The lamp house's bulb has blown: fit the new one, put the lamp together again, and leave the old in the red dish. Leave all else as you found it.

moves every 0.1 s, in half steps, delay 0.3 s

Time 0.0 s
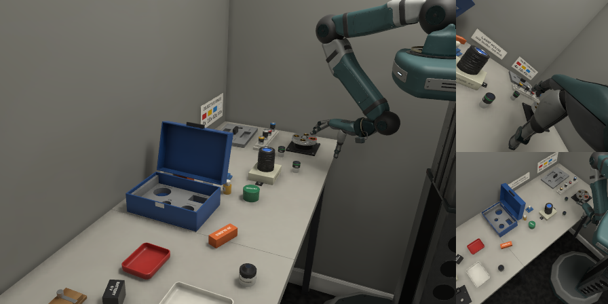C524 R589629576465588532441453566096t515488623i524605624m506606625e583533588

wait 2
Ri501500500
Ri502500500m501500500
Rm502500500
Rm502500500
hold
Ri501500500
hold
Rt500501500i501499500m500499500
R491492498498498500500t500511501i500492501m500488500
R474478495494492499500t500509501i500492501
R455464491489488496500t500508501i500493501m500495500
R440452488482486493500t500502500i500499500m501500500
R430442486478486490500t500512501i500494501m500495500
R427440484473488489500t500501500i500499500m500499500
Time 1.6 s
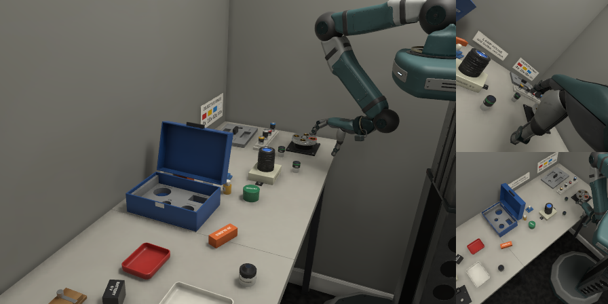C524 R585626575465589528439455565085t515497624i524598625m506596625e579524585

R425440483471492488500t500513501i500493501m500493500
R425440483472494485500t500496500i500500499m500501500
R425440483474494485500
R425438481476496484500t500493499
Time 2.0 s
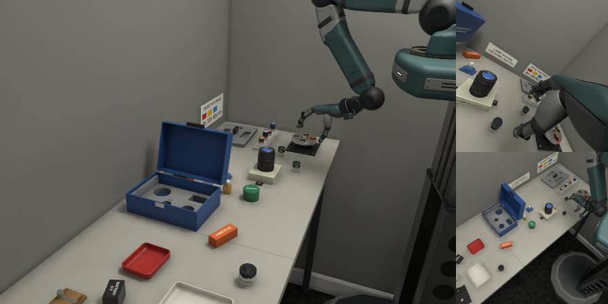C524 R570614571470595509430471565076t515503625i524594626m506594625e573491574

R425438481478496484500m500501500
R425438481483494485500i500501500
R427442480490492490500
R430446480495490497500
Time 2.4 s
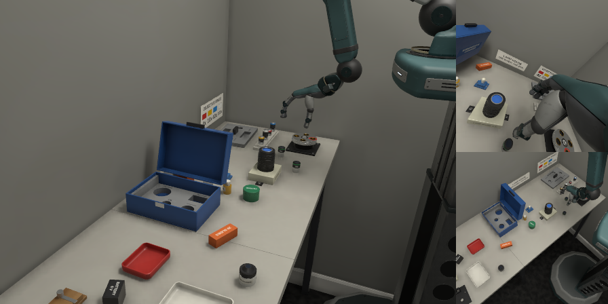C524 R554601567480598490426492566079t515500625i524594625m506594625e581463559

R443454483498492500500
R461468488500494500500
R476482493500496500500
hold
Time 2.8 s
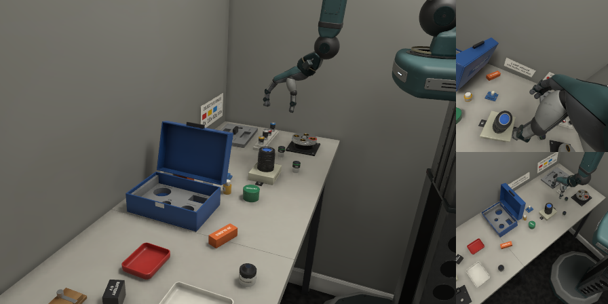C524 R539589563487598483422500562080t515500624i524595625m506594625e588451550

hold
hold
hold
hold
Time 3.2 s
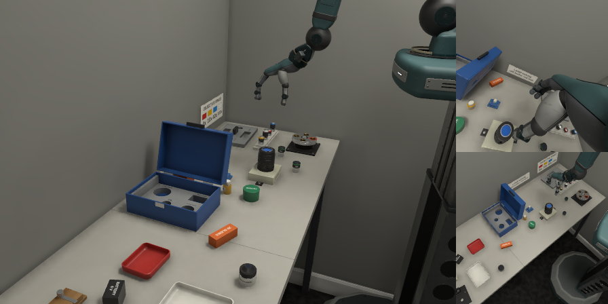C524 R535585562487598483420500560080t515500624i524595625m506594625e589450548

R500508500e500508500
R500520500e500520500
R500534500e500534500
R500544500e496544501
R500552500e492550502
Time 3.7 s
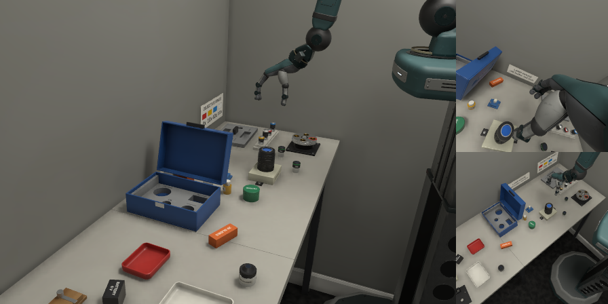C524 R535587562487598483420500560080t515500624i524595625m506594625e588452548

R500548500e494548501
R500544500e498544500
R500540500e500540500
R500540500e500540500
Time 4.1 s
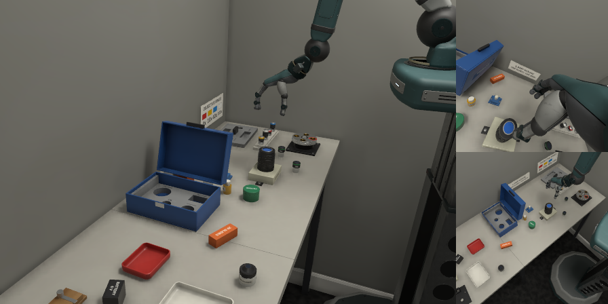C524 R535597562487598483420500560080t515500624i524595625m506594625e587462549

R500540500e502540500
R500542500e502542500
R500542500e502542500
R500542500e500542500
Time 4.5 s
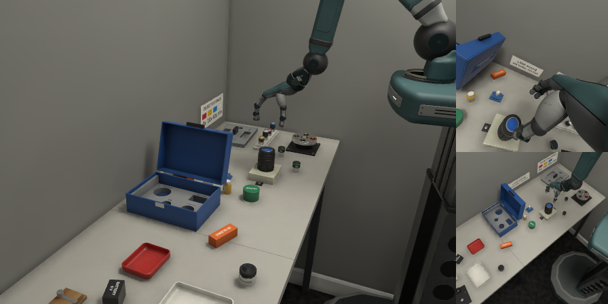C524 R535606562487598483420500560080t515500624i524595625m506594625e587471549

R500540500e502540500
R500536500e504538499
R500528500e509532496
R500518500e509520496
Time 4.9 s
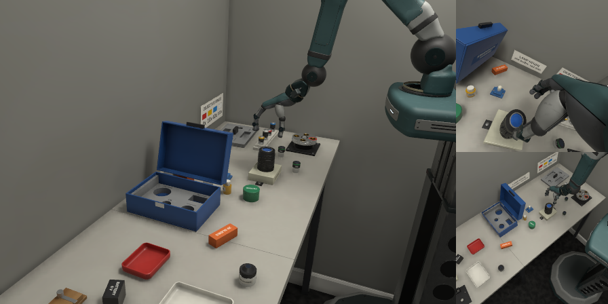C524 R535615562487598483420500560080t515500624i524595625m506594625e587480549

hold
hold
R500500500
hold
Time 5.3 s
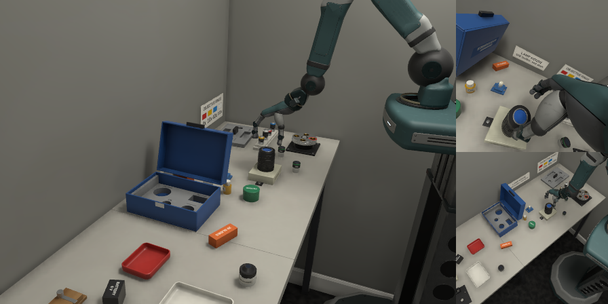C524 R535620562487598483420500560080t515500624i524595625m506594625e589485548

hold
R500516498500498500500t500505500i500494500m500495500
R499534496
R499548496t500505500i500494500m500495500
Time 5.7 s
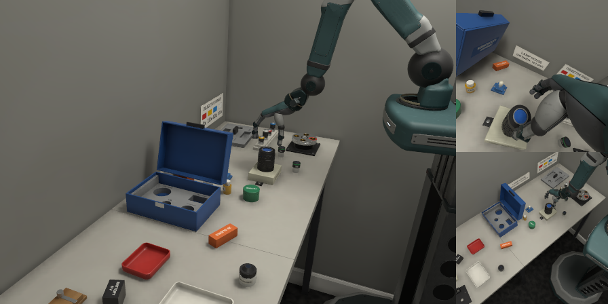C524 R535620562487598483420500560080t515500624i524595625m506594625e589485548

R500552498t500505500i500494500m500495500
R500544500t500505500i500494500m500495500
R500530500t500505500i500494500m500495500
R500516500t500504500i500494500m500495500
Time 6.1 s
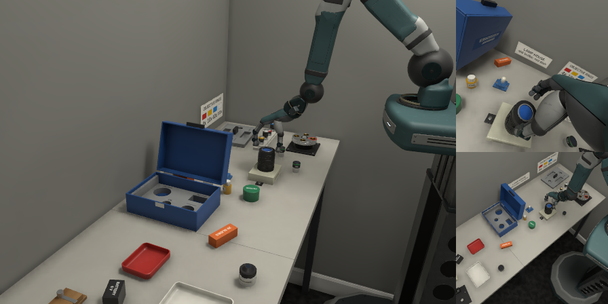C524 R535629561487598483420500560068t515505624i524587625m506589625e582492550

Rt500504500i500495500m500495500
Rt500504500i500495500m500495500
Rt500499500i500495500m500495500
R500500500i500495500m500495500
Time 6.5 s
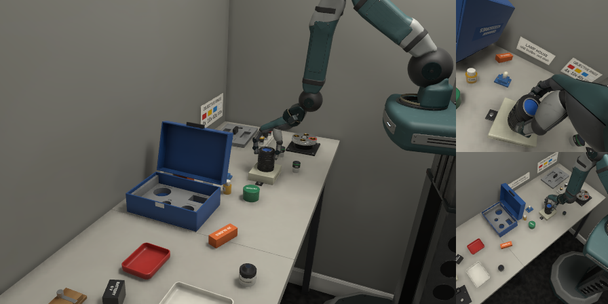C524 R535634561487598483420500560056t515510624i524580625m506582626e579496551

Ri500501500m500495500
Ri500501500m500495500
Rt500505500i500498500m500498499
Rt501516499i499492499m500494498
Rt501525496i499487498m500489496
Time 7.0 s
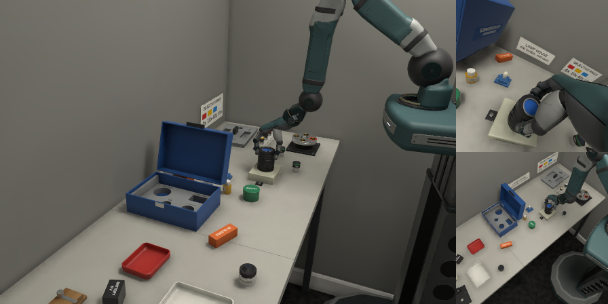C524 R535634561487598483420500560053t515509624i524578625m506576626e579496551

R500500500502498500500t502527495i499487497m500487496
R500500500507488496500t502528495i498485497m500485496
R500498498514478491500
R499498496518472488500t500527495
R499498494518470490500
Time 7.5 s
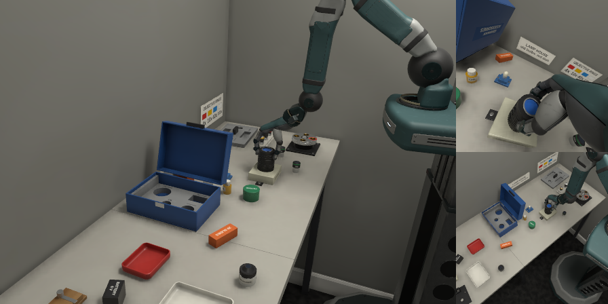C524 R535634561488598484419500558048t516512624i524575625m506576625e579496551

R498498492519470492500t495527494m500487496
R498500492519470492500
R498500492519470492500t493527495
R500500492519470494500
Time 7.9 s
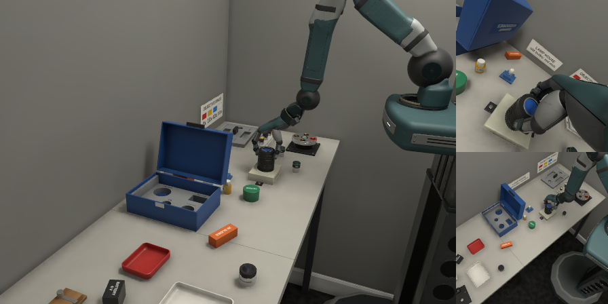C524 R535634561497600495409500541048t521512624i523575625m506574625e579495550

R500500492520470496500
R501500494520470496500
R501500494520470498500
R503500495520474498500
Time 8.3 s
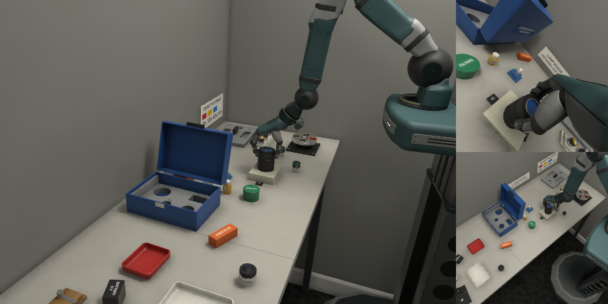C524 R535634560502600509402500520048t519513624i524575625m506575626e579494548

R502500498512484500500
hold
hold
R499498506498504498500t499521497i499490499m500489497
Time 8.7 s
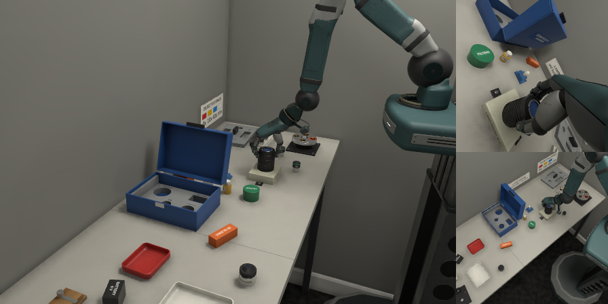C524 R535634560500597523400500501048t515512624i524575625m506575626e578495547

R497494513494510499500t500507500i500497500m500496499
R486488523492514502500t500499500i500501500m500501500
R476480531492516502500t499497500i499503500m500504500
R465480538492516502500t499498500i499506500m500507501
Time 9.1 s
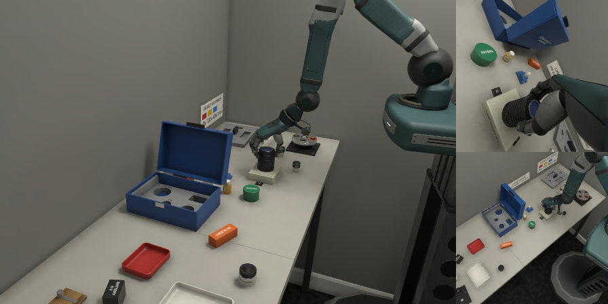C524 R535633560501598522400500502048t514512624i524575625m506575626e579494547

R456486536492516502500t500496500i500513500m500514500
R452492524492512502500t502500500
R453494512492510502500t505504501m500507499
R460496492492506502500t511507501
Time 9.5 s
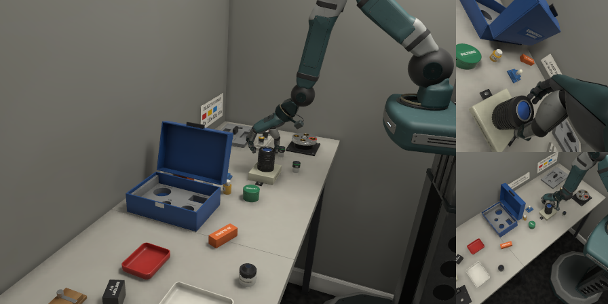C524 R530631566502599516401500513065t512500624i524579625m506580626e580494550

R468498474492504502500t516506502
R484498462492504502500t520503502
R502502461490506502500t523495501
R519504465490506502500t517489500
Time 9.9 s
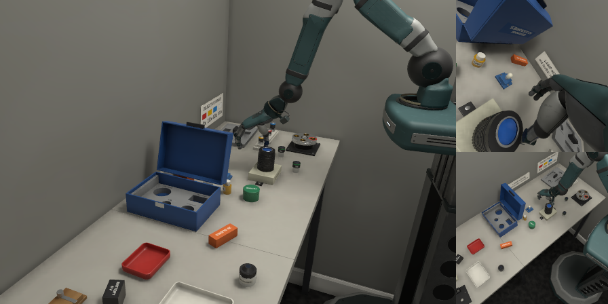C524 R521630566502599511402500517067t501506623i524588625m506589625e578495548

R530504476492508502500t509488499
R537500490492512502500t502490499
R539498502492514502500t494496500
R539500519492518502500t490501500
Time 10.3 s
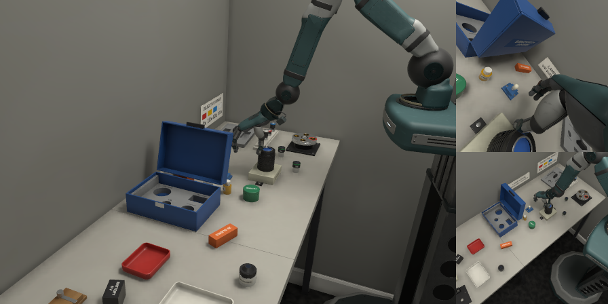C524 R521630557501600505402500520065t525508624i524588625m506589625e578494545

R534500536492522502500t491503501
R523500550493524504500t491504500
R510500557495524503500t490506500
R490498553495520503500t490510500
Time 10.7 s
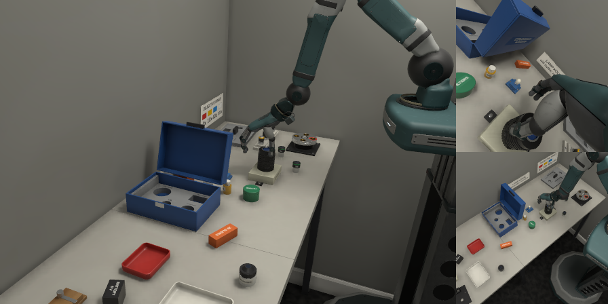C524 R529630559500600499405500531073t523501624i524588625m506589625e581492548

R475498546495518503500t494512500
R466500532495514505500t501512501
R460500516495510505500t506510501
R462498495493506504500t509508501
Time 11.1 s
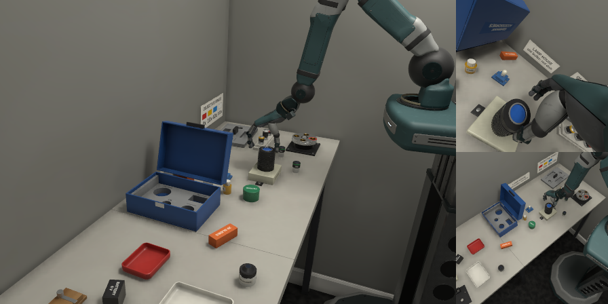C524 R531630569497600494411500546074t508500623i524588625m506589625e582493553

R467500480493504504500t512504501
R479502466493502506500t514497502
R495502458493502506500t513492502
R512502461493504504500t509488501
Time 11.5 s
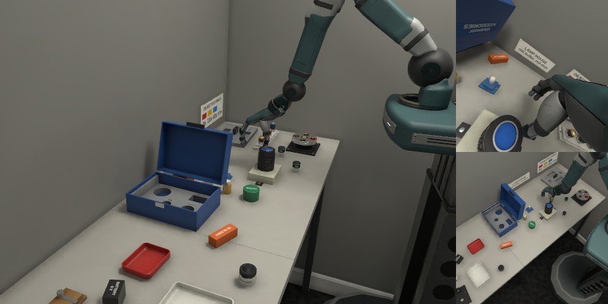C524 R523629570494599489414500552058t506515623i524588625m506589625e580495552

R524502467493504504500t504485500
R536502478493508504500t499485499
R544500493493512506500t495487499
R544500514493516506500t492490499
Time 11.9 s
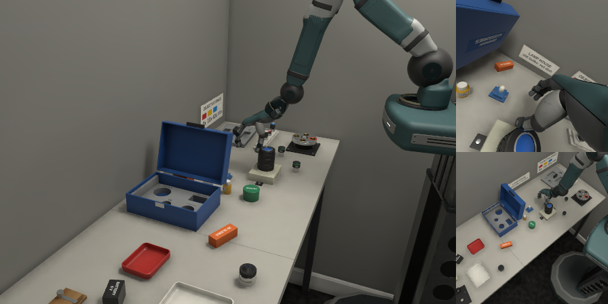C524 R522629562490598485416500554059t523514625i524588625m506589625e579494549

R539500529493520506500t491495499
R531500541495522505500t490500500
R518500549495522505500t490504500
R500500551495520505500t491507500
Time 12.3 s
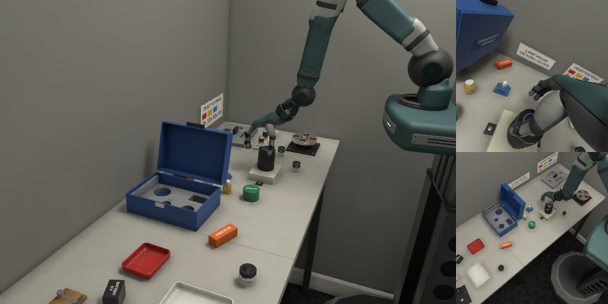C524 R531629562485597481422500562076t523497624i524588625m506589625e581493551

R485500546495518507500t495509500
R472500534495514507500t501510501
R463502520495510507500t506509501
R459502500495506507500t510507502
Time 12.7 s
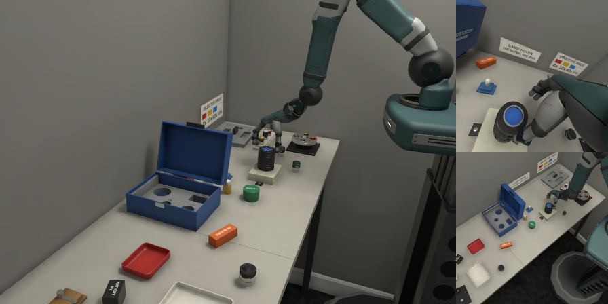C524 R534629571478595479432500574076t508497623i524588625m506589625e583494556

R461502488495504507500t516506502
R475504487497502505500t520499502
R494504493498502502500t517491501
Rt511488500
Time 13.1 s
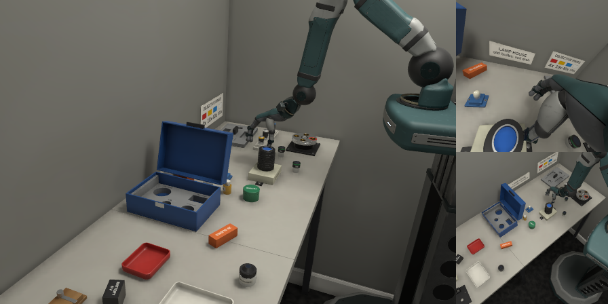C524 R526629574472593477436500577059t502514623i524588625m506589625e581496556

R505500503t505487500
Rt501486500
Rt497486500
Rt495486499
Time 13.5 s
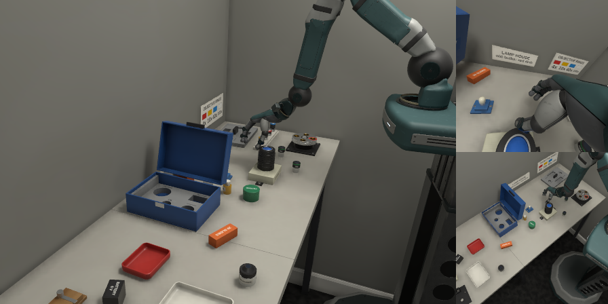C524 R524629572471593476437500578060t523514624i524588625m506589625e580496555

R505502497500500500500t493486499
R505502483498500502500t491485498
R503502465495500505500t489485498
R511504453493502507500t488483498
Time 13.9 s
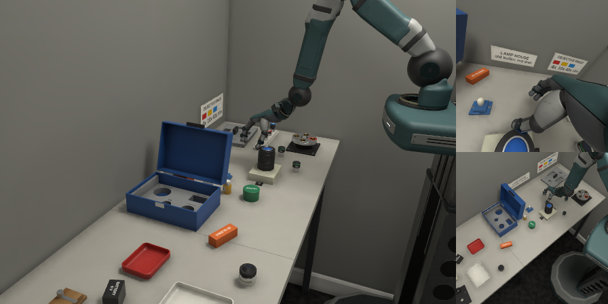C524 R523629573470592476437500578064t524509625i524588625m506589625e580496556

R525504452492502510500t487482498
R537504464492506510500t484483497
R547504478492508510500t483488497
R543506481494508509500t483498498
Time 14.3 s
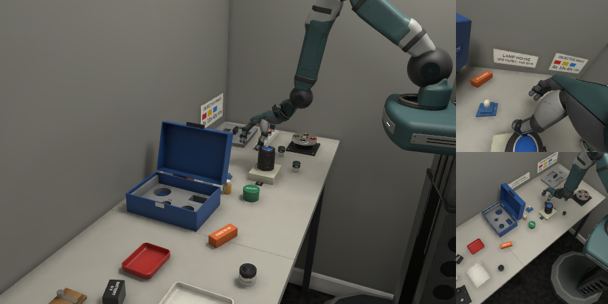C524 R523629567465590473439500579067t524506625i524588625m506589625e579497553

R536508476494508511500t490505499
R525510481493508514500t502510502
R517512492493510514500t508511503
R511514502492512512500t509509502
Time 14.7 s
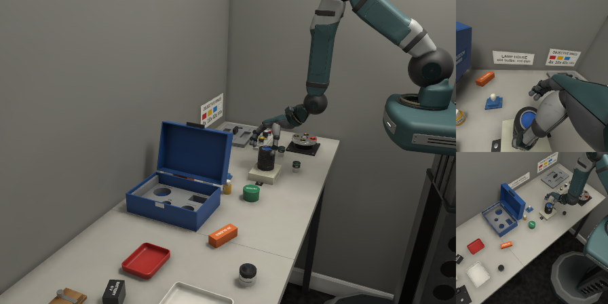C524 R532629562456585471445500583082t507492622i524588625m506589625e577499553

R509514504492512512500
R506510501494508509500
Rt501501500
hold
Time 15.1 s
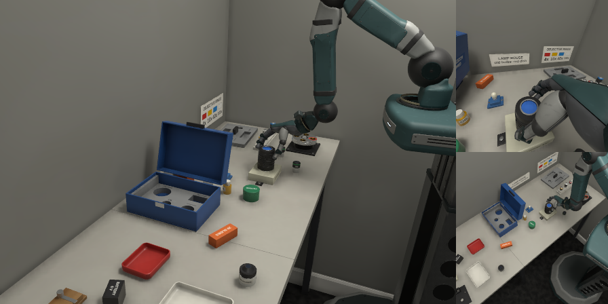C524 R536632561446579471452500588070t513503624i524588625m506589625e573505555

hold
Rt500506500i500494500m500495500
hold
Rt500506500i500494500m500495500
Rt500506500i500494500m500495500
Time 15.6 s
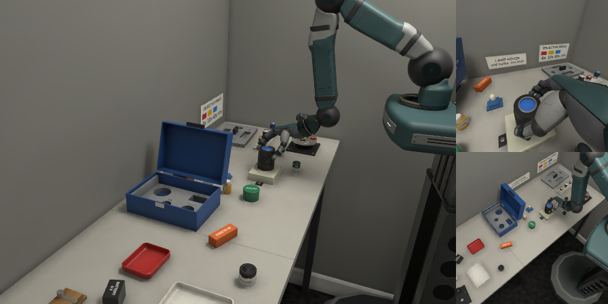C524 R536632561443577470454500589069t515505624i524588625m506589625e573507556

Ri500495500m500495500
Rt500500501i500495500m500495500
Rt500499500i500495500m500495500
Ri499500500m500495500
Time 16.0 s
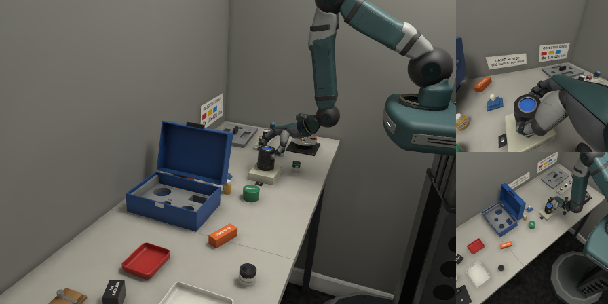C524 R536632561443577470454500589055t515511624i524580625m506582625e573507556

Rt501506500i499499500m500499500
Rt501513499i499496500m500497499
Rt501519498i500493499m500494498
Rt501517498i500492499
R498500502502498498500t500517498i499491499m500491498
R496498501507490486500i499491499
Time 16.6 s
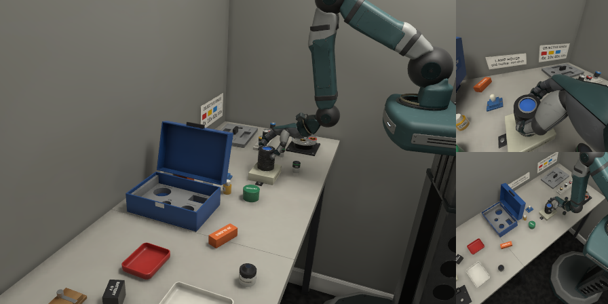C524 R536632561443577470454500589050t515513624i524578625m506578625e573507556

R494498501514482477500m500492498
R494498501517476474500
R494498499518476476500
R494498499518474478500
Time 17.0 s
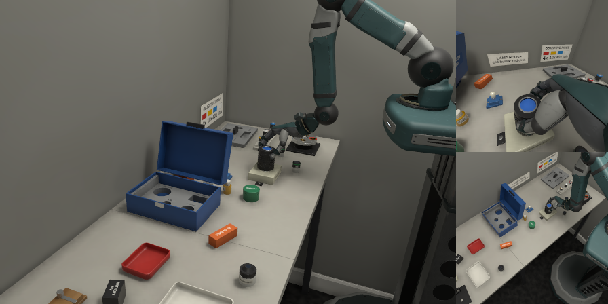C524 R536632561452583471448500585049t516512624i524577625m506577625e575503555

R494498499516474480500
R494498499517474482500
R496498499517472482500
R496500499517472484500
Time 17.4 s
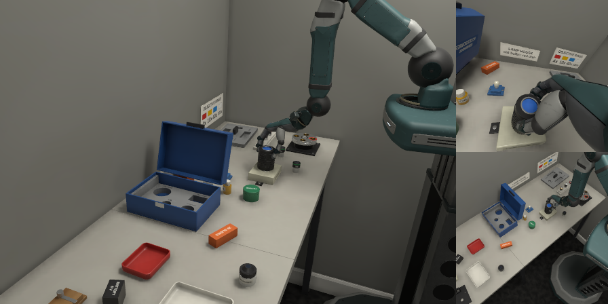C524 R535632561472593475433500574049t516513624i524577625m506577625e578497553

R496500499518472486500
R496500499518472488500
R497500496518470488500
R497500496518470490500
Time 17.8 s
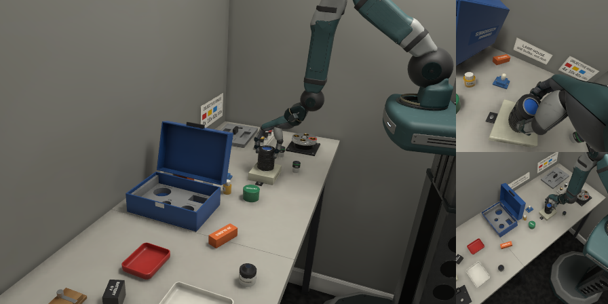C524 R535632561488598483419500559049t515513624i524576625m506577625e580495551

R498500498519472492500
R498500498519472492500
R497500496519470492500
R497500496519470494500
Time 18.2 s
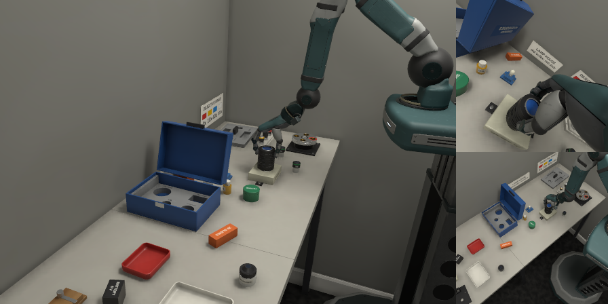C524 R535632560497600495408500540049t515513624i524576625m506577625e580494549

R499500496518474496500
R500496498510486498500
R500492502
R500490502
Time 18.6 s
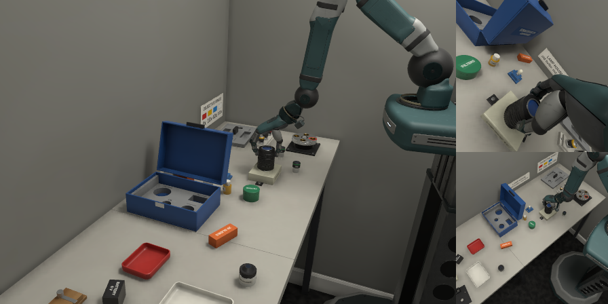C524 R535632560502600509402500519049t515513624i524576625m506577625e580493548

R500492502
hold
hold
hold
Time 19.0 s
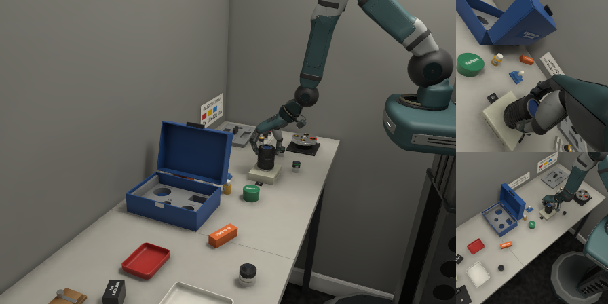C524 R535631560502599510402500518049t515513624i524576625m506577625e581492547

hold
R500490500492512502500
R498480502484522503500
R498466502487520505500
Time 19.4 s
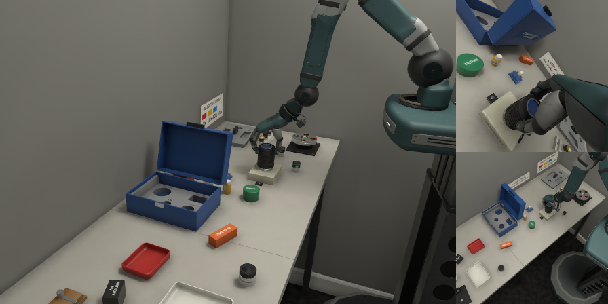C524 R535630560502599510402500518049t514513624i524576625m506577625e581492547

R500452502495510503500
R498430502496506501500
R493420506
R465438519498504500500
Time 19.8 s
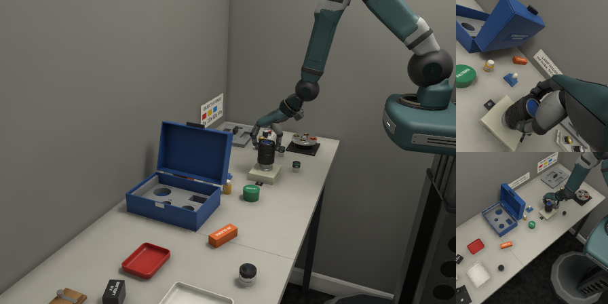C524 R534624560500600502405499530049t514513624i524576625m506577625e586486546

R435468534
R417496544500504500500
R414512546
R416516546500504500500
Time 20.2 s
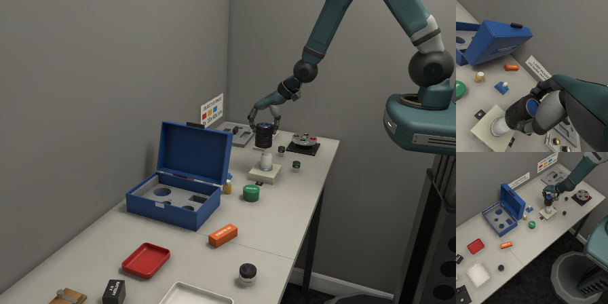C524 R527611564500600500406500533049t514513624i524576625m506577625e594480545

R419522545
R430542539
R447562529500502502500
R471580516
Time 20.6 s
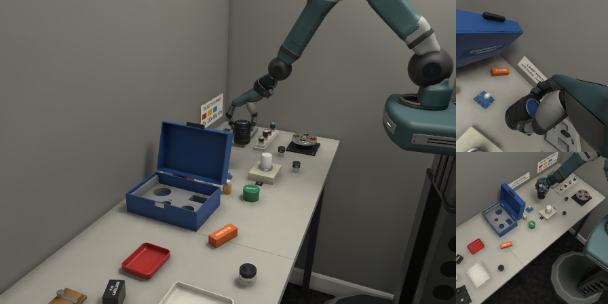C524 R509615574501600500406501535049t514513624i524576625m506577625e584490549

R491586506
R502576500
R502556500
R502536500
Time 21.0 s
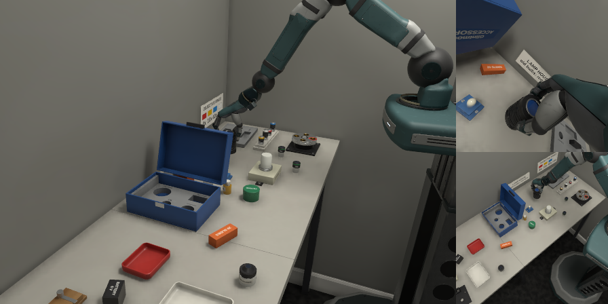C524 R501631578501600500407501536049t514513624i524576625m506577625e574504554

R502522500
hold
hold
hold
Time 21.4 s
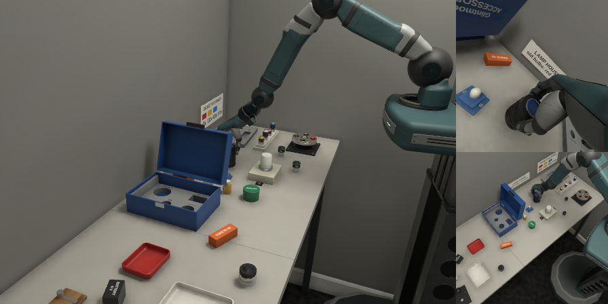C524 R502640578500600500407500536049t514513624i524576625m506577625e570510555

hold
Rt501509499i500496499m500497499
Rt500499500i500499500m500499500
R500498500t500498500i500502500m500502500
R500496500t500496500i500504500m500504500
R500494500t500495500i500509500m500508500
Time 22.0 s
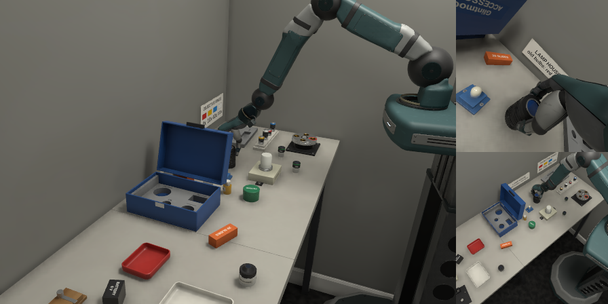C524 R502640578500600500407500536050t515513624i524577625m506578625e570510555

R500490500m500506500
R500472500t500499500i499505500
R506452499
R530438486500498500500
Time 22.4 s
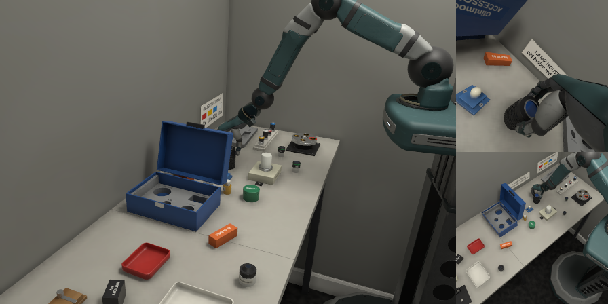C524 R502639578500600500407500536060t515508624i524583625m506583625e571510555

R554438473
R576458460500498500500
R590480453
R596492450500496498500
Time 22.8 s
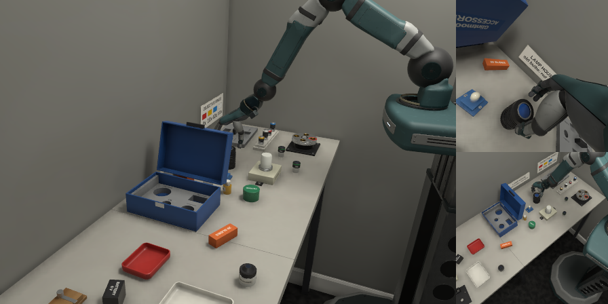C524 R506628576500600500407499536063t515507624i523586625m506585625e577498552

R594500450500496498500
R576528460
R553556471500498498500
R527562484
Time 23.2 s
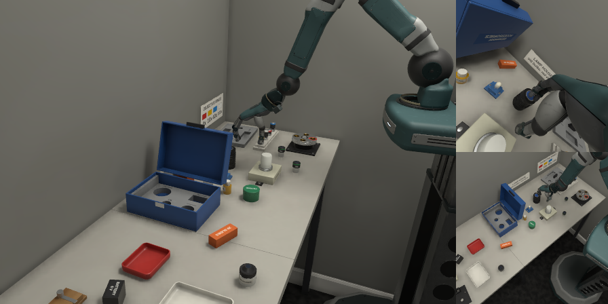C524 R525624566499600501406499533063t515507624i523586625m506585625e584489548

R509550494
R500526500500500500500
R500508500
R500502500
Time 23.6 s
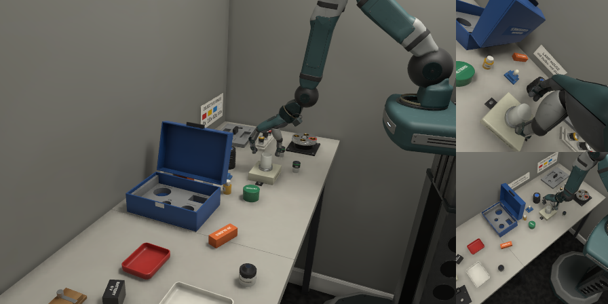C524 R535634560500600500405500532063t515507624i523586625m506585625e578496550

hold
Rt501505500i500495500m500495500
hold
Rt500505500i500495500m500495500
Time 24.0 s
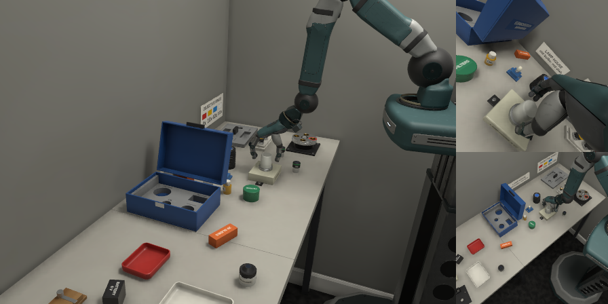C524 R535637560500600500405500532063t515507624i523586625m506585625e577497550

Rt500505500i500495500m500495500
Rt500504500i500495500m500495500
Rt500504500i500495500m500495500
Rt500504500i500495500m500495500
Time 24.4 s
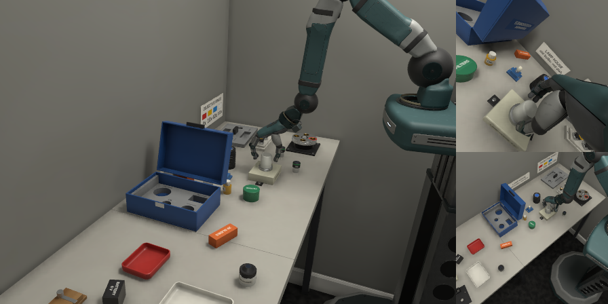C524 R535637560500600500405500532053t515512624i523581625m506580625e577497550

Rt500504500i500495500m500495500
Rt500504500i500495500m500495500
Rt500504500i500495500m500495500
Rt500504500i500495500m500495500
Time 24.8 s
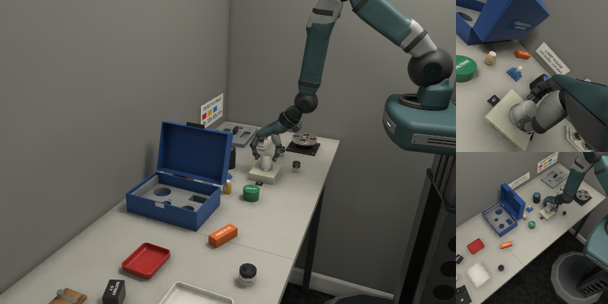C524 R535637560500600500405500532042t515517624i523574625m506574625e577497550

Rt500501500i500495500m500495500
Rt500499500i500498500m501500500
Rt500505499m500499499
Rt501511498i500498499m500498499
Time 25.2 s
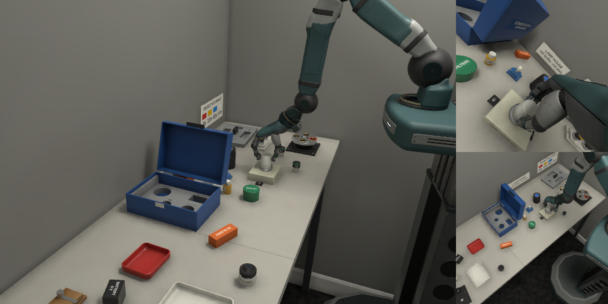C524 R535637560500600500405500532034t515520625i523569625m506568625e577497550

Rt501513498i500497499m499496499
R500496500i500496499m500495499
R500476500i499494499m500494498
R500452500
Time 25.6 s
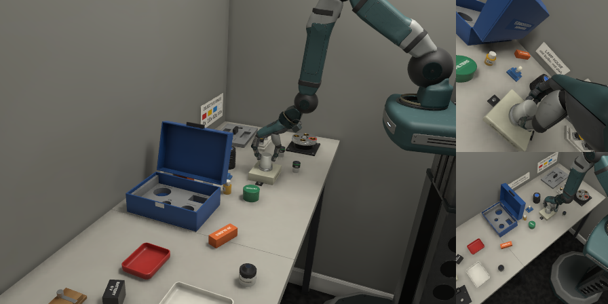C524 R535637560500600500405500532032t515521624i524569625m506568625e577497550

R502424498
R504412489500498500500
R512436459500490500500
R522472426500482500500
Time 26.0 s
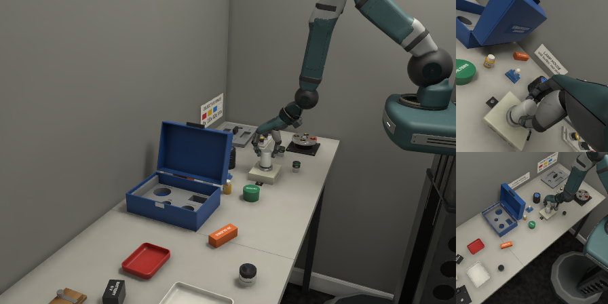C524 R535630560500600500405500532031t515522624i524568626m507568625e584489547

R528500407500478500500
R529518400500476500500
R527536405500476498500
R524550416498478498500
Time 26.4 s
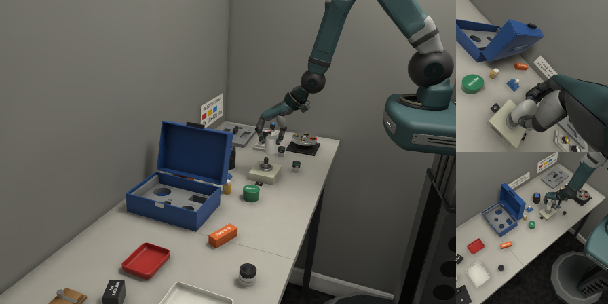C524 R538618550500600501403499524031t515522624i524568626m507568625e591481539

R513572442498486500500
R505588473
R500578492500498500500
R502558498
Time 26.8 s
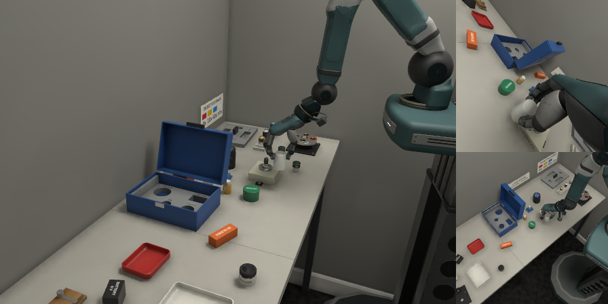C524 R544627532500600500400500507031t515522624i524568626m507568625e581489532

R502536498
R500520498
R500510500
hold
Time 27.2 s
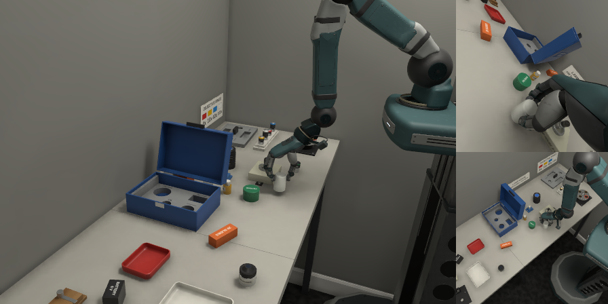C524 R544642530500600500400500505031t515522624i524568626m507568625e570502532

hold
hold
R500498500t500508499i500496499m500496499
Rt500503500i500499500m500499500
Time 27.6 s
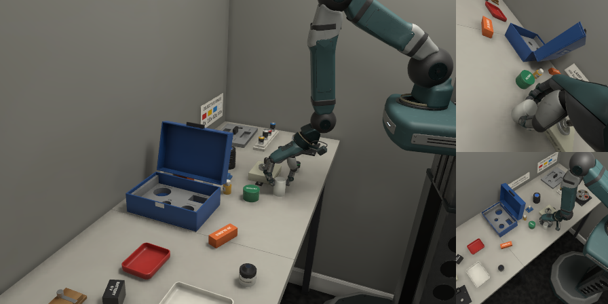C524 R544644530500600500400500505031t515522624i523568626m507568625e569504532

R500498500t500499500i500501500m500501500
R500498500t500497500i500503500m500503500
R500496500t500495500i500505500m500505500
R500492500t500495500i500508500m500508500
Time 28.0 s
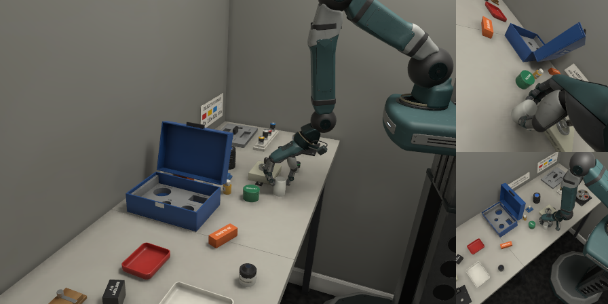C524 R544644530500600500400500505033t515520625i524569626m507568625e569503532

R500476500t500498500i500506500m500506500
R499458504i500503500
R496442519500506500500t500501500
R490436539500512500500t500501500
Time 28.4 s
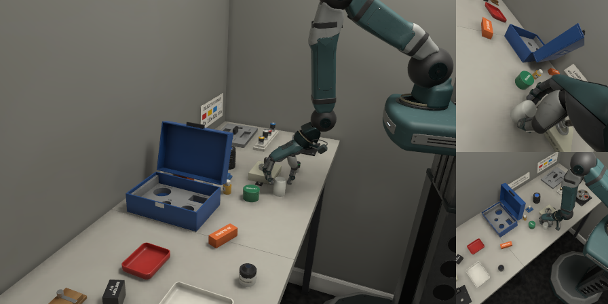C524 R544641530500600500400500505045t515516625i524576626m507576625e571501532

R482456563500518500500
R476482584500522500500
R472498593500524500500
R474506593500522500500
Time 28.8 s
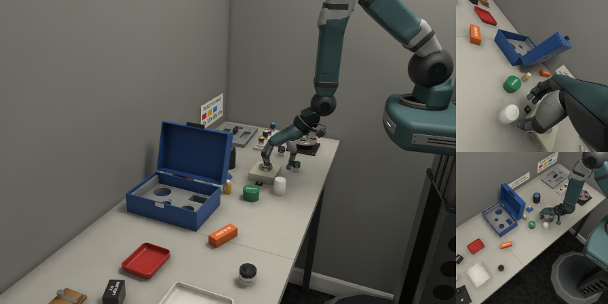C524 R542630537500600500401500513045t515517625i524577626m507576625e580490536

R482524579500518500500
R486544560500514500500
R491548537
R499538516
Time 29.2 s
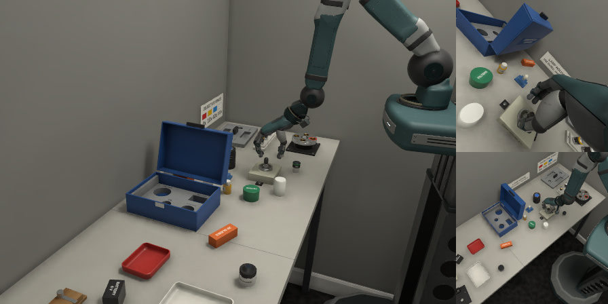C524 R536632555500600500404500529045t515517625i524577626m507576625e580492546

R503520504
hold
hold
hold
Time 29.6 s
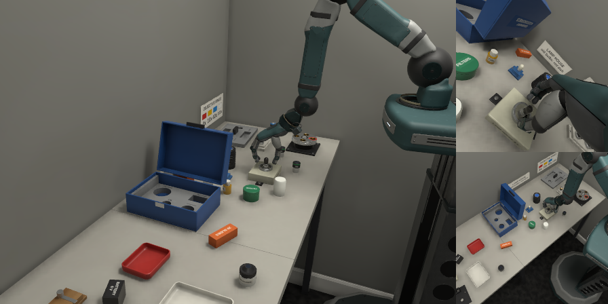C524 R535640560500600500405500533045t515517625i524577626m507576625e575500550

R500500502500500500500t500506500i500494500m500495500
hold
R500500500i500494500m500495500
Rt500505500i500494500m500495500
Rt500505500i500494500m500495500
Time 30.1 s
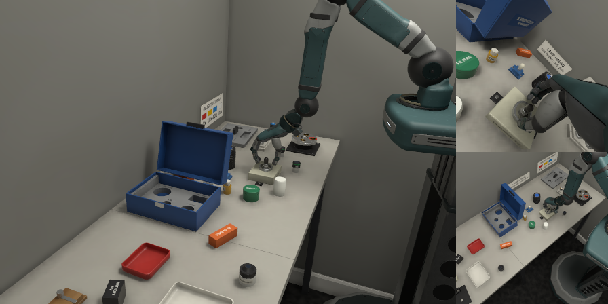C524 R536640560500600500405500533037t515521625i524572626m507573625e575500551

Rt500505500i500494500m500495500
Rt500505500i500494500m500495500
Rt500505500i500494500m500495500
Rt500505500i500494500m500495500
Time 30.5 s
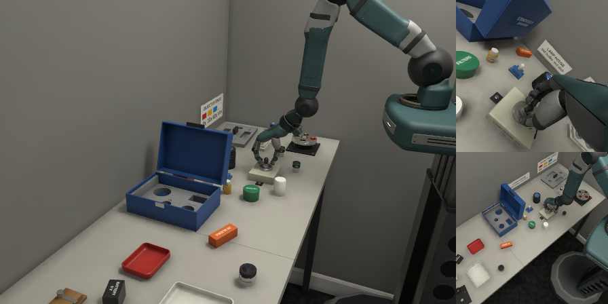C524 R535640560500600500405500532025t515526625i524565626m507567625e575500550

Rt500505500i500493500m500495500
Rt500505500i500493500m500495500
Rt500506500m500495500
Rt500501500i500499499m500495500
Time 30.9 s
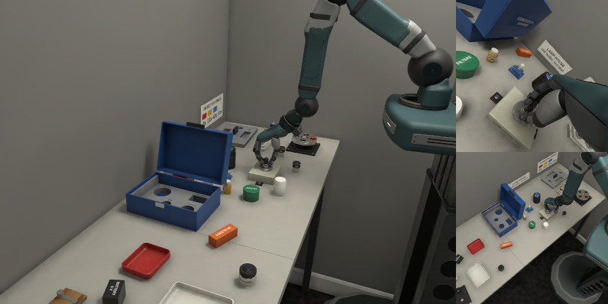C524 R535640560500600500405500532013t516532625i524559626m507561625e575500550

Rt500506498i499494498m500498499
Rt501516494i497489496m499494496
Rt502522492i497487496m499491495
hold
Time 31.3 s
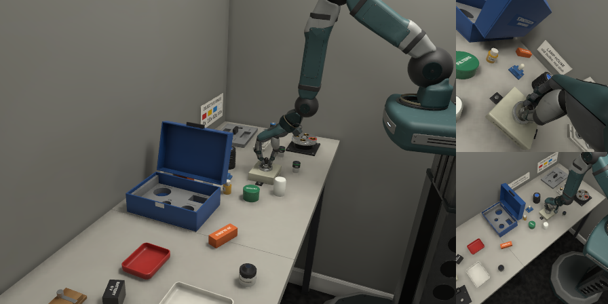C524 R535640560500600500405500532009t515533625i525556626m507558626e575500550

R500498500
R500496500
R500494500
R500490502t502521492i496488495
R500486502t503524490i496487494m499490495
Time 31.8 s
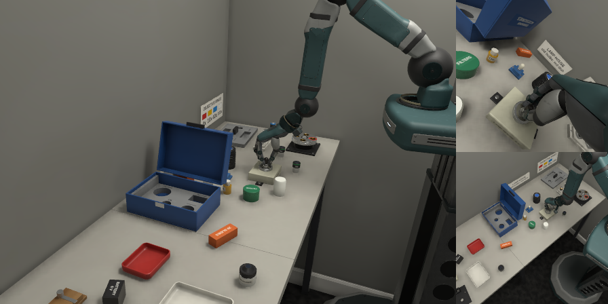C524 R535640560500600500405500532006t515535625i525554626m506558625e575500550

R500484500t503526489i496485493m499488494
R498480502t503527488i496484493
R500488500t502520493i497488495m500491496
R500490500t502518493i497490496
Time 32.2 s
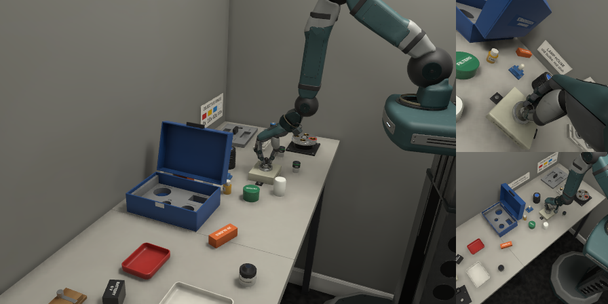C524 R535638560500600500405500532005t515536624i525555626m506557625e576498550

R500490500
R500488500m500490495
R500490500
hold
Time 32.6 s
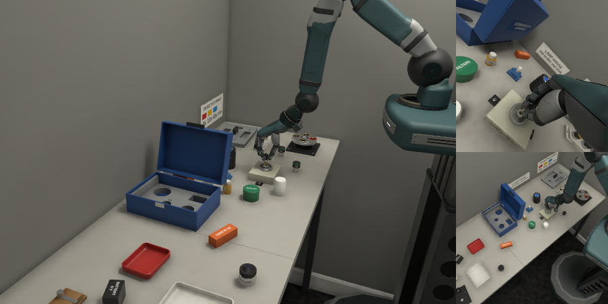C524 R535635560500600500405500532004t515536624i525553625m506558625e578496550

hold
hold
R500476498500500502500t502515495i496491497m500492496
R496454489501496504500t502513496i497492497m500493497
R484450462501488504500t502512496i497493497
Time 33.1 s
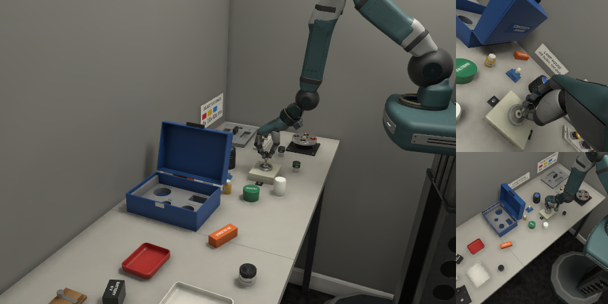C524 R535634560500600500405500532004t515536624i525553625m506558625e579495549

R470458435501482506500t502511497
R460476414502478508500t502511497
R456492405502474510500
R455500401502474510500
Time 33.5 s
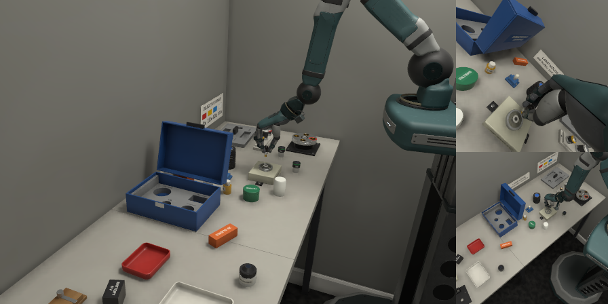C524 R533626555497600501404497527005t515536624i525553626m506559625e584488543

R453500399500476510500t502513496
R455502399498476513500t503514495m500492496
R455500399498478513500
R453500399498478513500
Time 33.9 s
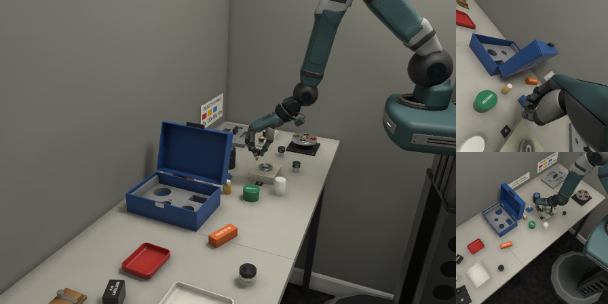C524 R523624535490600501401490509006t515535625i524553626m506558625e580490532

R451500402498480513500
R450500404498480513500t501513496i497492497m500493497
R446500405497482513500
R443502410497484513500
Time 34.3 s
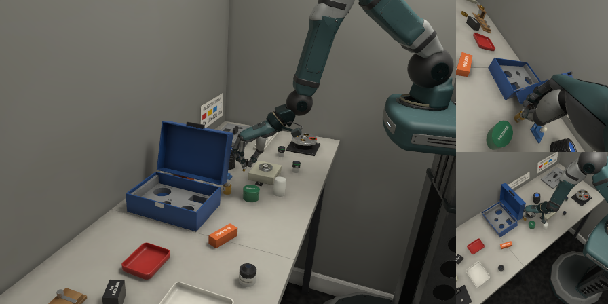C524 R513624515482598499402482492005t516536624i525554626m506558625e576494522

R441500412497486513500
R437500413497486513500
R436500415496488511500
R434500418496488511500
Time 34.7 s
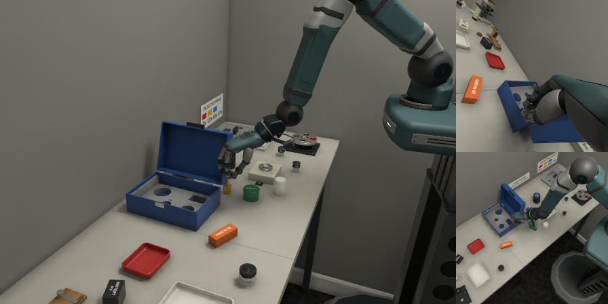C524 R500624495473596495406473480006t516536624i524554626m506558625e573500513

R434500418496490511500
R434500418496490509500
R433500420498490509500
R433500420497492507500
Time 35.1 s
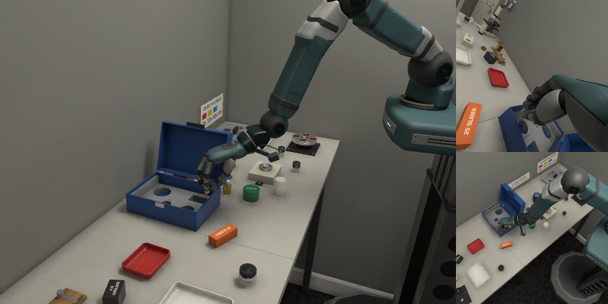C524 R486624477466594490410465472006t516536624i524554626m506558625e569509505

R433500420497492505500
R431500420498492502500
R433504422500492502500
R441522430498494502500
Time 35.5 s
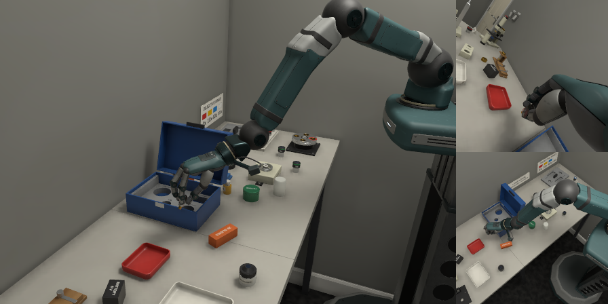C524 R471624459463592486414460467006t516536624i524554626m506558625e566521499

R452542445498496500500
R471548469
R490542490
R498524500
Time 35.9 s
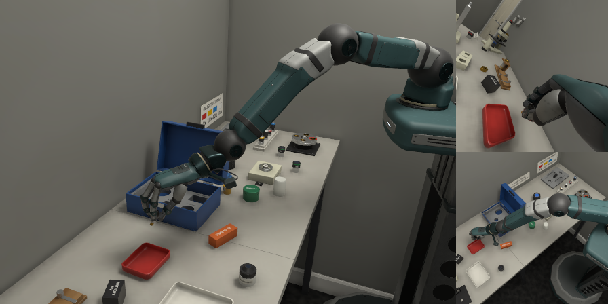C524 R458627443463591484416460463006t516536624i524554626m506558625e564540493

R500510502t500512496
R500500502500500502500
R500500502
R498502500t500509497i499494498m500495498
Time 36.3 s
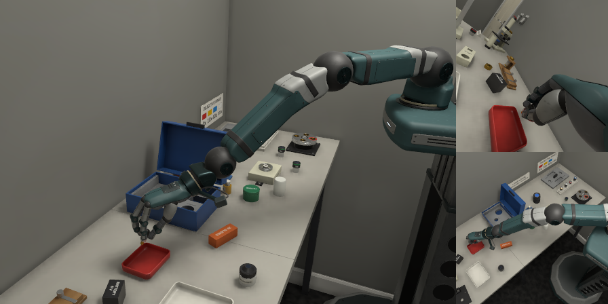C524 R455634440463591483416460463006t516536624i524554626m506558625e563548493

R500522500
R502540498
R502550498i498494498
R500546498
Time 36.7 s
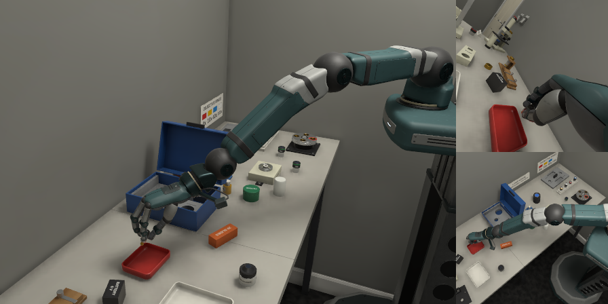C524 R455635440463591483417459462006t515535624i524554626m506558625e563550493

R500534500
R500520500
R500510500
hold
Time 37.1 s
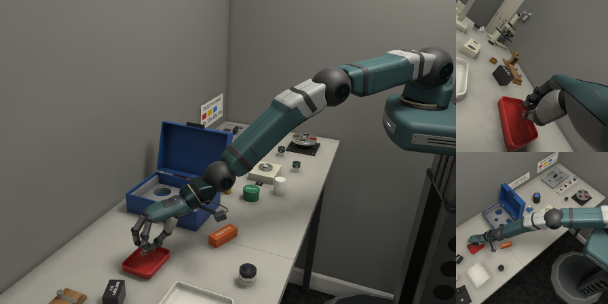C524 R455645440463591483417459462006t515535624i525554626m506558625e564561493

R500500500500500500500
hold
Rt500507498i498496498m500496498
Rt500502499i499498499m500499499
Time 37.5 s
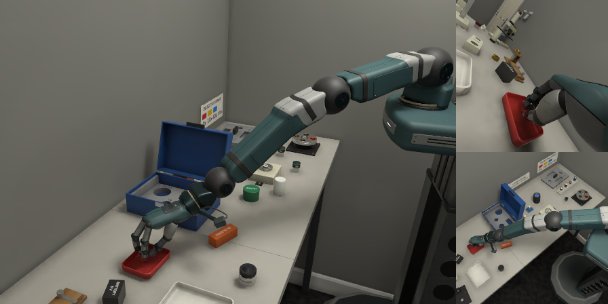C524 R455647440463591483417459462006t515535624i525554626m506558625e564562493

R500498500t500499500i500501500m500501500
R500496500t500497500i500503500m500503500
Rt500495500i500505500m500505500
Rt500486500i500520499m500515500
R500498502t500489500i500517500m500512500
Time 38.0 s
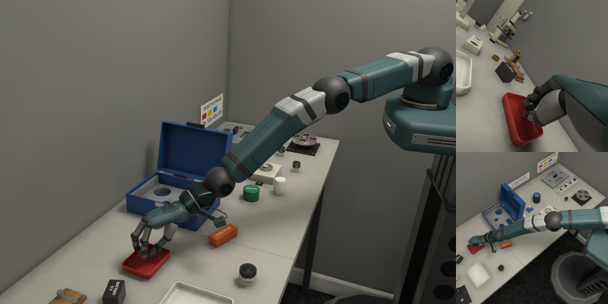C524 R455647439463591483417459462009t515533624i524555626m506560625e564562493

R500496502t500493500i500511500m501507500
R500490500m501500500
R500472500t501501500
R502452502
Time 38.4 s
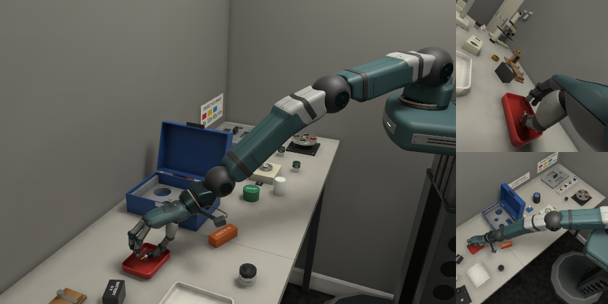C524 R455646440463591483417459462036t515522624i524572625m506573625e564561493

R513434514
R524428530500502500500
R543448552500504500500
R560478571500506498500
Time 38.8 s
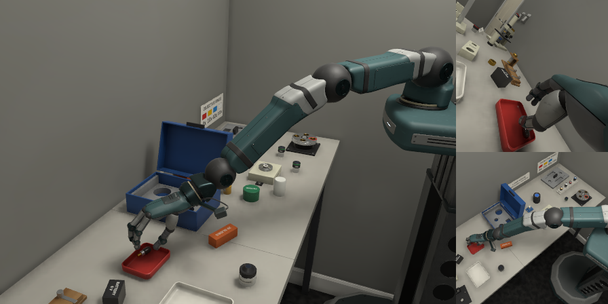C524 R456637441462591483417459462034t515522624i524572626m507571625e563549493

R566496580500508498500
R568500582502508498500
R568502582502508500500
R566502580502508500500
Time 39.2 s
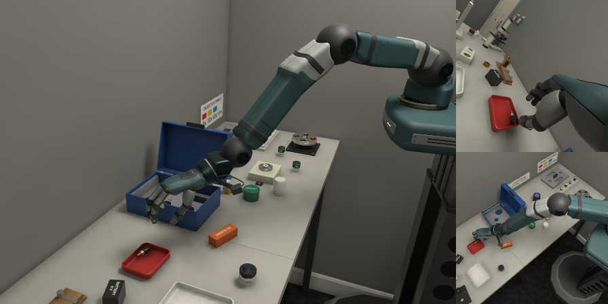C524 R467630454462591484415458466034t515523624i524572626m507571625e564527497

R566502582500510498500
R566502584500510498500
R568502584502510498500
R568502582502510498500
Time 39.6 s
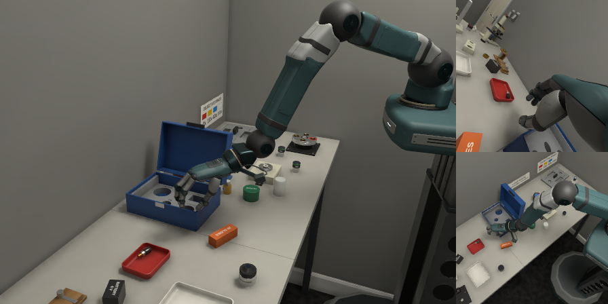C524 R482630471461591487414459471034t515523624i524572626m507571625e566516503

R566502582503512493500
R564502583502512489500
R564502583503514487500
R564502583503514485500
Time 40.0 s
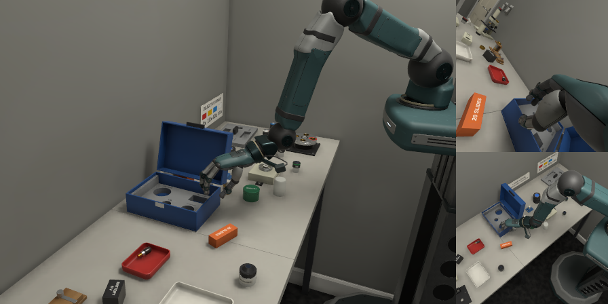C524 R497630488462592491411461478034t515523624i524572626m507571625e568509510

R562500583503516483500
R558500586502516481500
R548500592502518481500
R532500598502522481500
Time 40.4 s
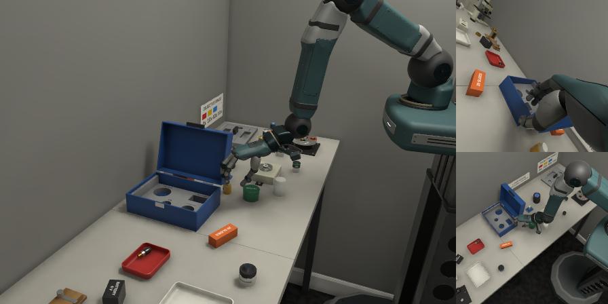C524 R511630506471595496405470487034t515523624i524572626m507571625e571502518

R504500601502522479500
R478500602500522482500
R452500596501520484500
R436500587499516484500
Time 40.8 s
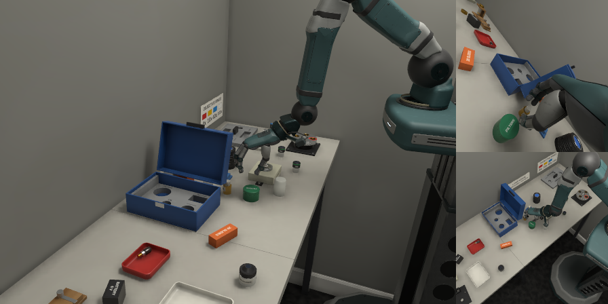C524 R518630526484599500401484502034t515523624i524572626m507571625e574497529

R430502578499514486500
R435506571498512490500
R453516550499508494500
R475524530499504496500
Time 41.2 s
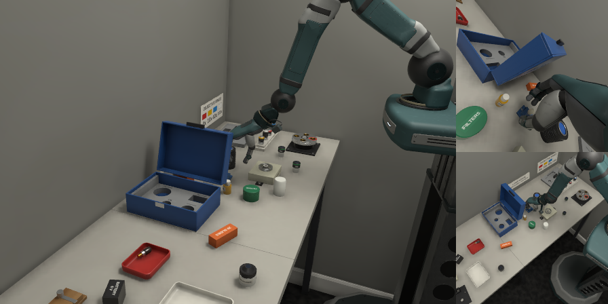C524 R506630544496600501401496515034t515523624i524572626m507571625e573499538

R490518512
hold
hold
hold
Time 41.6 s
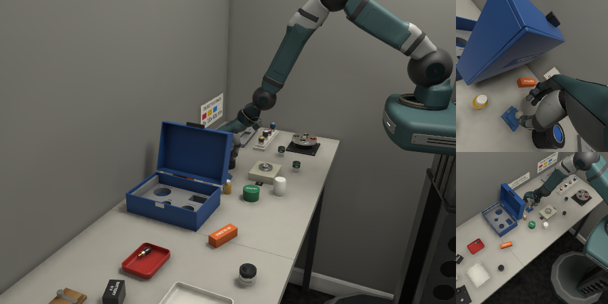C524 R500634551500600500402500519034t515523624i524572626m507571625e570504541

R500516502500500500500t500505500i499494500m500495500
R501534504
R499542504i500494500m500495500
R501540504t500504500i500494500m500495500
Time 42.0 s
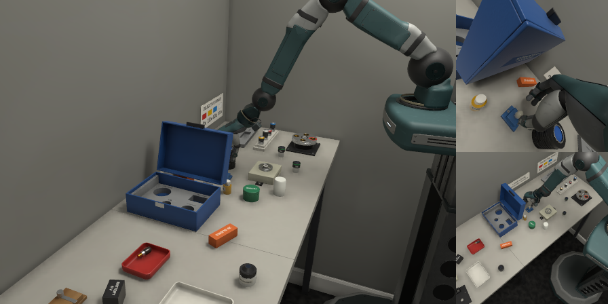C524 R500635551500600500402500519032t515523624i524571626m507570625e569505542

R502532502t500504500i500494500m500495500
R500518500t500504500i500494500m500495500
R500508500t500504500i500494500m500495500
Rt499504500i500494500m500495500
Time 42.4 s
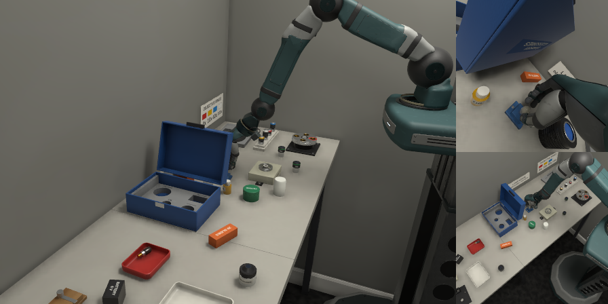C524 R500644552500600500402500519019t516529624i524562626m507564625e566512543

Rt499504500i500494500m500495500
Rt499500500i500498499m500495500
Rt501505499i499496499m500498499
Rt502515495i498492497m499495497
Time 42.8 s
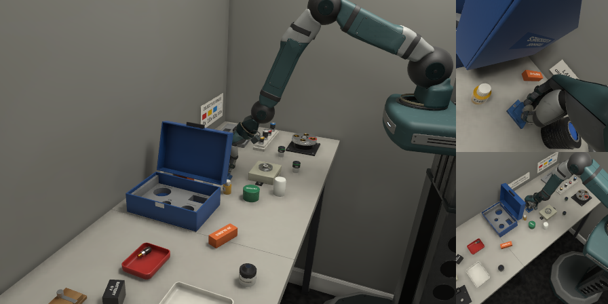C524 R500645552500600500402500519010t515532625i524557626m507558626e566512543

Rt503524491i497489496m499492495
Rt502519493i498491496m499493496
Ri498490496m500492496
Rt502517494i498489496
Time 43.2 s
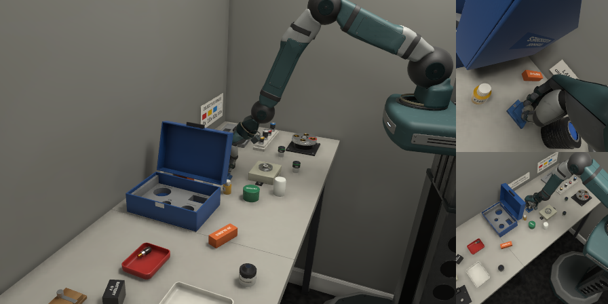C524 R500645552500600500402500519007t515534624i524556626m506557625e566512543

R500496500
R500480500
R500458500
R502434502
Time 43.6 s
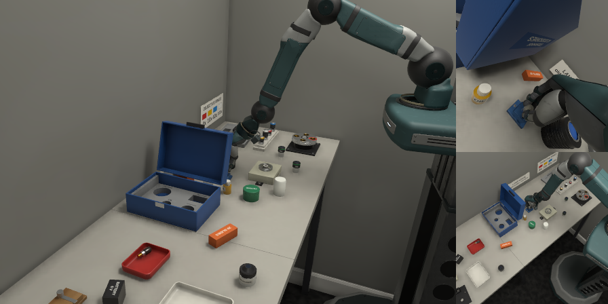C524 R500645552500600500402500519007t515534624i525555626m507557625e566512543

R509422502500502500500
R535432509500504500500
R564454515500506498500
R584478520500508498500t503518494m499491496
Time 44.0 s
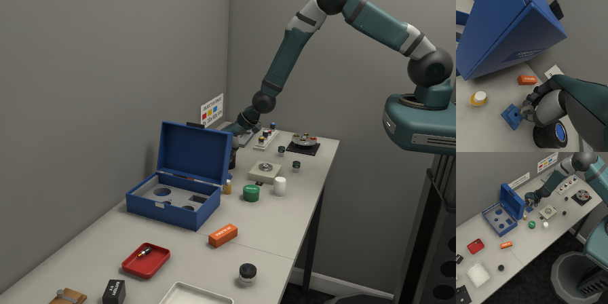C524 R500632552499600500402499519007t515534624i525555626m507557625e571502542

R590494522500510500500t503521492i497488495m499490495
R593500524500510500500t503523491i496487495m499489495
R591504524500510498500t503524490m499488494
R578520521500510498500t503522492m499489495
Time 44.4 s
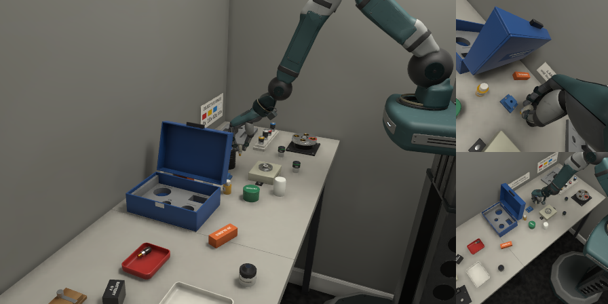C524 R517626556499600500403499525007t515535624i525555626m507557625e580492544

R560538516500508500500t503520493i498488495m498490496
R535544511t503517494i498489496m498491496
R513536505i498490496m499492496
R502520502500500498500
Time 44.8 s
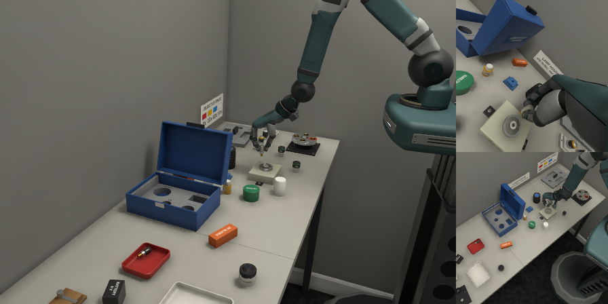C524 R534630560499600500405499532007t515534624i524555626m507557625e581492548

hold
R500500502500500500500
hold
R500500500
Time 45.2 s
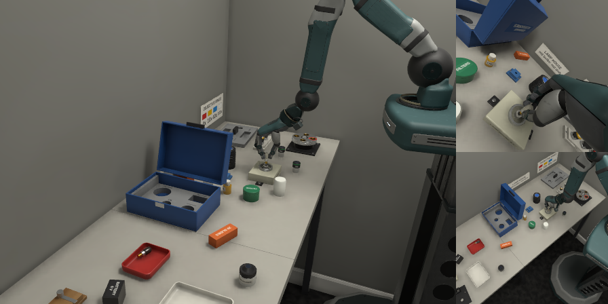C524 R535635560500600500405500532007t515534624i524555626m506557625e578495549

hold
R500504500
R498508502
R498510502
R500510502
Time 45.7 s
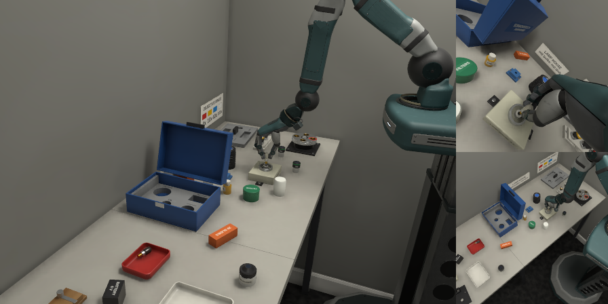C524 R535635560500600500405500532007t515534624i524555626m507557625e578496549

R500510500
R500510500
R500510500
R500510500
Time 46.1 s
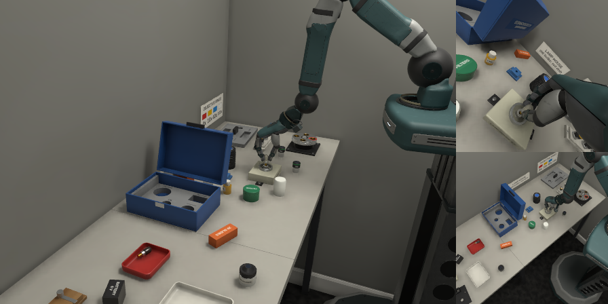C524 R535637560500600500405500532007t515534624i524555626m507557625e577498550

R500510500
R500510500
Rt503520493i497489495m499492496
R500500500t503523491i497487494m499490495
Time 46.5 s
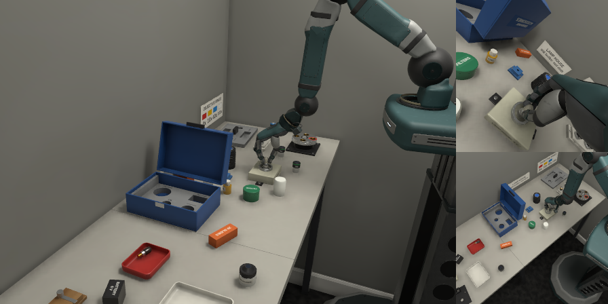C524 R535639560500600500405500532007t515534624i524555626m507556625e576499550

Ri497487495
hold
Rm500491496
hold
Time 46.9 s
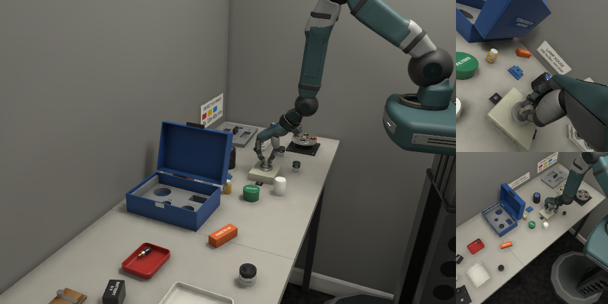C524 R535639560500600500405500532006t515534624i525554625m506556624e576499550

hold
R498502502t504526489i495485493m499488494
R498508502t504527489
R500512500
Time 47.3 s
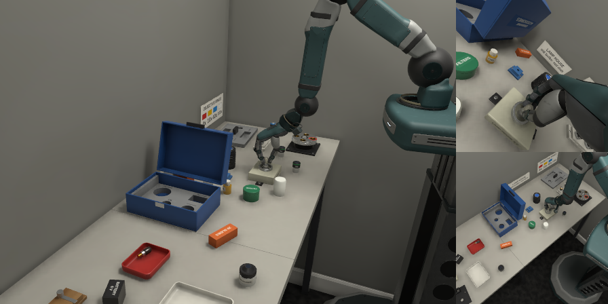C524 R535639560500600500405500532006t515535624i525554626m507556625e576499550

R500516500
R500520502
R500522502
R498526502
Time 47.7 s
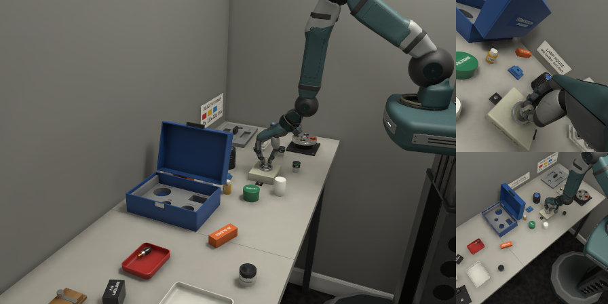C524 R535640560500600500405499532006t514534624i524554625m507556624e575500551

R498530502
R500530502
hold
R502528502
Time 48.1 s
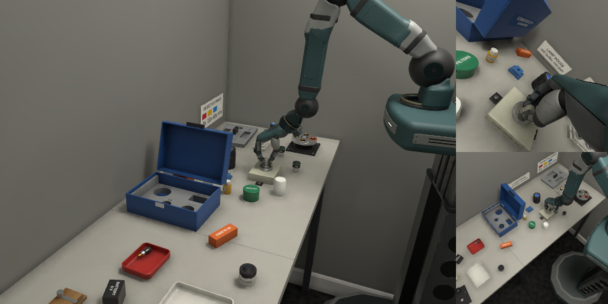C524 R535640560499600500405499532006t514533624i524553625m507554623e574501551

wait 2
R502514502t502519494i498492497m499494498
R502504502t500503500i500499500m500499500
R502502502t500498500i500501500m500501500
R502502502t500496500i500503500m501504500
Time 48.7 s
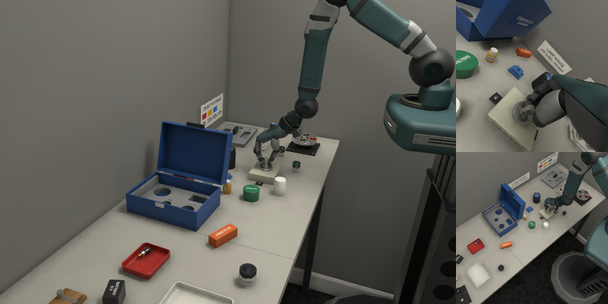C524 R535641560499600501405499532006t514533624i524553625m507554622e575501551

Rt500493499i501510499m501509500
R500500500t500481499i500523499m501524501
R500496500t501481499i499531498m499529501
R500492500t501486500i499521500m499519502
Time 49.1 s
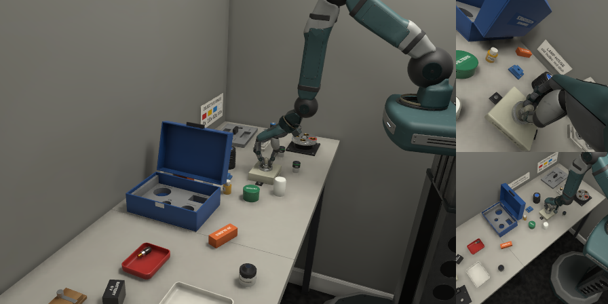C524 R535640561500600500405500532012t514530625i524557625m507557623e575501551

R500472500i499508500
R501452494i500499501
R510442467500494500500
R518446437500486500500
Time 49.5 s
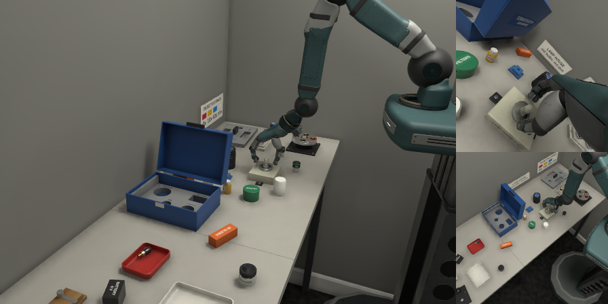C524 R535639560500600500405500532058t515511624i524585624m507584625e577498550

R525466413500480500500
R527490401500476500500
R526510399500474500500
R524522407500474500500
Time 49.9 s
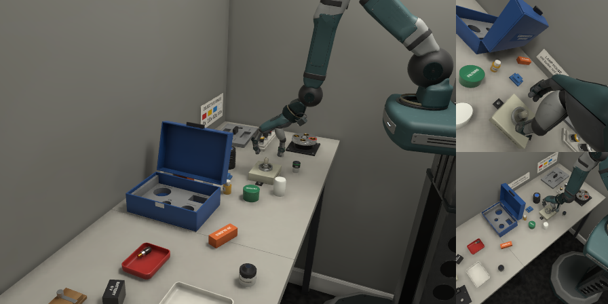C524 R538628552500600500403500526059t515510624i524583625m507584625e583488542

R515532436500484500500
R507538466498492498500
R502526487
hold
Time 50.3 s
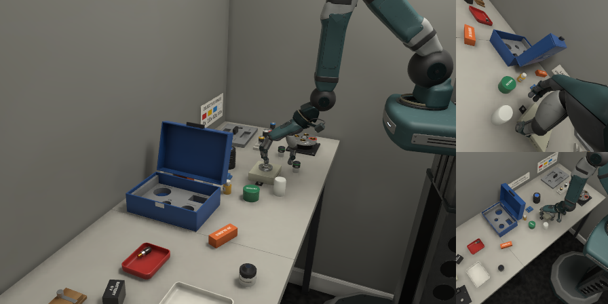C524 R543630532499600501400499507059t515510624i524583625m507584625e579491533

R502500498
hold
R500502500t500506500i500495500m500495500
R498516500
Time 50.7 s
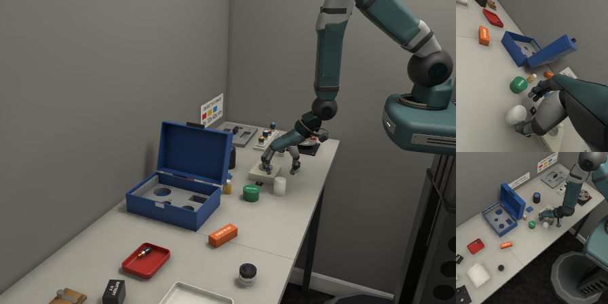C524 R544634530500600500400500506059t515510624i524583625m507584625e576494532

R498530498i500495500m500495500
R498538498t500504500i500495500m500495500
R498538500t500504500i500495500m500495500
R500528500i500495500m500495500
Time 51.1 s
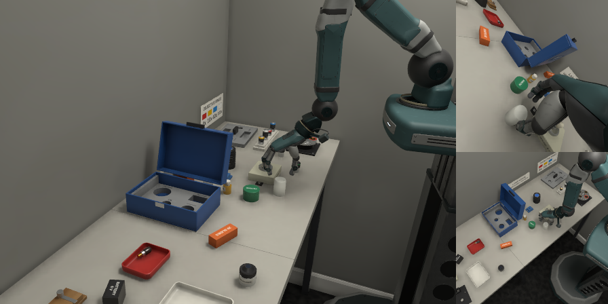C524 R544637529500600500400500506050t515514624i524579625m507580625e574497532

R500518500t500504500i500495500m500495500
R500508500t500504500i500495500m500495500
Rt500504500i500495500m500495500
Rt499504500i500495500m500495500
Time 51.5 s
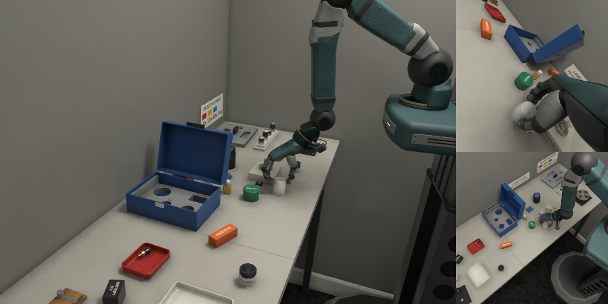C524 R544644529500600500400500506040t516518624i524573625m507574625e569503532

Rt499499500i500501500m500495500
Rt500503499i500499499m500499499
Rt501508498i499498499m499498498
Rt501509499i499497500m499499499
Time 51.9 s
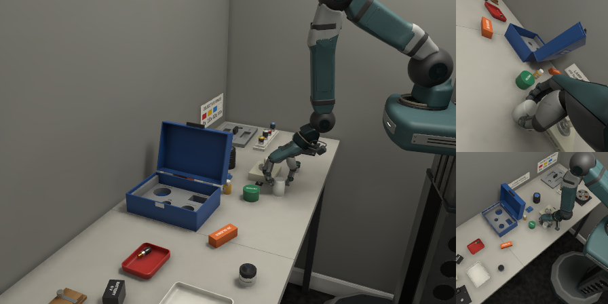C524 R543644529500600500400500506033t515521625i524569626m507569626e569503532

Rt501506499
R500496500t500506499m500497499
R500478500i500496499
R500456500t500507499i500495499m500496499
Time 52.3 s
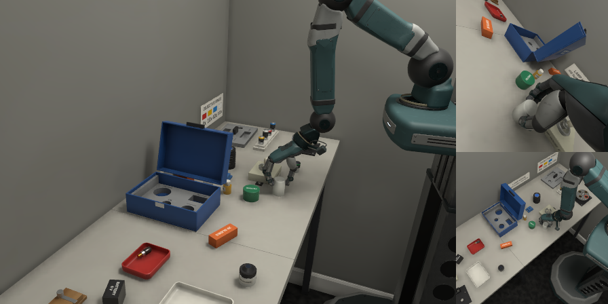C524 R543644529500600500400500506032t515522624i523569625m506569625e569503532

R502428502500500502500
R501412504501500504500
R496412521501506506500
R490424543500512508500t500509499m500496499
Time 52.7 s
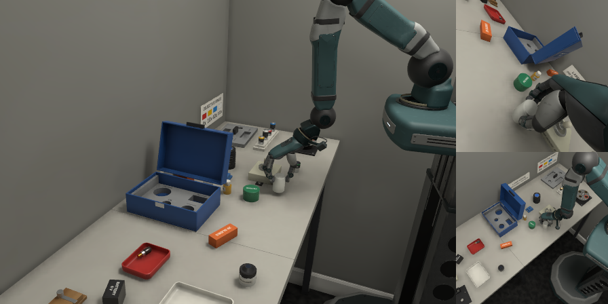C524 R543637529500600500400500506032t515522624i524569625m506569625e576494531

R483452569500520510500i499495499
R480478590500524510500t501511498m500495499
R478494592502524510500
R479498586502522508500i499494499
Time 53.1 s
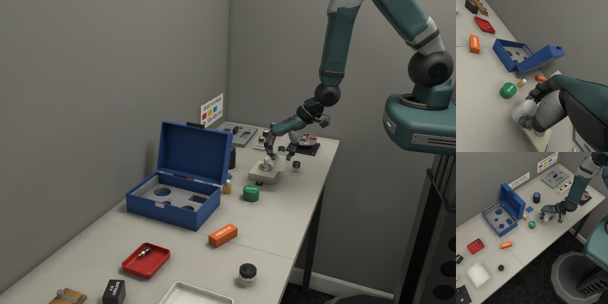C524 R542620536494600500401494512032t515522624i524569625m506569625e589482535

R484510571501518506500
R489526555503512504500
R495544534502506502500
R497552517
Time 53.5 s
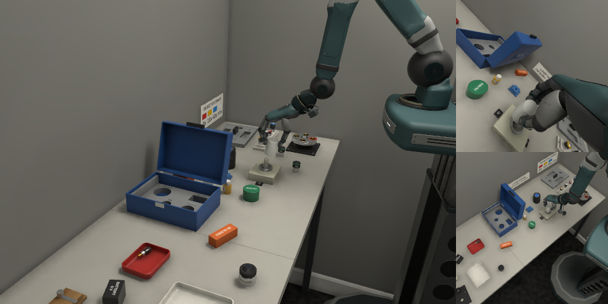C524 R537618554488599502405488529031t515522624i524569626m506569625e588484544

R499550506
R500542502500500500500
R502524500
hold
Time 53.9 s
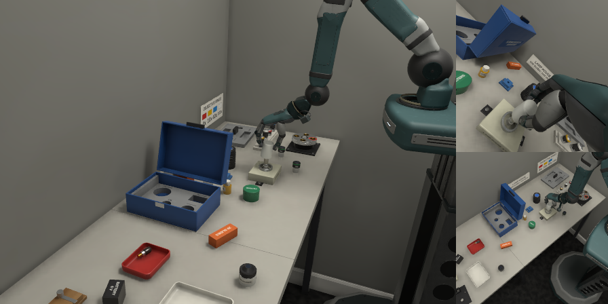C524 R536628560487599504406487533031t515522624i524569626m506569625e580493549

hold
hold
hold
R500502502496504503500
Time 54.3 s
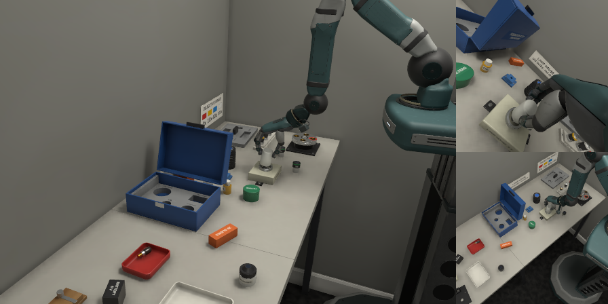C524 R536632560487599504406487533031t515522624i524569626m506569625e578496549

R500506502493510506500
R502508502491510504500
R500510502
R502508502498502500500
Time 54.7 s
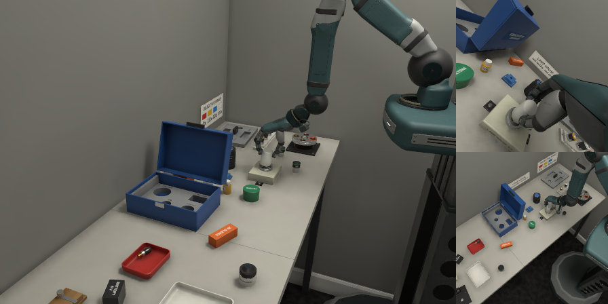C524 R536632560486599502407486535031t515522624i524569626m506569625e577497550

R504504499
R506504499t500510498
R504504499500500498500
R500506500498500492500
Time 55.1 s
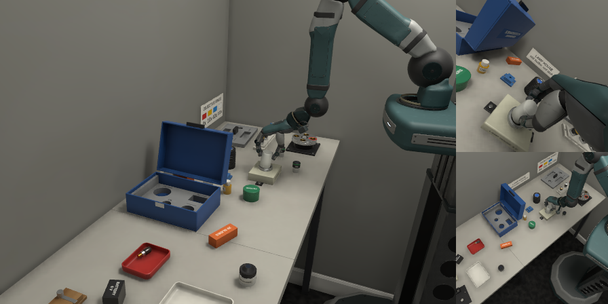C524 R536634560485599500409486539031t515522624i524569626m506569625e576498551

R494506501498498488500
R492508502497498486500
R491508504495500487500
R493508504496500489500
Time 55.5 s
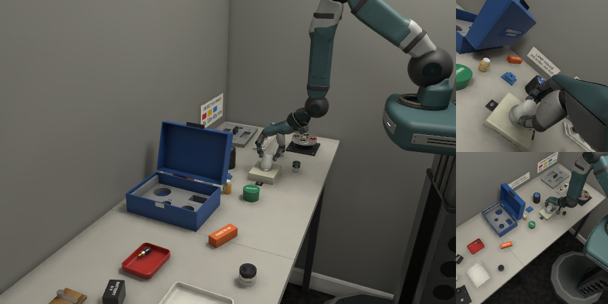C524 R536635560488599499409490539031t515522624i524569626m506569625e577498550

R498508500
R500508500
R500500500
hold
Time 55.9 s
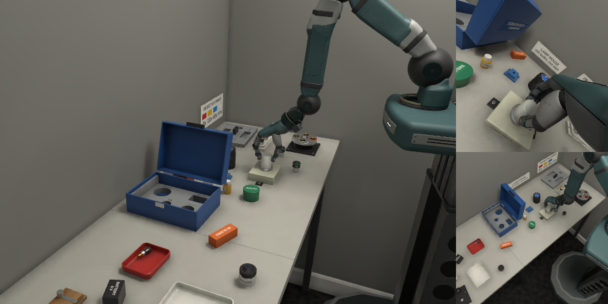C524 R535637560497600496408499539031t515522624i523568626m506568625e577498550

hold
hold
hold
hold
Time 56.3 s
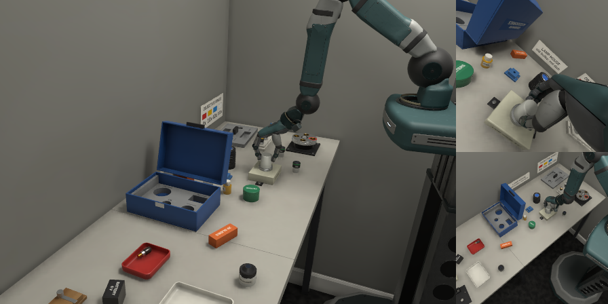C524 R535637560497600496408499539031t515522624i524568626m506568625e577498550

Rt500509499m500496499
R500498500t500504499i500498499m500498499
Rt500499500i500501500m500501500
R500498500t500498500i500503500m500503500
R500496500t500496500i500505500m500505500
R500492500t500487500i500515500m500514500
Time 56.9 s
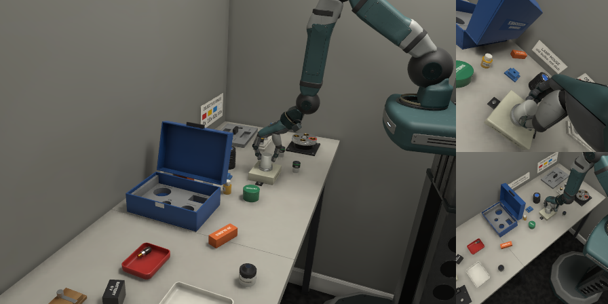C524 R535637560497600496408499539033t515521624i524569625m506569625e577497550

R500476500t500481500i500521500m500521500
R496460503t500485500
R478450513
R458452523502498500500
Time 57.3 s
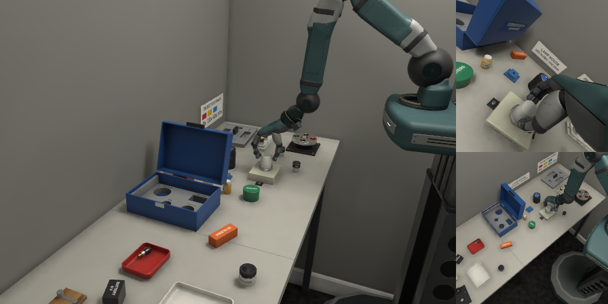C524 R535634560497600496408499539058t515510625i524583626m506582626e579495550

R436470536504498497500
R423492542504498497500
R417506544504496497500
R417508544504496497500
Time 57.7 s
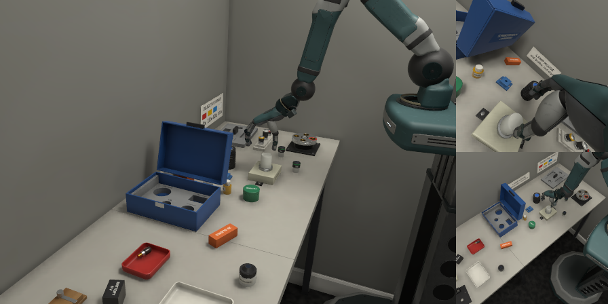C524 R527625565498600497407499538075t515502624i524592626m506592625e583490549

R423508542
R434510538
R453516528
R471518516500500502500
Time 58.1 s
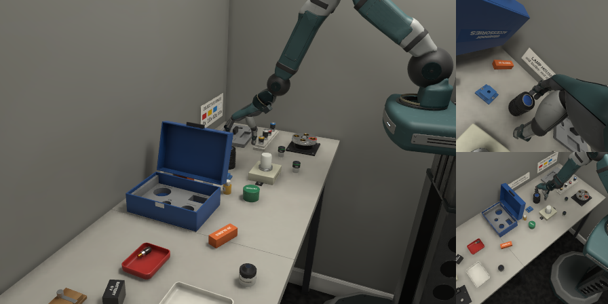C524 R509627574501600499407501536075t515502624i524592626m506592625e578497552

R487512509
hold
R500500500
hold
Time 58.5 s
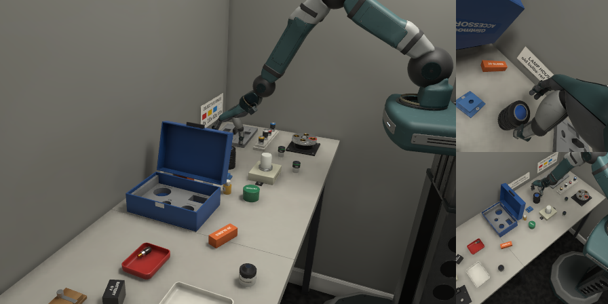C524 R502630578500600500407500536075t515502624i524592626m506592625e574503554

R500502500500500500500t501505500i500496500m500495500
R500516500
R500534498i500496500m500495500
R500542498t500504500i500496500m500495500
R498542498t500504500i500496500m500495500
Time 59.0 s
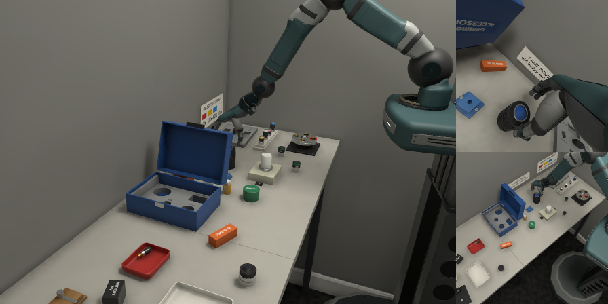C524 R502631578500600500407500536069t515505624i524589626m506589625e574504554

R500530498t500504500i500496500m500495500
R500520500t500504500i500496500m500495500
R500508500t500504500i500496500m500495500
Rt500499500i500495500m500495500
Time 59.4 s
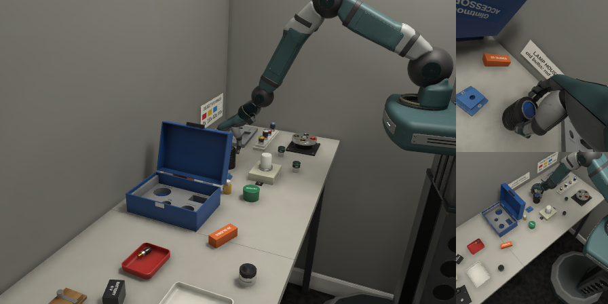C524 R502639578500600500407500536060t515509624i524585626m506583625e570510555

R500500500t500499500i500495500m500495500
Ri500495500m501500500
Ri500495500
Ri500495500
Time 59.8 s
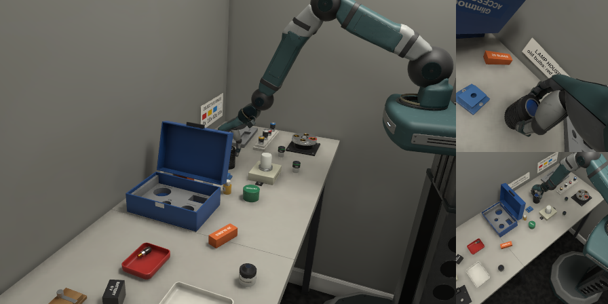C524 R502641578500600500407500536054t515510624i524579626m506578626e570511555

Rt500504500i500498500m500497500
Rt500512499i500496499m499493498
Rt501519498i499493499m499490498
Rt501520498i499491499
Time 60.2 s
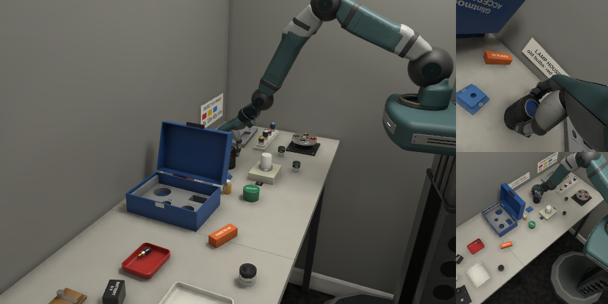C524 R502641578500600500407500536053t515509624i524576626m507578626e570511555

R500496500t501520497i499489498m500490497
R500476500
R500450500
R500424500t501520497m500490498
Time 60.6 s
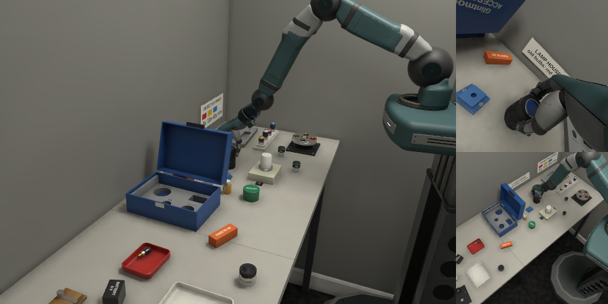C524 R502640578500600500407500536049t515512624i524575626m506576625e570511555

R504406499
R513400493
R529410484
R557438470500498500500
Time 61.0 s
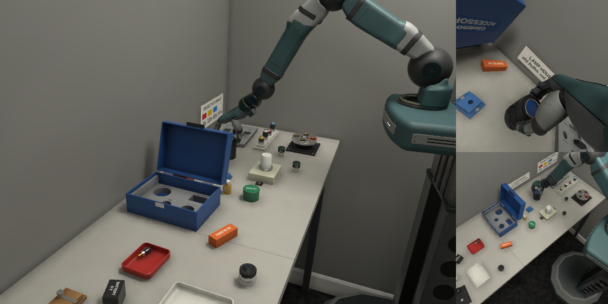C524 R502626578500600500407500536049t515512624i524575625m507576625e576500553

R579466457
R590480451500496498500
R592488451500496498500
R586498454
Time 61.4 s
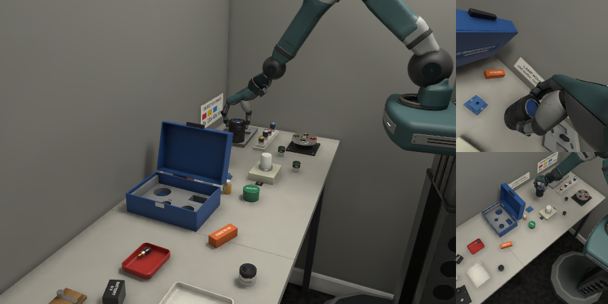C524 R513612572499600500407499535049t515512624i524575625m507576625e588486548

R575510458500498498500
R549532472500498498500
R522552487
R505562497
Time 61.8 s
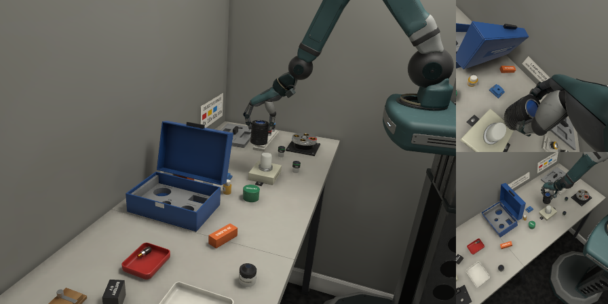C524 R532611562499600500406499533049t515512624i524575625m507576625e596479544

R500560498
R500552498
R502542500
R500522500
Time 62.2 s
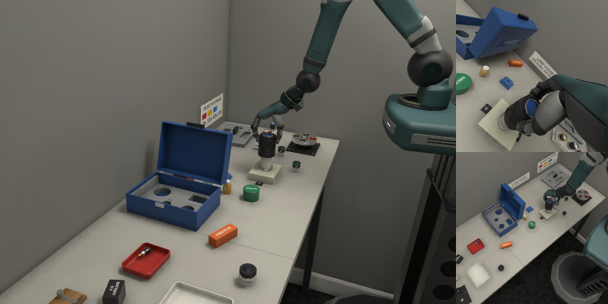C524 R534623560500600500406500533049t515512624i524575625m507576625e587486546

R500506500
hold
hold
R500500500
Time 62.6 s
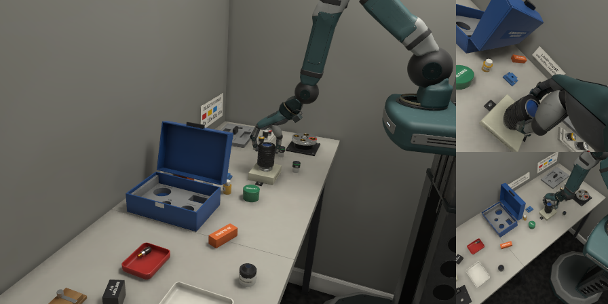C524 R534629560500600500406500533049t515512624i524575625m507576625e583490548

R500504500
R502508500
R502508500
R500508500
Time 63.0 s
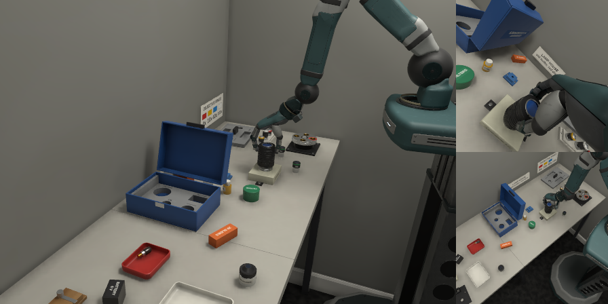C524 R534629560500600500406500533049t515512624i524575625m507576625e582491548

R500510500
R500510500
R500510500
R500508500
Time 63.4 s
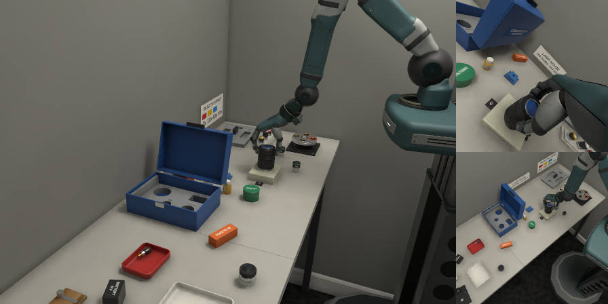C524 R535631560500600500406500533049t515512624i524575625m507576625e581493549

R500498500
R500498500
hold
hold
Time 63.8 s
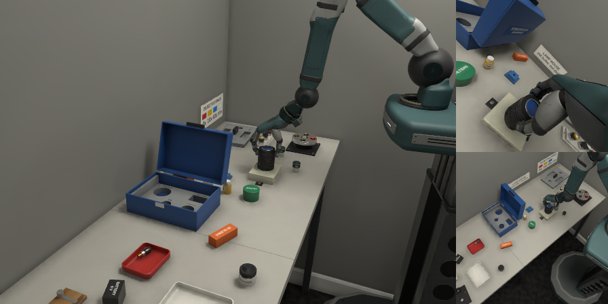C524 R535632560500600500406500533049t515511624i524575625m507576625e580493549

hold
hold
R502502502493510504500
R503504504485522507500
R505504503483528508500
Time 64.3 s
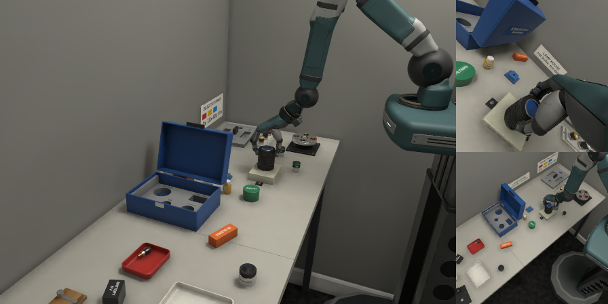C524 R535632560500600500406500533049t515511624i524575625m507575625e580493549

R505504503481528508500t503521497
R505504503482528510500
R505504503482528512500
R505504503482528512500
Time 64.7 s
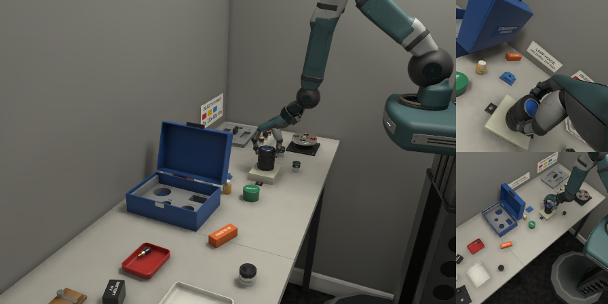C524 R535632561493599489413500549049t515512624i524575625m507576625e580494550

R505504503482528514500
R506504501483528516500
R506504501485524515500
R504504501490516510500
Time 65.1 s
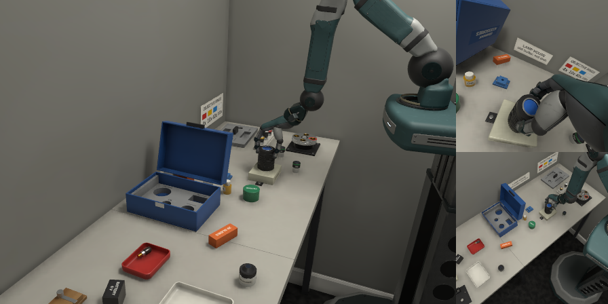C524 R535632561481596479425500566049t516512624i524575625m507576625e579496552

hold
hold
R498500498502496498500t501515499i498492499m500493499
R489498496503492495500t500505500i499497500m500498500
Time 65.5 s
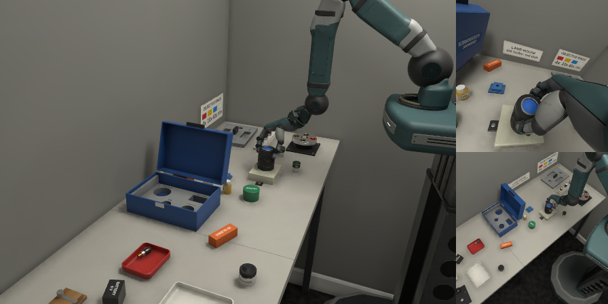C524 R535633561471592475433500575049t516512624i524575625m507576625e578497553

R477490497503490495500t500499500i500501500m500501500
R465480499505490495500t501497500i501504500m500503500
R455480507505490497500t501497500i501507500m500506500
R450488514505492497500t500496500i500513500m500512500
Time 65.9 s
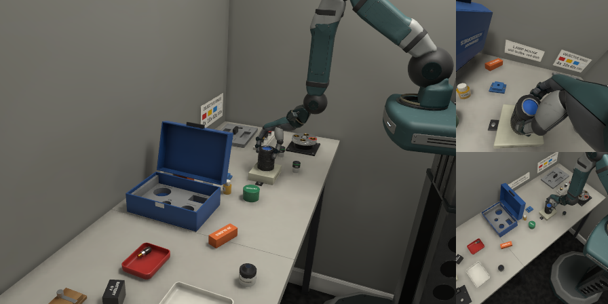C524 R534632561475594475430500572051t515509624i523574626m507576625e579496552

R456494523504494497500
R466496532505496497500t493504500m500507500
R483498538505498495500t488507501
R500500541505500495500t487507501
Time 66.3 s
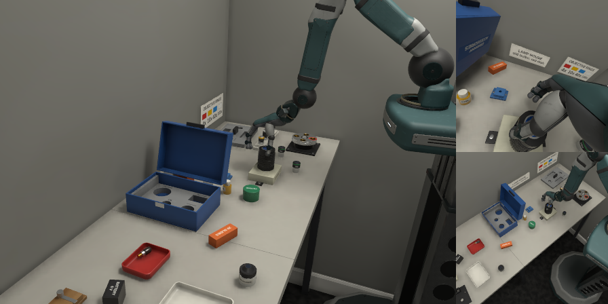C524 R525629563480595478426500567075t525496624i524586626m507586625e579495551

R519500535505500495500t482503501
R533502522505498495500t479496500
R537504503505494495500t478490498
R538506488507492494500t482486498
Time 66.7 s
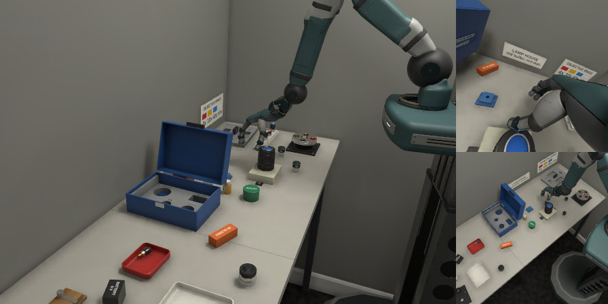C524 R524629572482596481427500569060t527513625i524588626m507588625e581495555

R532504475505490497500t490482498
R519502465505486497500t498486498
R503500456505482497500t504490499
R491500455505482497500t507495500
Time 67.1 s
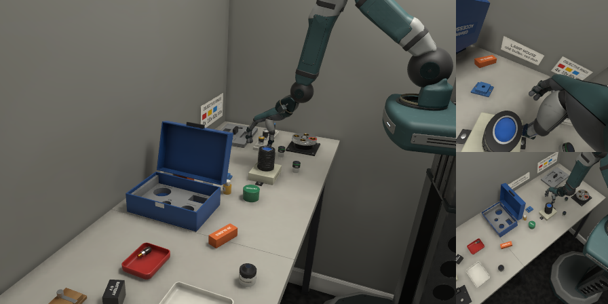C524 R531629571486598484424500565069t502505623i524588626m507588625e583493555

R479500457504482497500t509499501
R466500466504482497500t512502502
R458500482505486497500t511505502
R455500499505490497500t508509502
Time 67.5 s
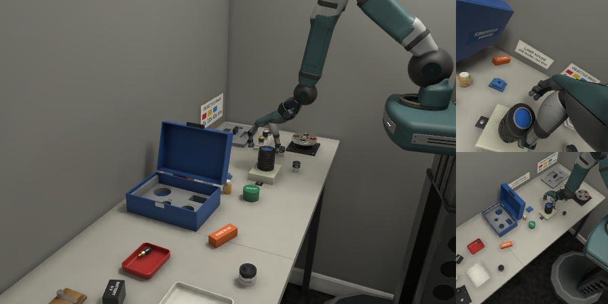C524 R530629562491599486416500554080t505494622i524588626m507588625e581493550

R460500516504494497500t502511501
R472498530506496499500t496512501
R490498539506498499500t492512501
R506500542505500497500t488508501
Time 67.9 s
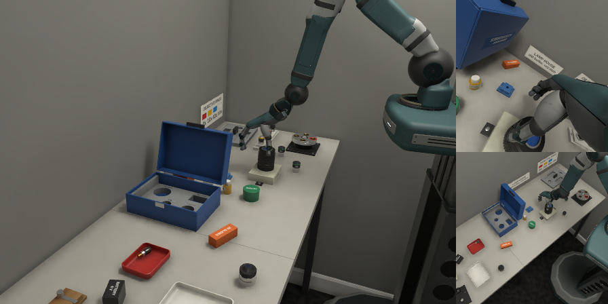C524 R523630561494599488412500547079t526495623i524588626m507588625e579494548

R523504534505500497500t484499500
R535504519505498497500t484491500
R539506502505494497500t482486499
R540506486505492497500t486481499
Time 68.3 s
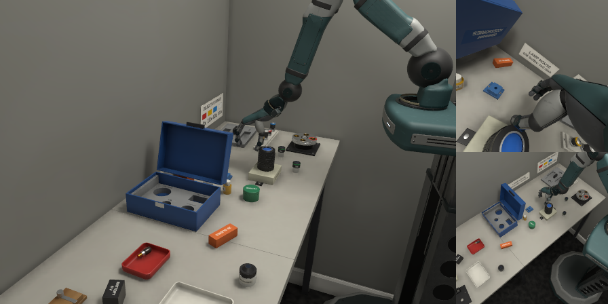C524 R522629570495600492412500548056t525517624i524588626m507588625e580494552

R533504471505488497500t493478499
R518502460505484497500t501482499
R503502453505482497500t507488500
R488502453506482499500t510494501
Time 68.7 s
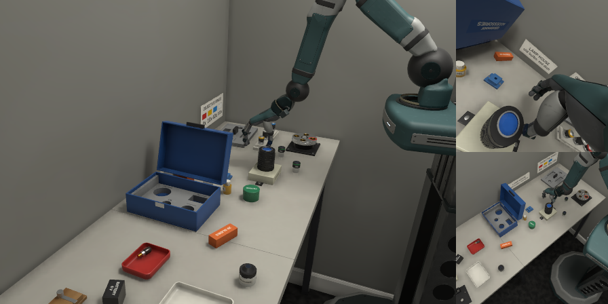C524 R530629568498600496410500543069t502505623i524588626m507588625e582493552

R475500460504482499500t512500502
R465500470504484499500t511505502
R461500488506488499500t509509502
R460500504506490499500t504511501
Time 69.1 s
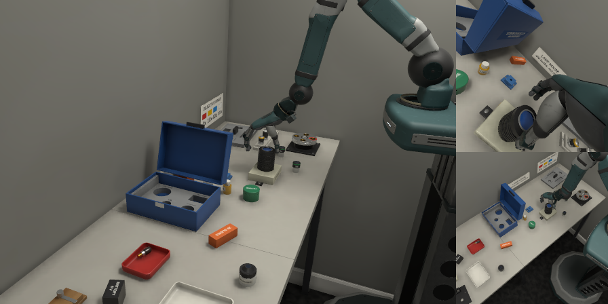C524 R528630559500600500405500530083t509490622i524588626m507588625e580492547

R468500521506494499500t498512501
R476502533t493512501
R494502540506500501500t490509501
R508502541506500501500t484508502
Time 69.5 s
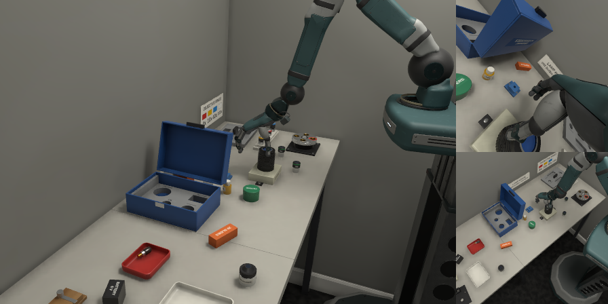C524 R521630559501600504403500523076t529497623i524588626m507588625e579494546

R527506533506498499500t478499501
R538506517507496496500t481488501
R542506494507492496500t481483499
R538506478506490499500t489479499
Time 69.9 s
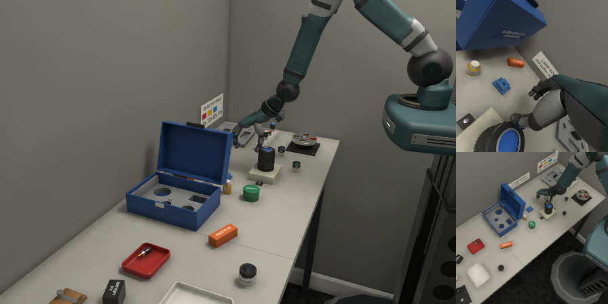C524 R522629568501600507403499525053t523520624i524588626m507588625e580494550

R530504465506486499500t497481498
R518502458506484499500t506485499
R501500453506482499500t510492500
R486500452506480499500t512498502
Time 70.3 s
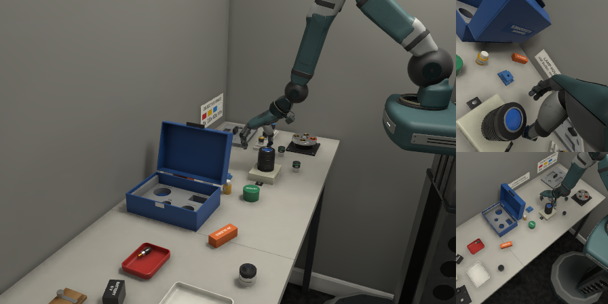C524 R529630565502599512402500517072t500502622i524588626m507588625e581493549

R474500462506482501500t513503502
R463500471504486501500t515508503
R460500463504484501500t508512502
R470500455506480501500t502513501
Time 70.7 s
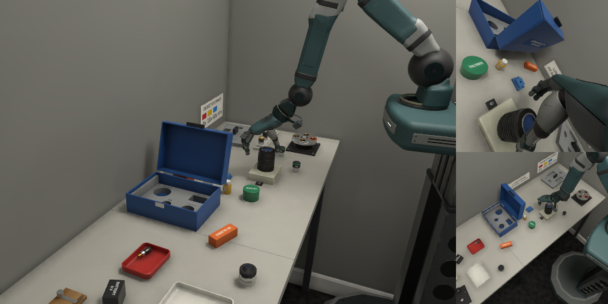C524 R528630555501599517400501503084t511489622i524588626m507588625e579493544

R511500465506484501500t499509501
R549500488506492501500t497506500
R559506517504500501500t496502500
R548512537504504501500t497501500
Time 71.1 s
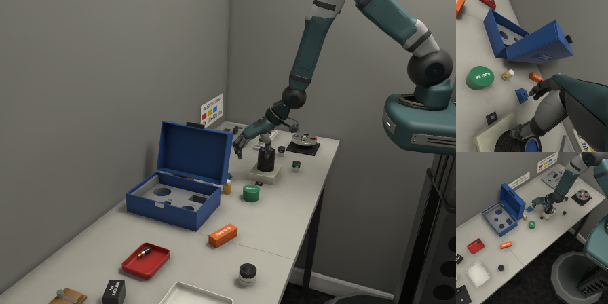C524 R524630548498598521400500491071t519502624i524588626m507588625e578493539

R529516553506506501500
R516514558506508501500
R508508539
hold
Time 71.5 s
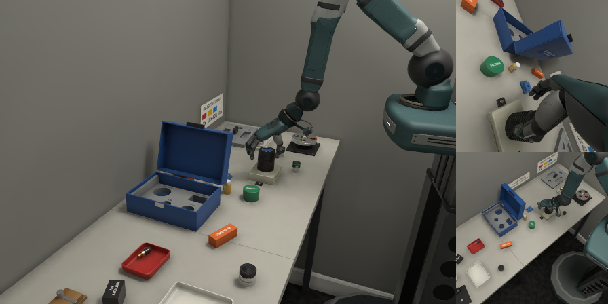C524 R534632555498597525400500493069t515505624i524588626m507588625e578494544

hold
hold
Rt500506500i500496500m500495500
hold
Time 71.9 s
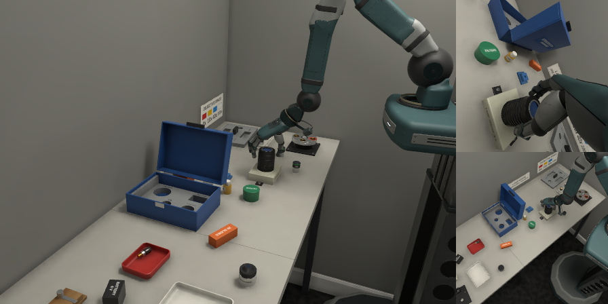C524 R535633559498596527400500495069t515505624i524588626m507588625e578495547

Ri500496500m500495500
Rt500505500i500495500m500495500
Rt500505500m500495500
Rt500499500i500495500m500495500
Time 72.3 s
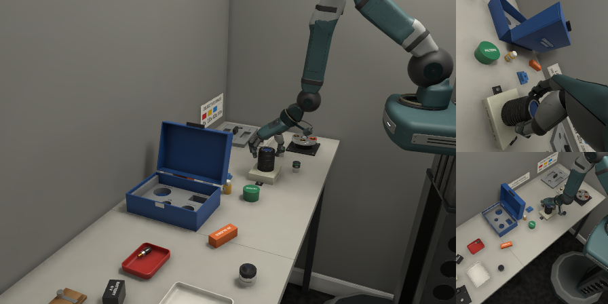C524 R535633560498596527400500495060t515510624i524585626m507584625e578495547

Ri500495500m500495500
R498500500i500495500m500495500
Ri500495500m500498500
Ri500495500m500501500
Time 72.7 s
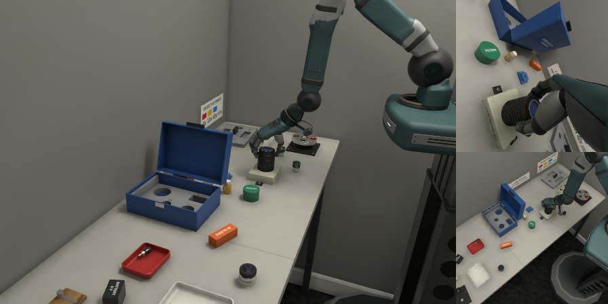C524 R535633560498596527400500495054t515510624i524579626m507578626e578495547

Rt500505500i500499499m500498499
Rt500512499i499496499m500494498
Rt501519499i499492499m500491498
Rt501520498i499490499m500490498
R500498502494506499500t501520498i499489499m499489498
R499498504485518499500i499489498
R499498504480526500500
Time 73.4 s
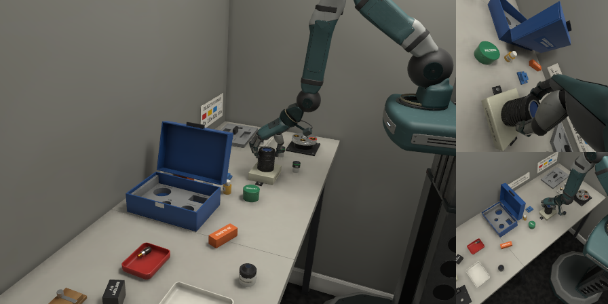C524 R535633560498596527400500495050t515512624i524576625m507576625e578495547

R499498506480528502500
R500498508480530502500
R502498508480530504500t506520497i499491498
R502498508481530506500
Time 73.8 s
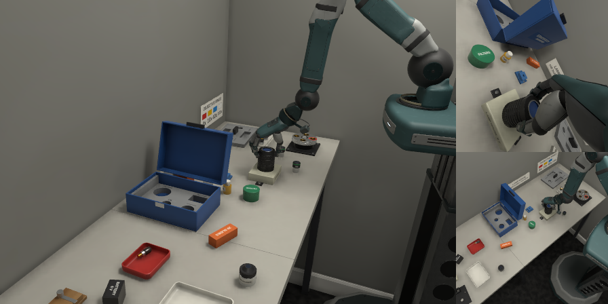C524 R535633560502599516400500509049t512512624i524575625m506576625e579494547

R504500509481530506500
R504500509481530506500
R504500507481530506500t508520497
R504500507481530508500
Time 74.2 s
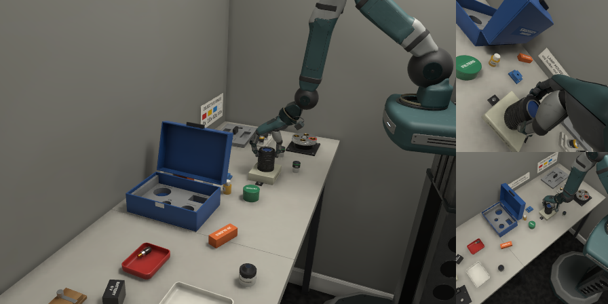C524 R535633560500600502405500530048t512512624i525574625m506576625e579494549

R506500507482530510500
R506500507482530512500
R506502509482530512500t509520498i497491499m500488497
R506500509486524509500
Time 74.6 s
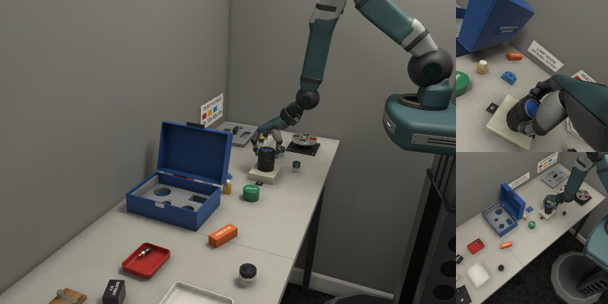C524 R535633560494599489413500549048t512512624i525574625m506576626e579495550

R506500507t511520498
hold
R506500507500502500500
Rt504519498
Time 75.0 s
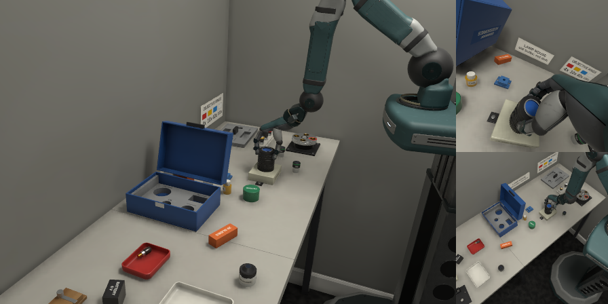C524 R534633560483597480423500564048t516513624i525574626m507577626e579496551

hold
Rt502510499i499495499m499494498
Rt500500499i501500500m500500501
R505498505t500498500i500502500m500502500
Rt500496500i500504500m500504500
R503496504t499491500i499513499m500511499
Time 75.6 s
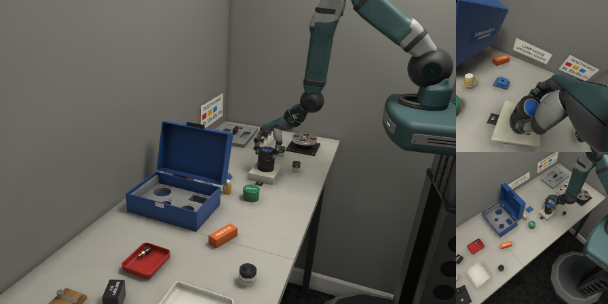C524 R535633560483596480423500564049t517512625i524575626m507577626e579496551

R500494502t499483500i499525499m500520499
R500484500t499488500i499518499m500516499
R502466500t499494500i500509500
R504452499505494497500i500499500m500502500
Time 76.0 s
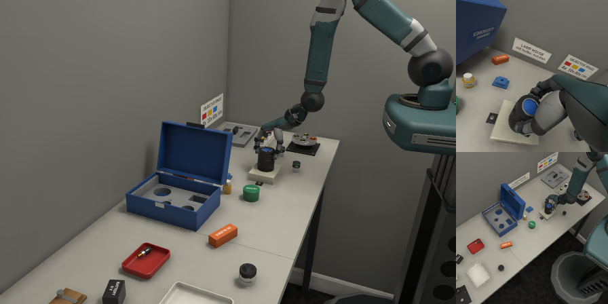C524 R535632561483596480424500565064t517506624i524584626m507584626e579495551

R507448496511484494500t499501500
R509452494516476491500
R509456494516474491500
R511460492516474489500
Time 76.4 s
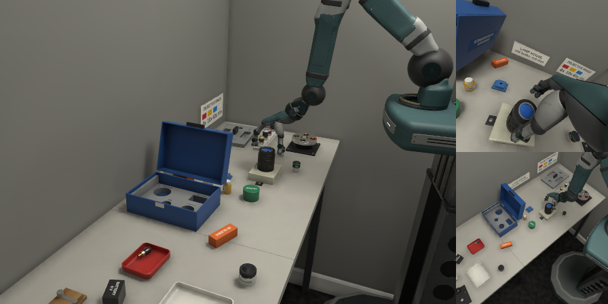C524 R536625561485597482421500562086t516496625i524597625m507597625e586487549

R514462491516472489500
R516464491516474491500
R519468492513480493500
R515476493507488496500
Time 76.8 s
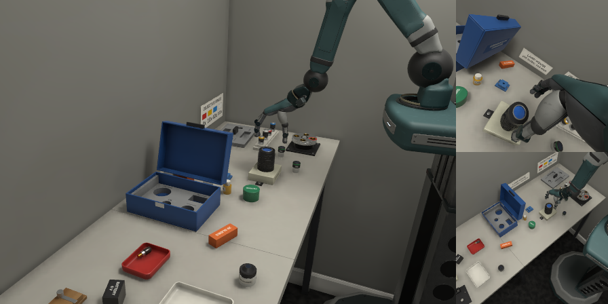C524 R539615560495600492411499545085t515497625i524596625m507597625e595479544

R507488496504494497500
hold
hold
hold
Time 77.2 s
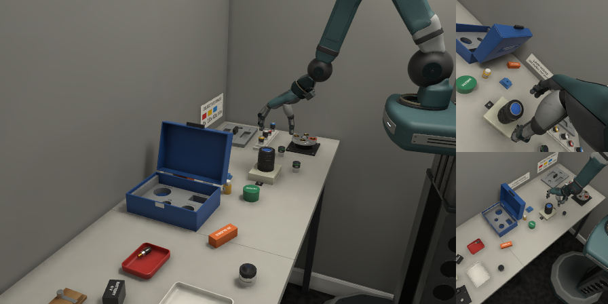C524 R542609558500600500406500533085t515497625i524597625m507597625e601475542

hold
hold
hold
hold
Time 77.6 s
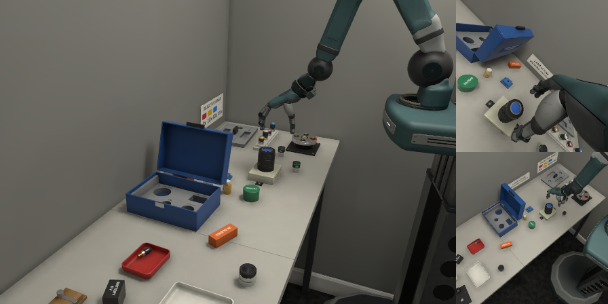C524 R542609558500600500406500533085t515497625i524597625m507597625e601475542

hold
hold
hold
hold
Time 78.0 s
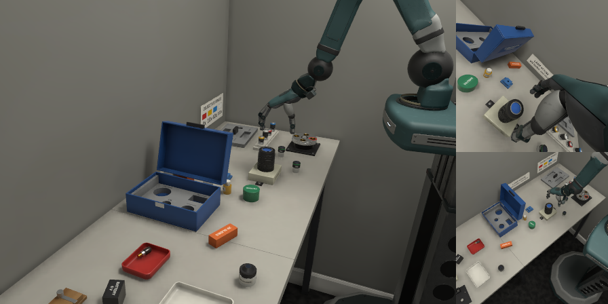C524 R542609559500600500406500533085t515497625i524597625m507597625e601475542

hold
hold
hold
hold
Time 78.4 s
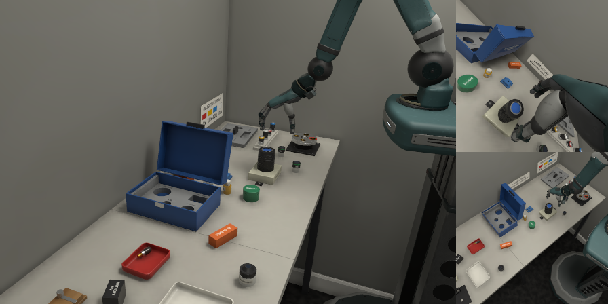C524 R542609558500600500406500533085t515497625i524597625m507597625e601475542

done
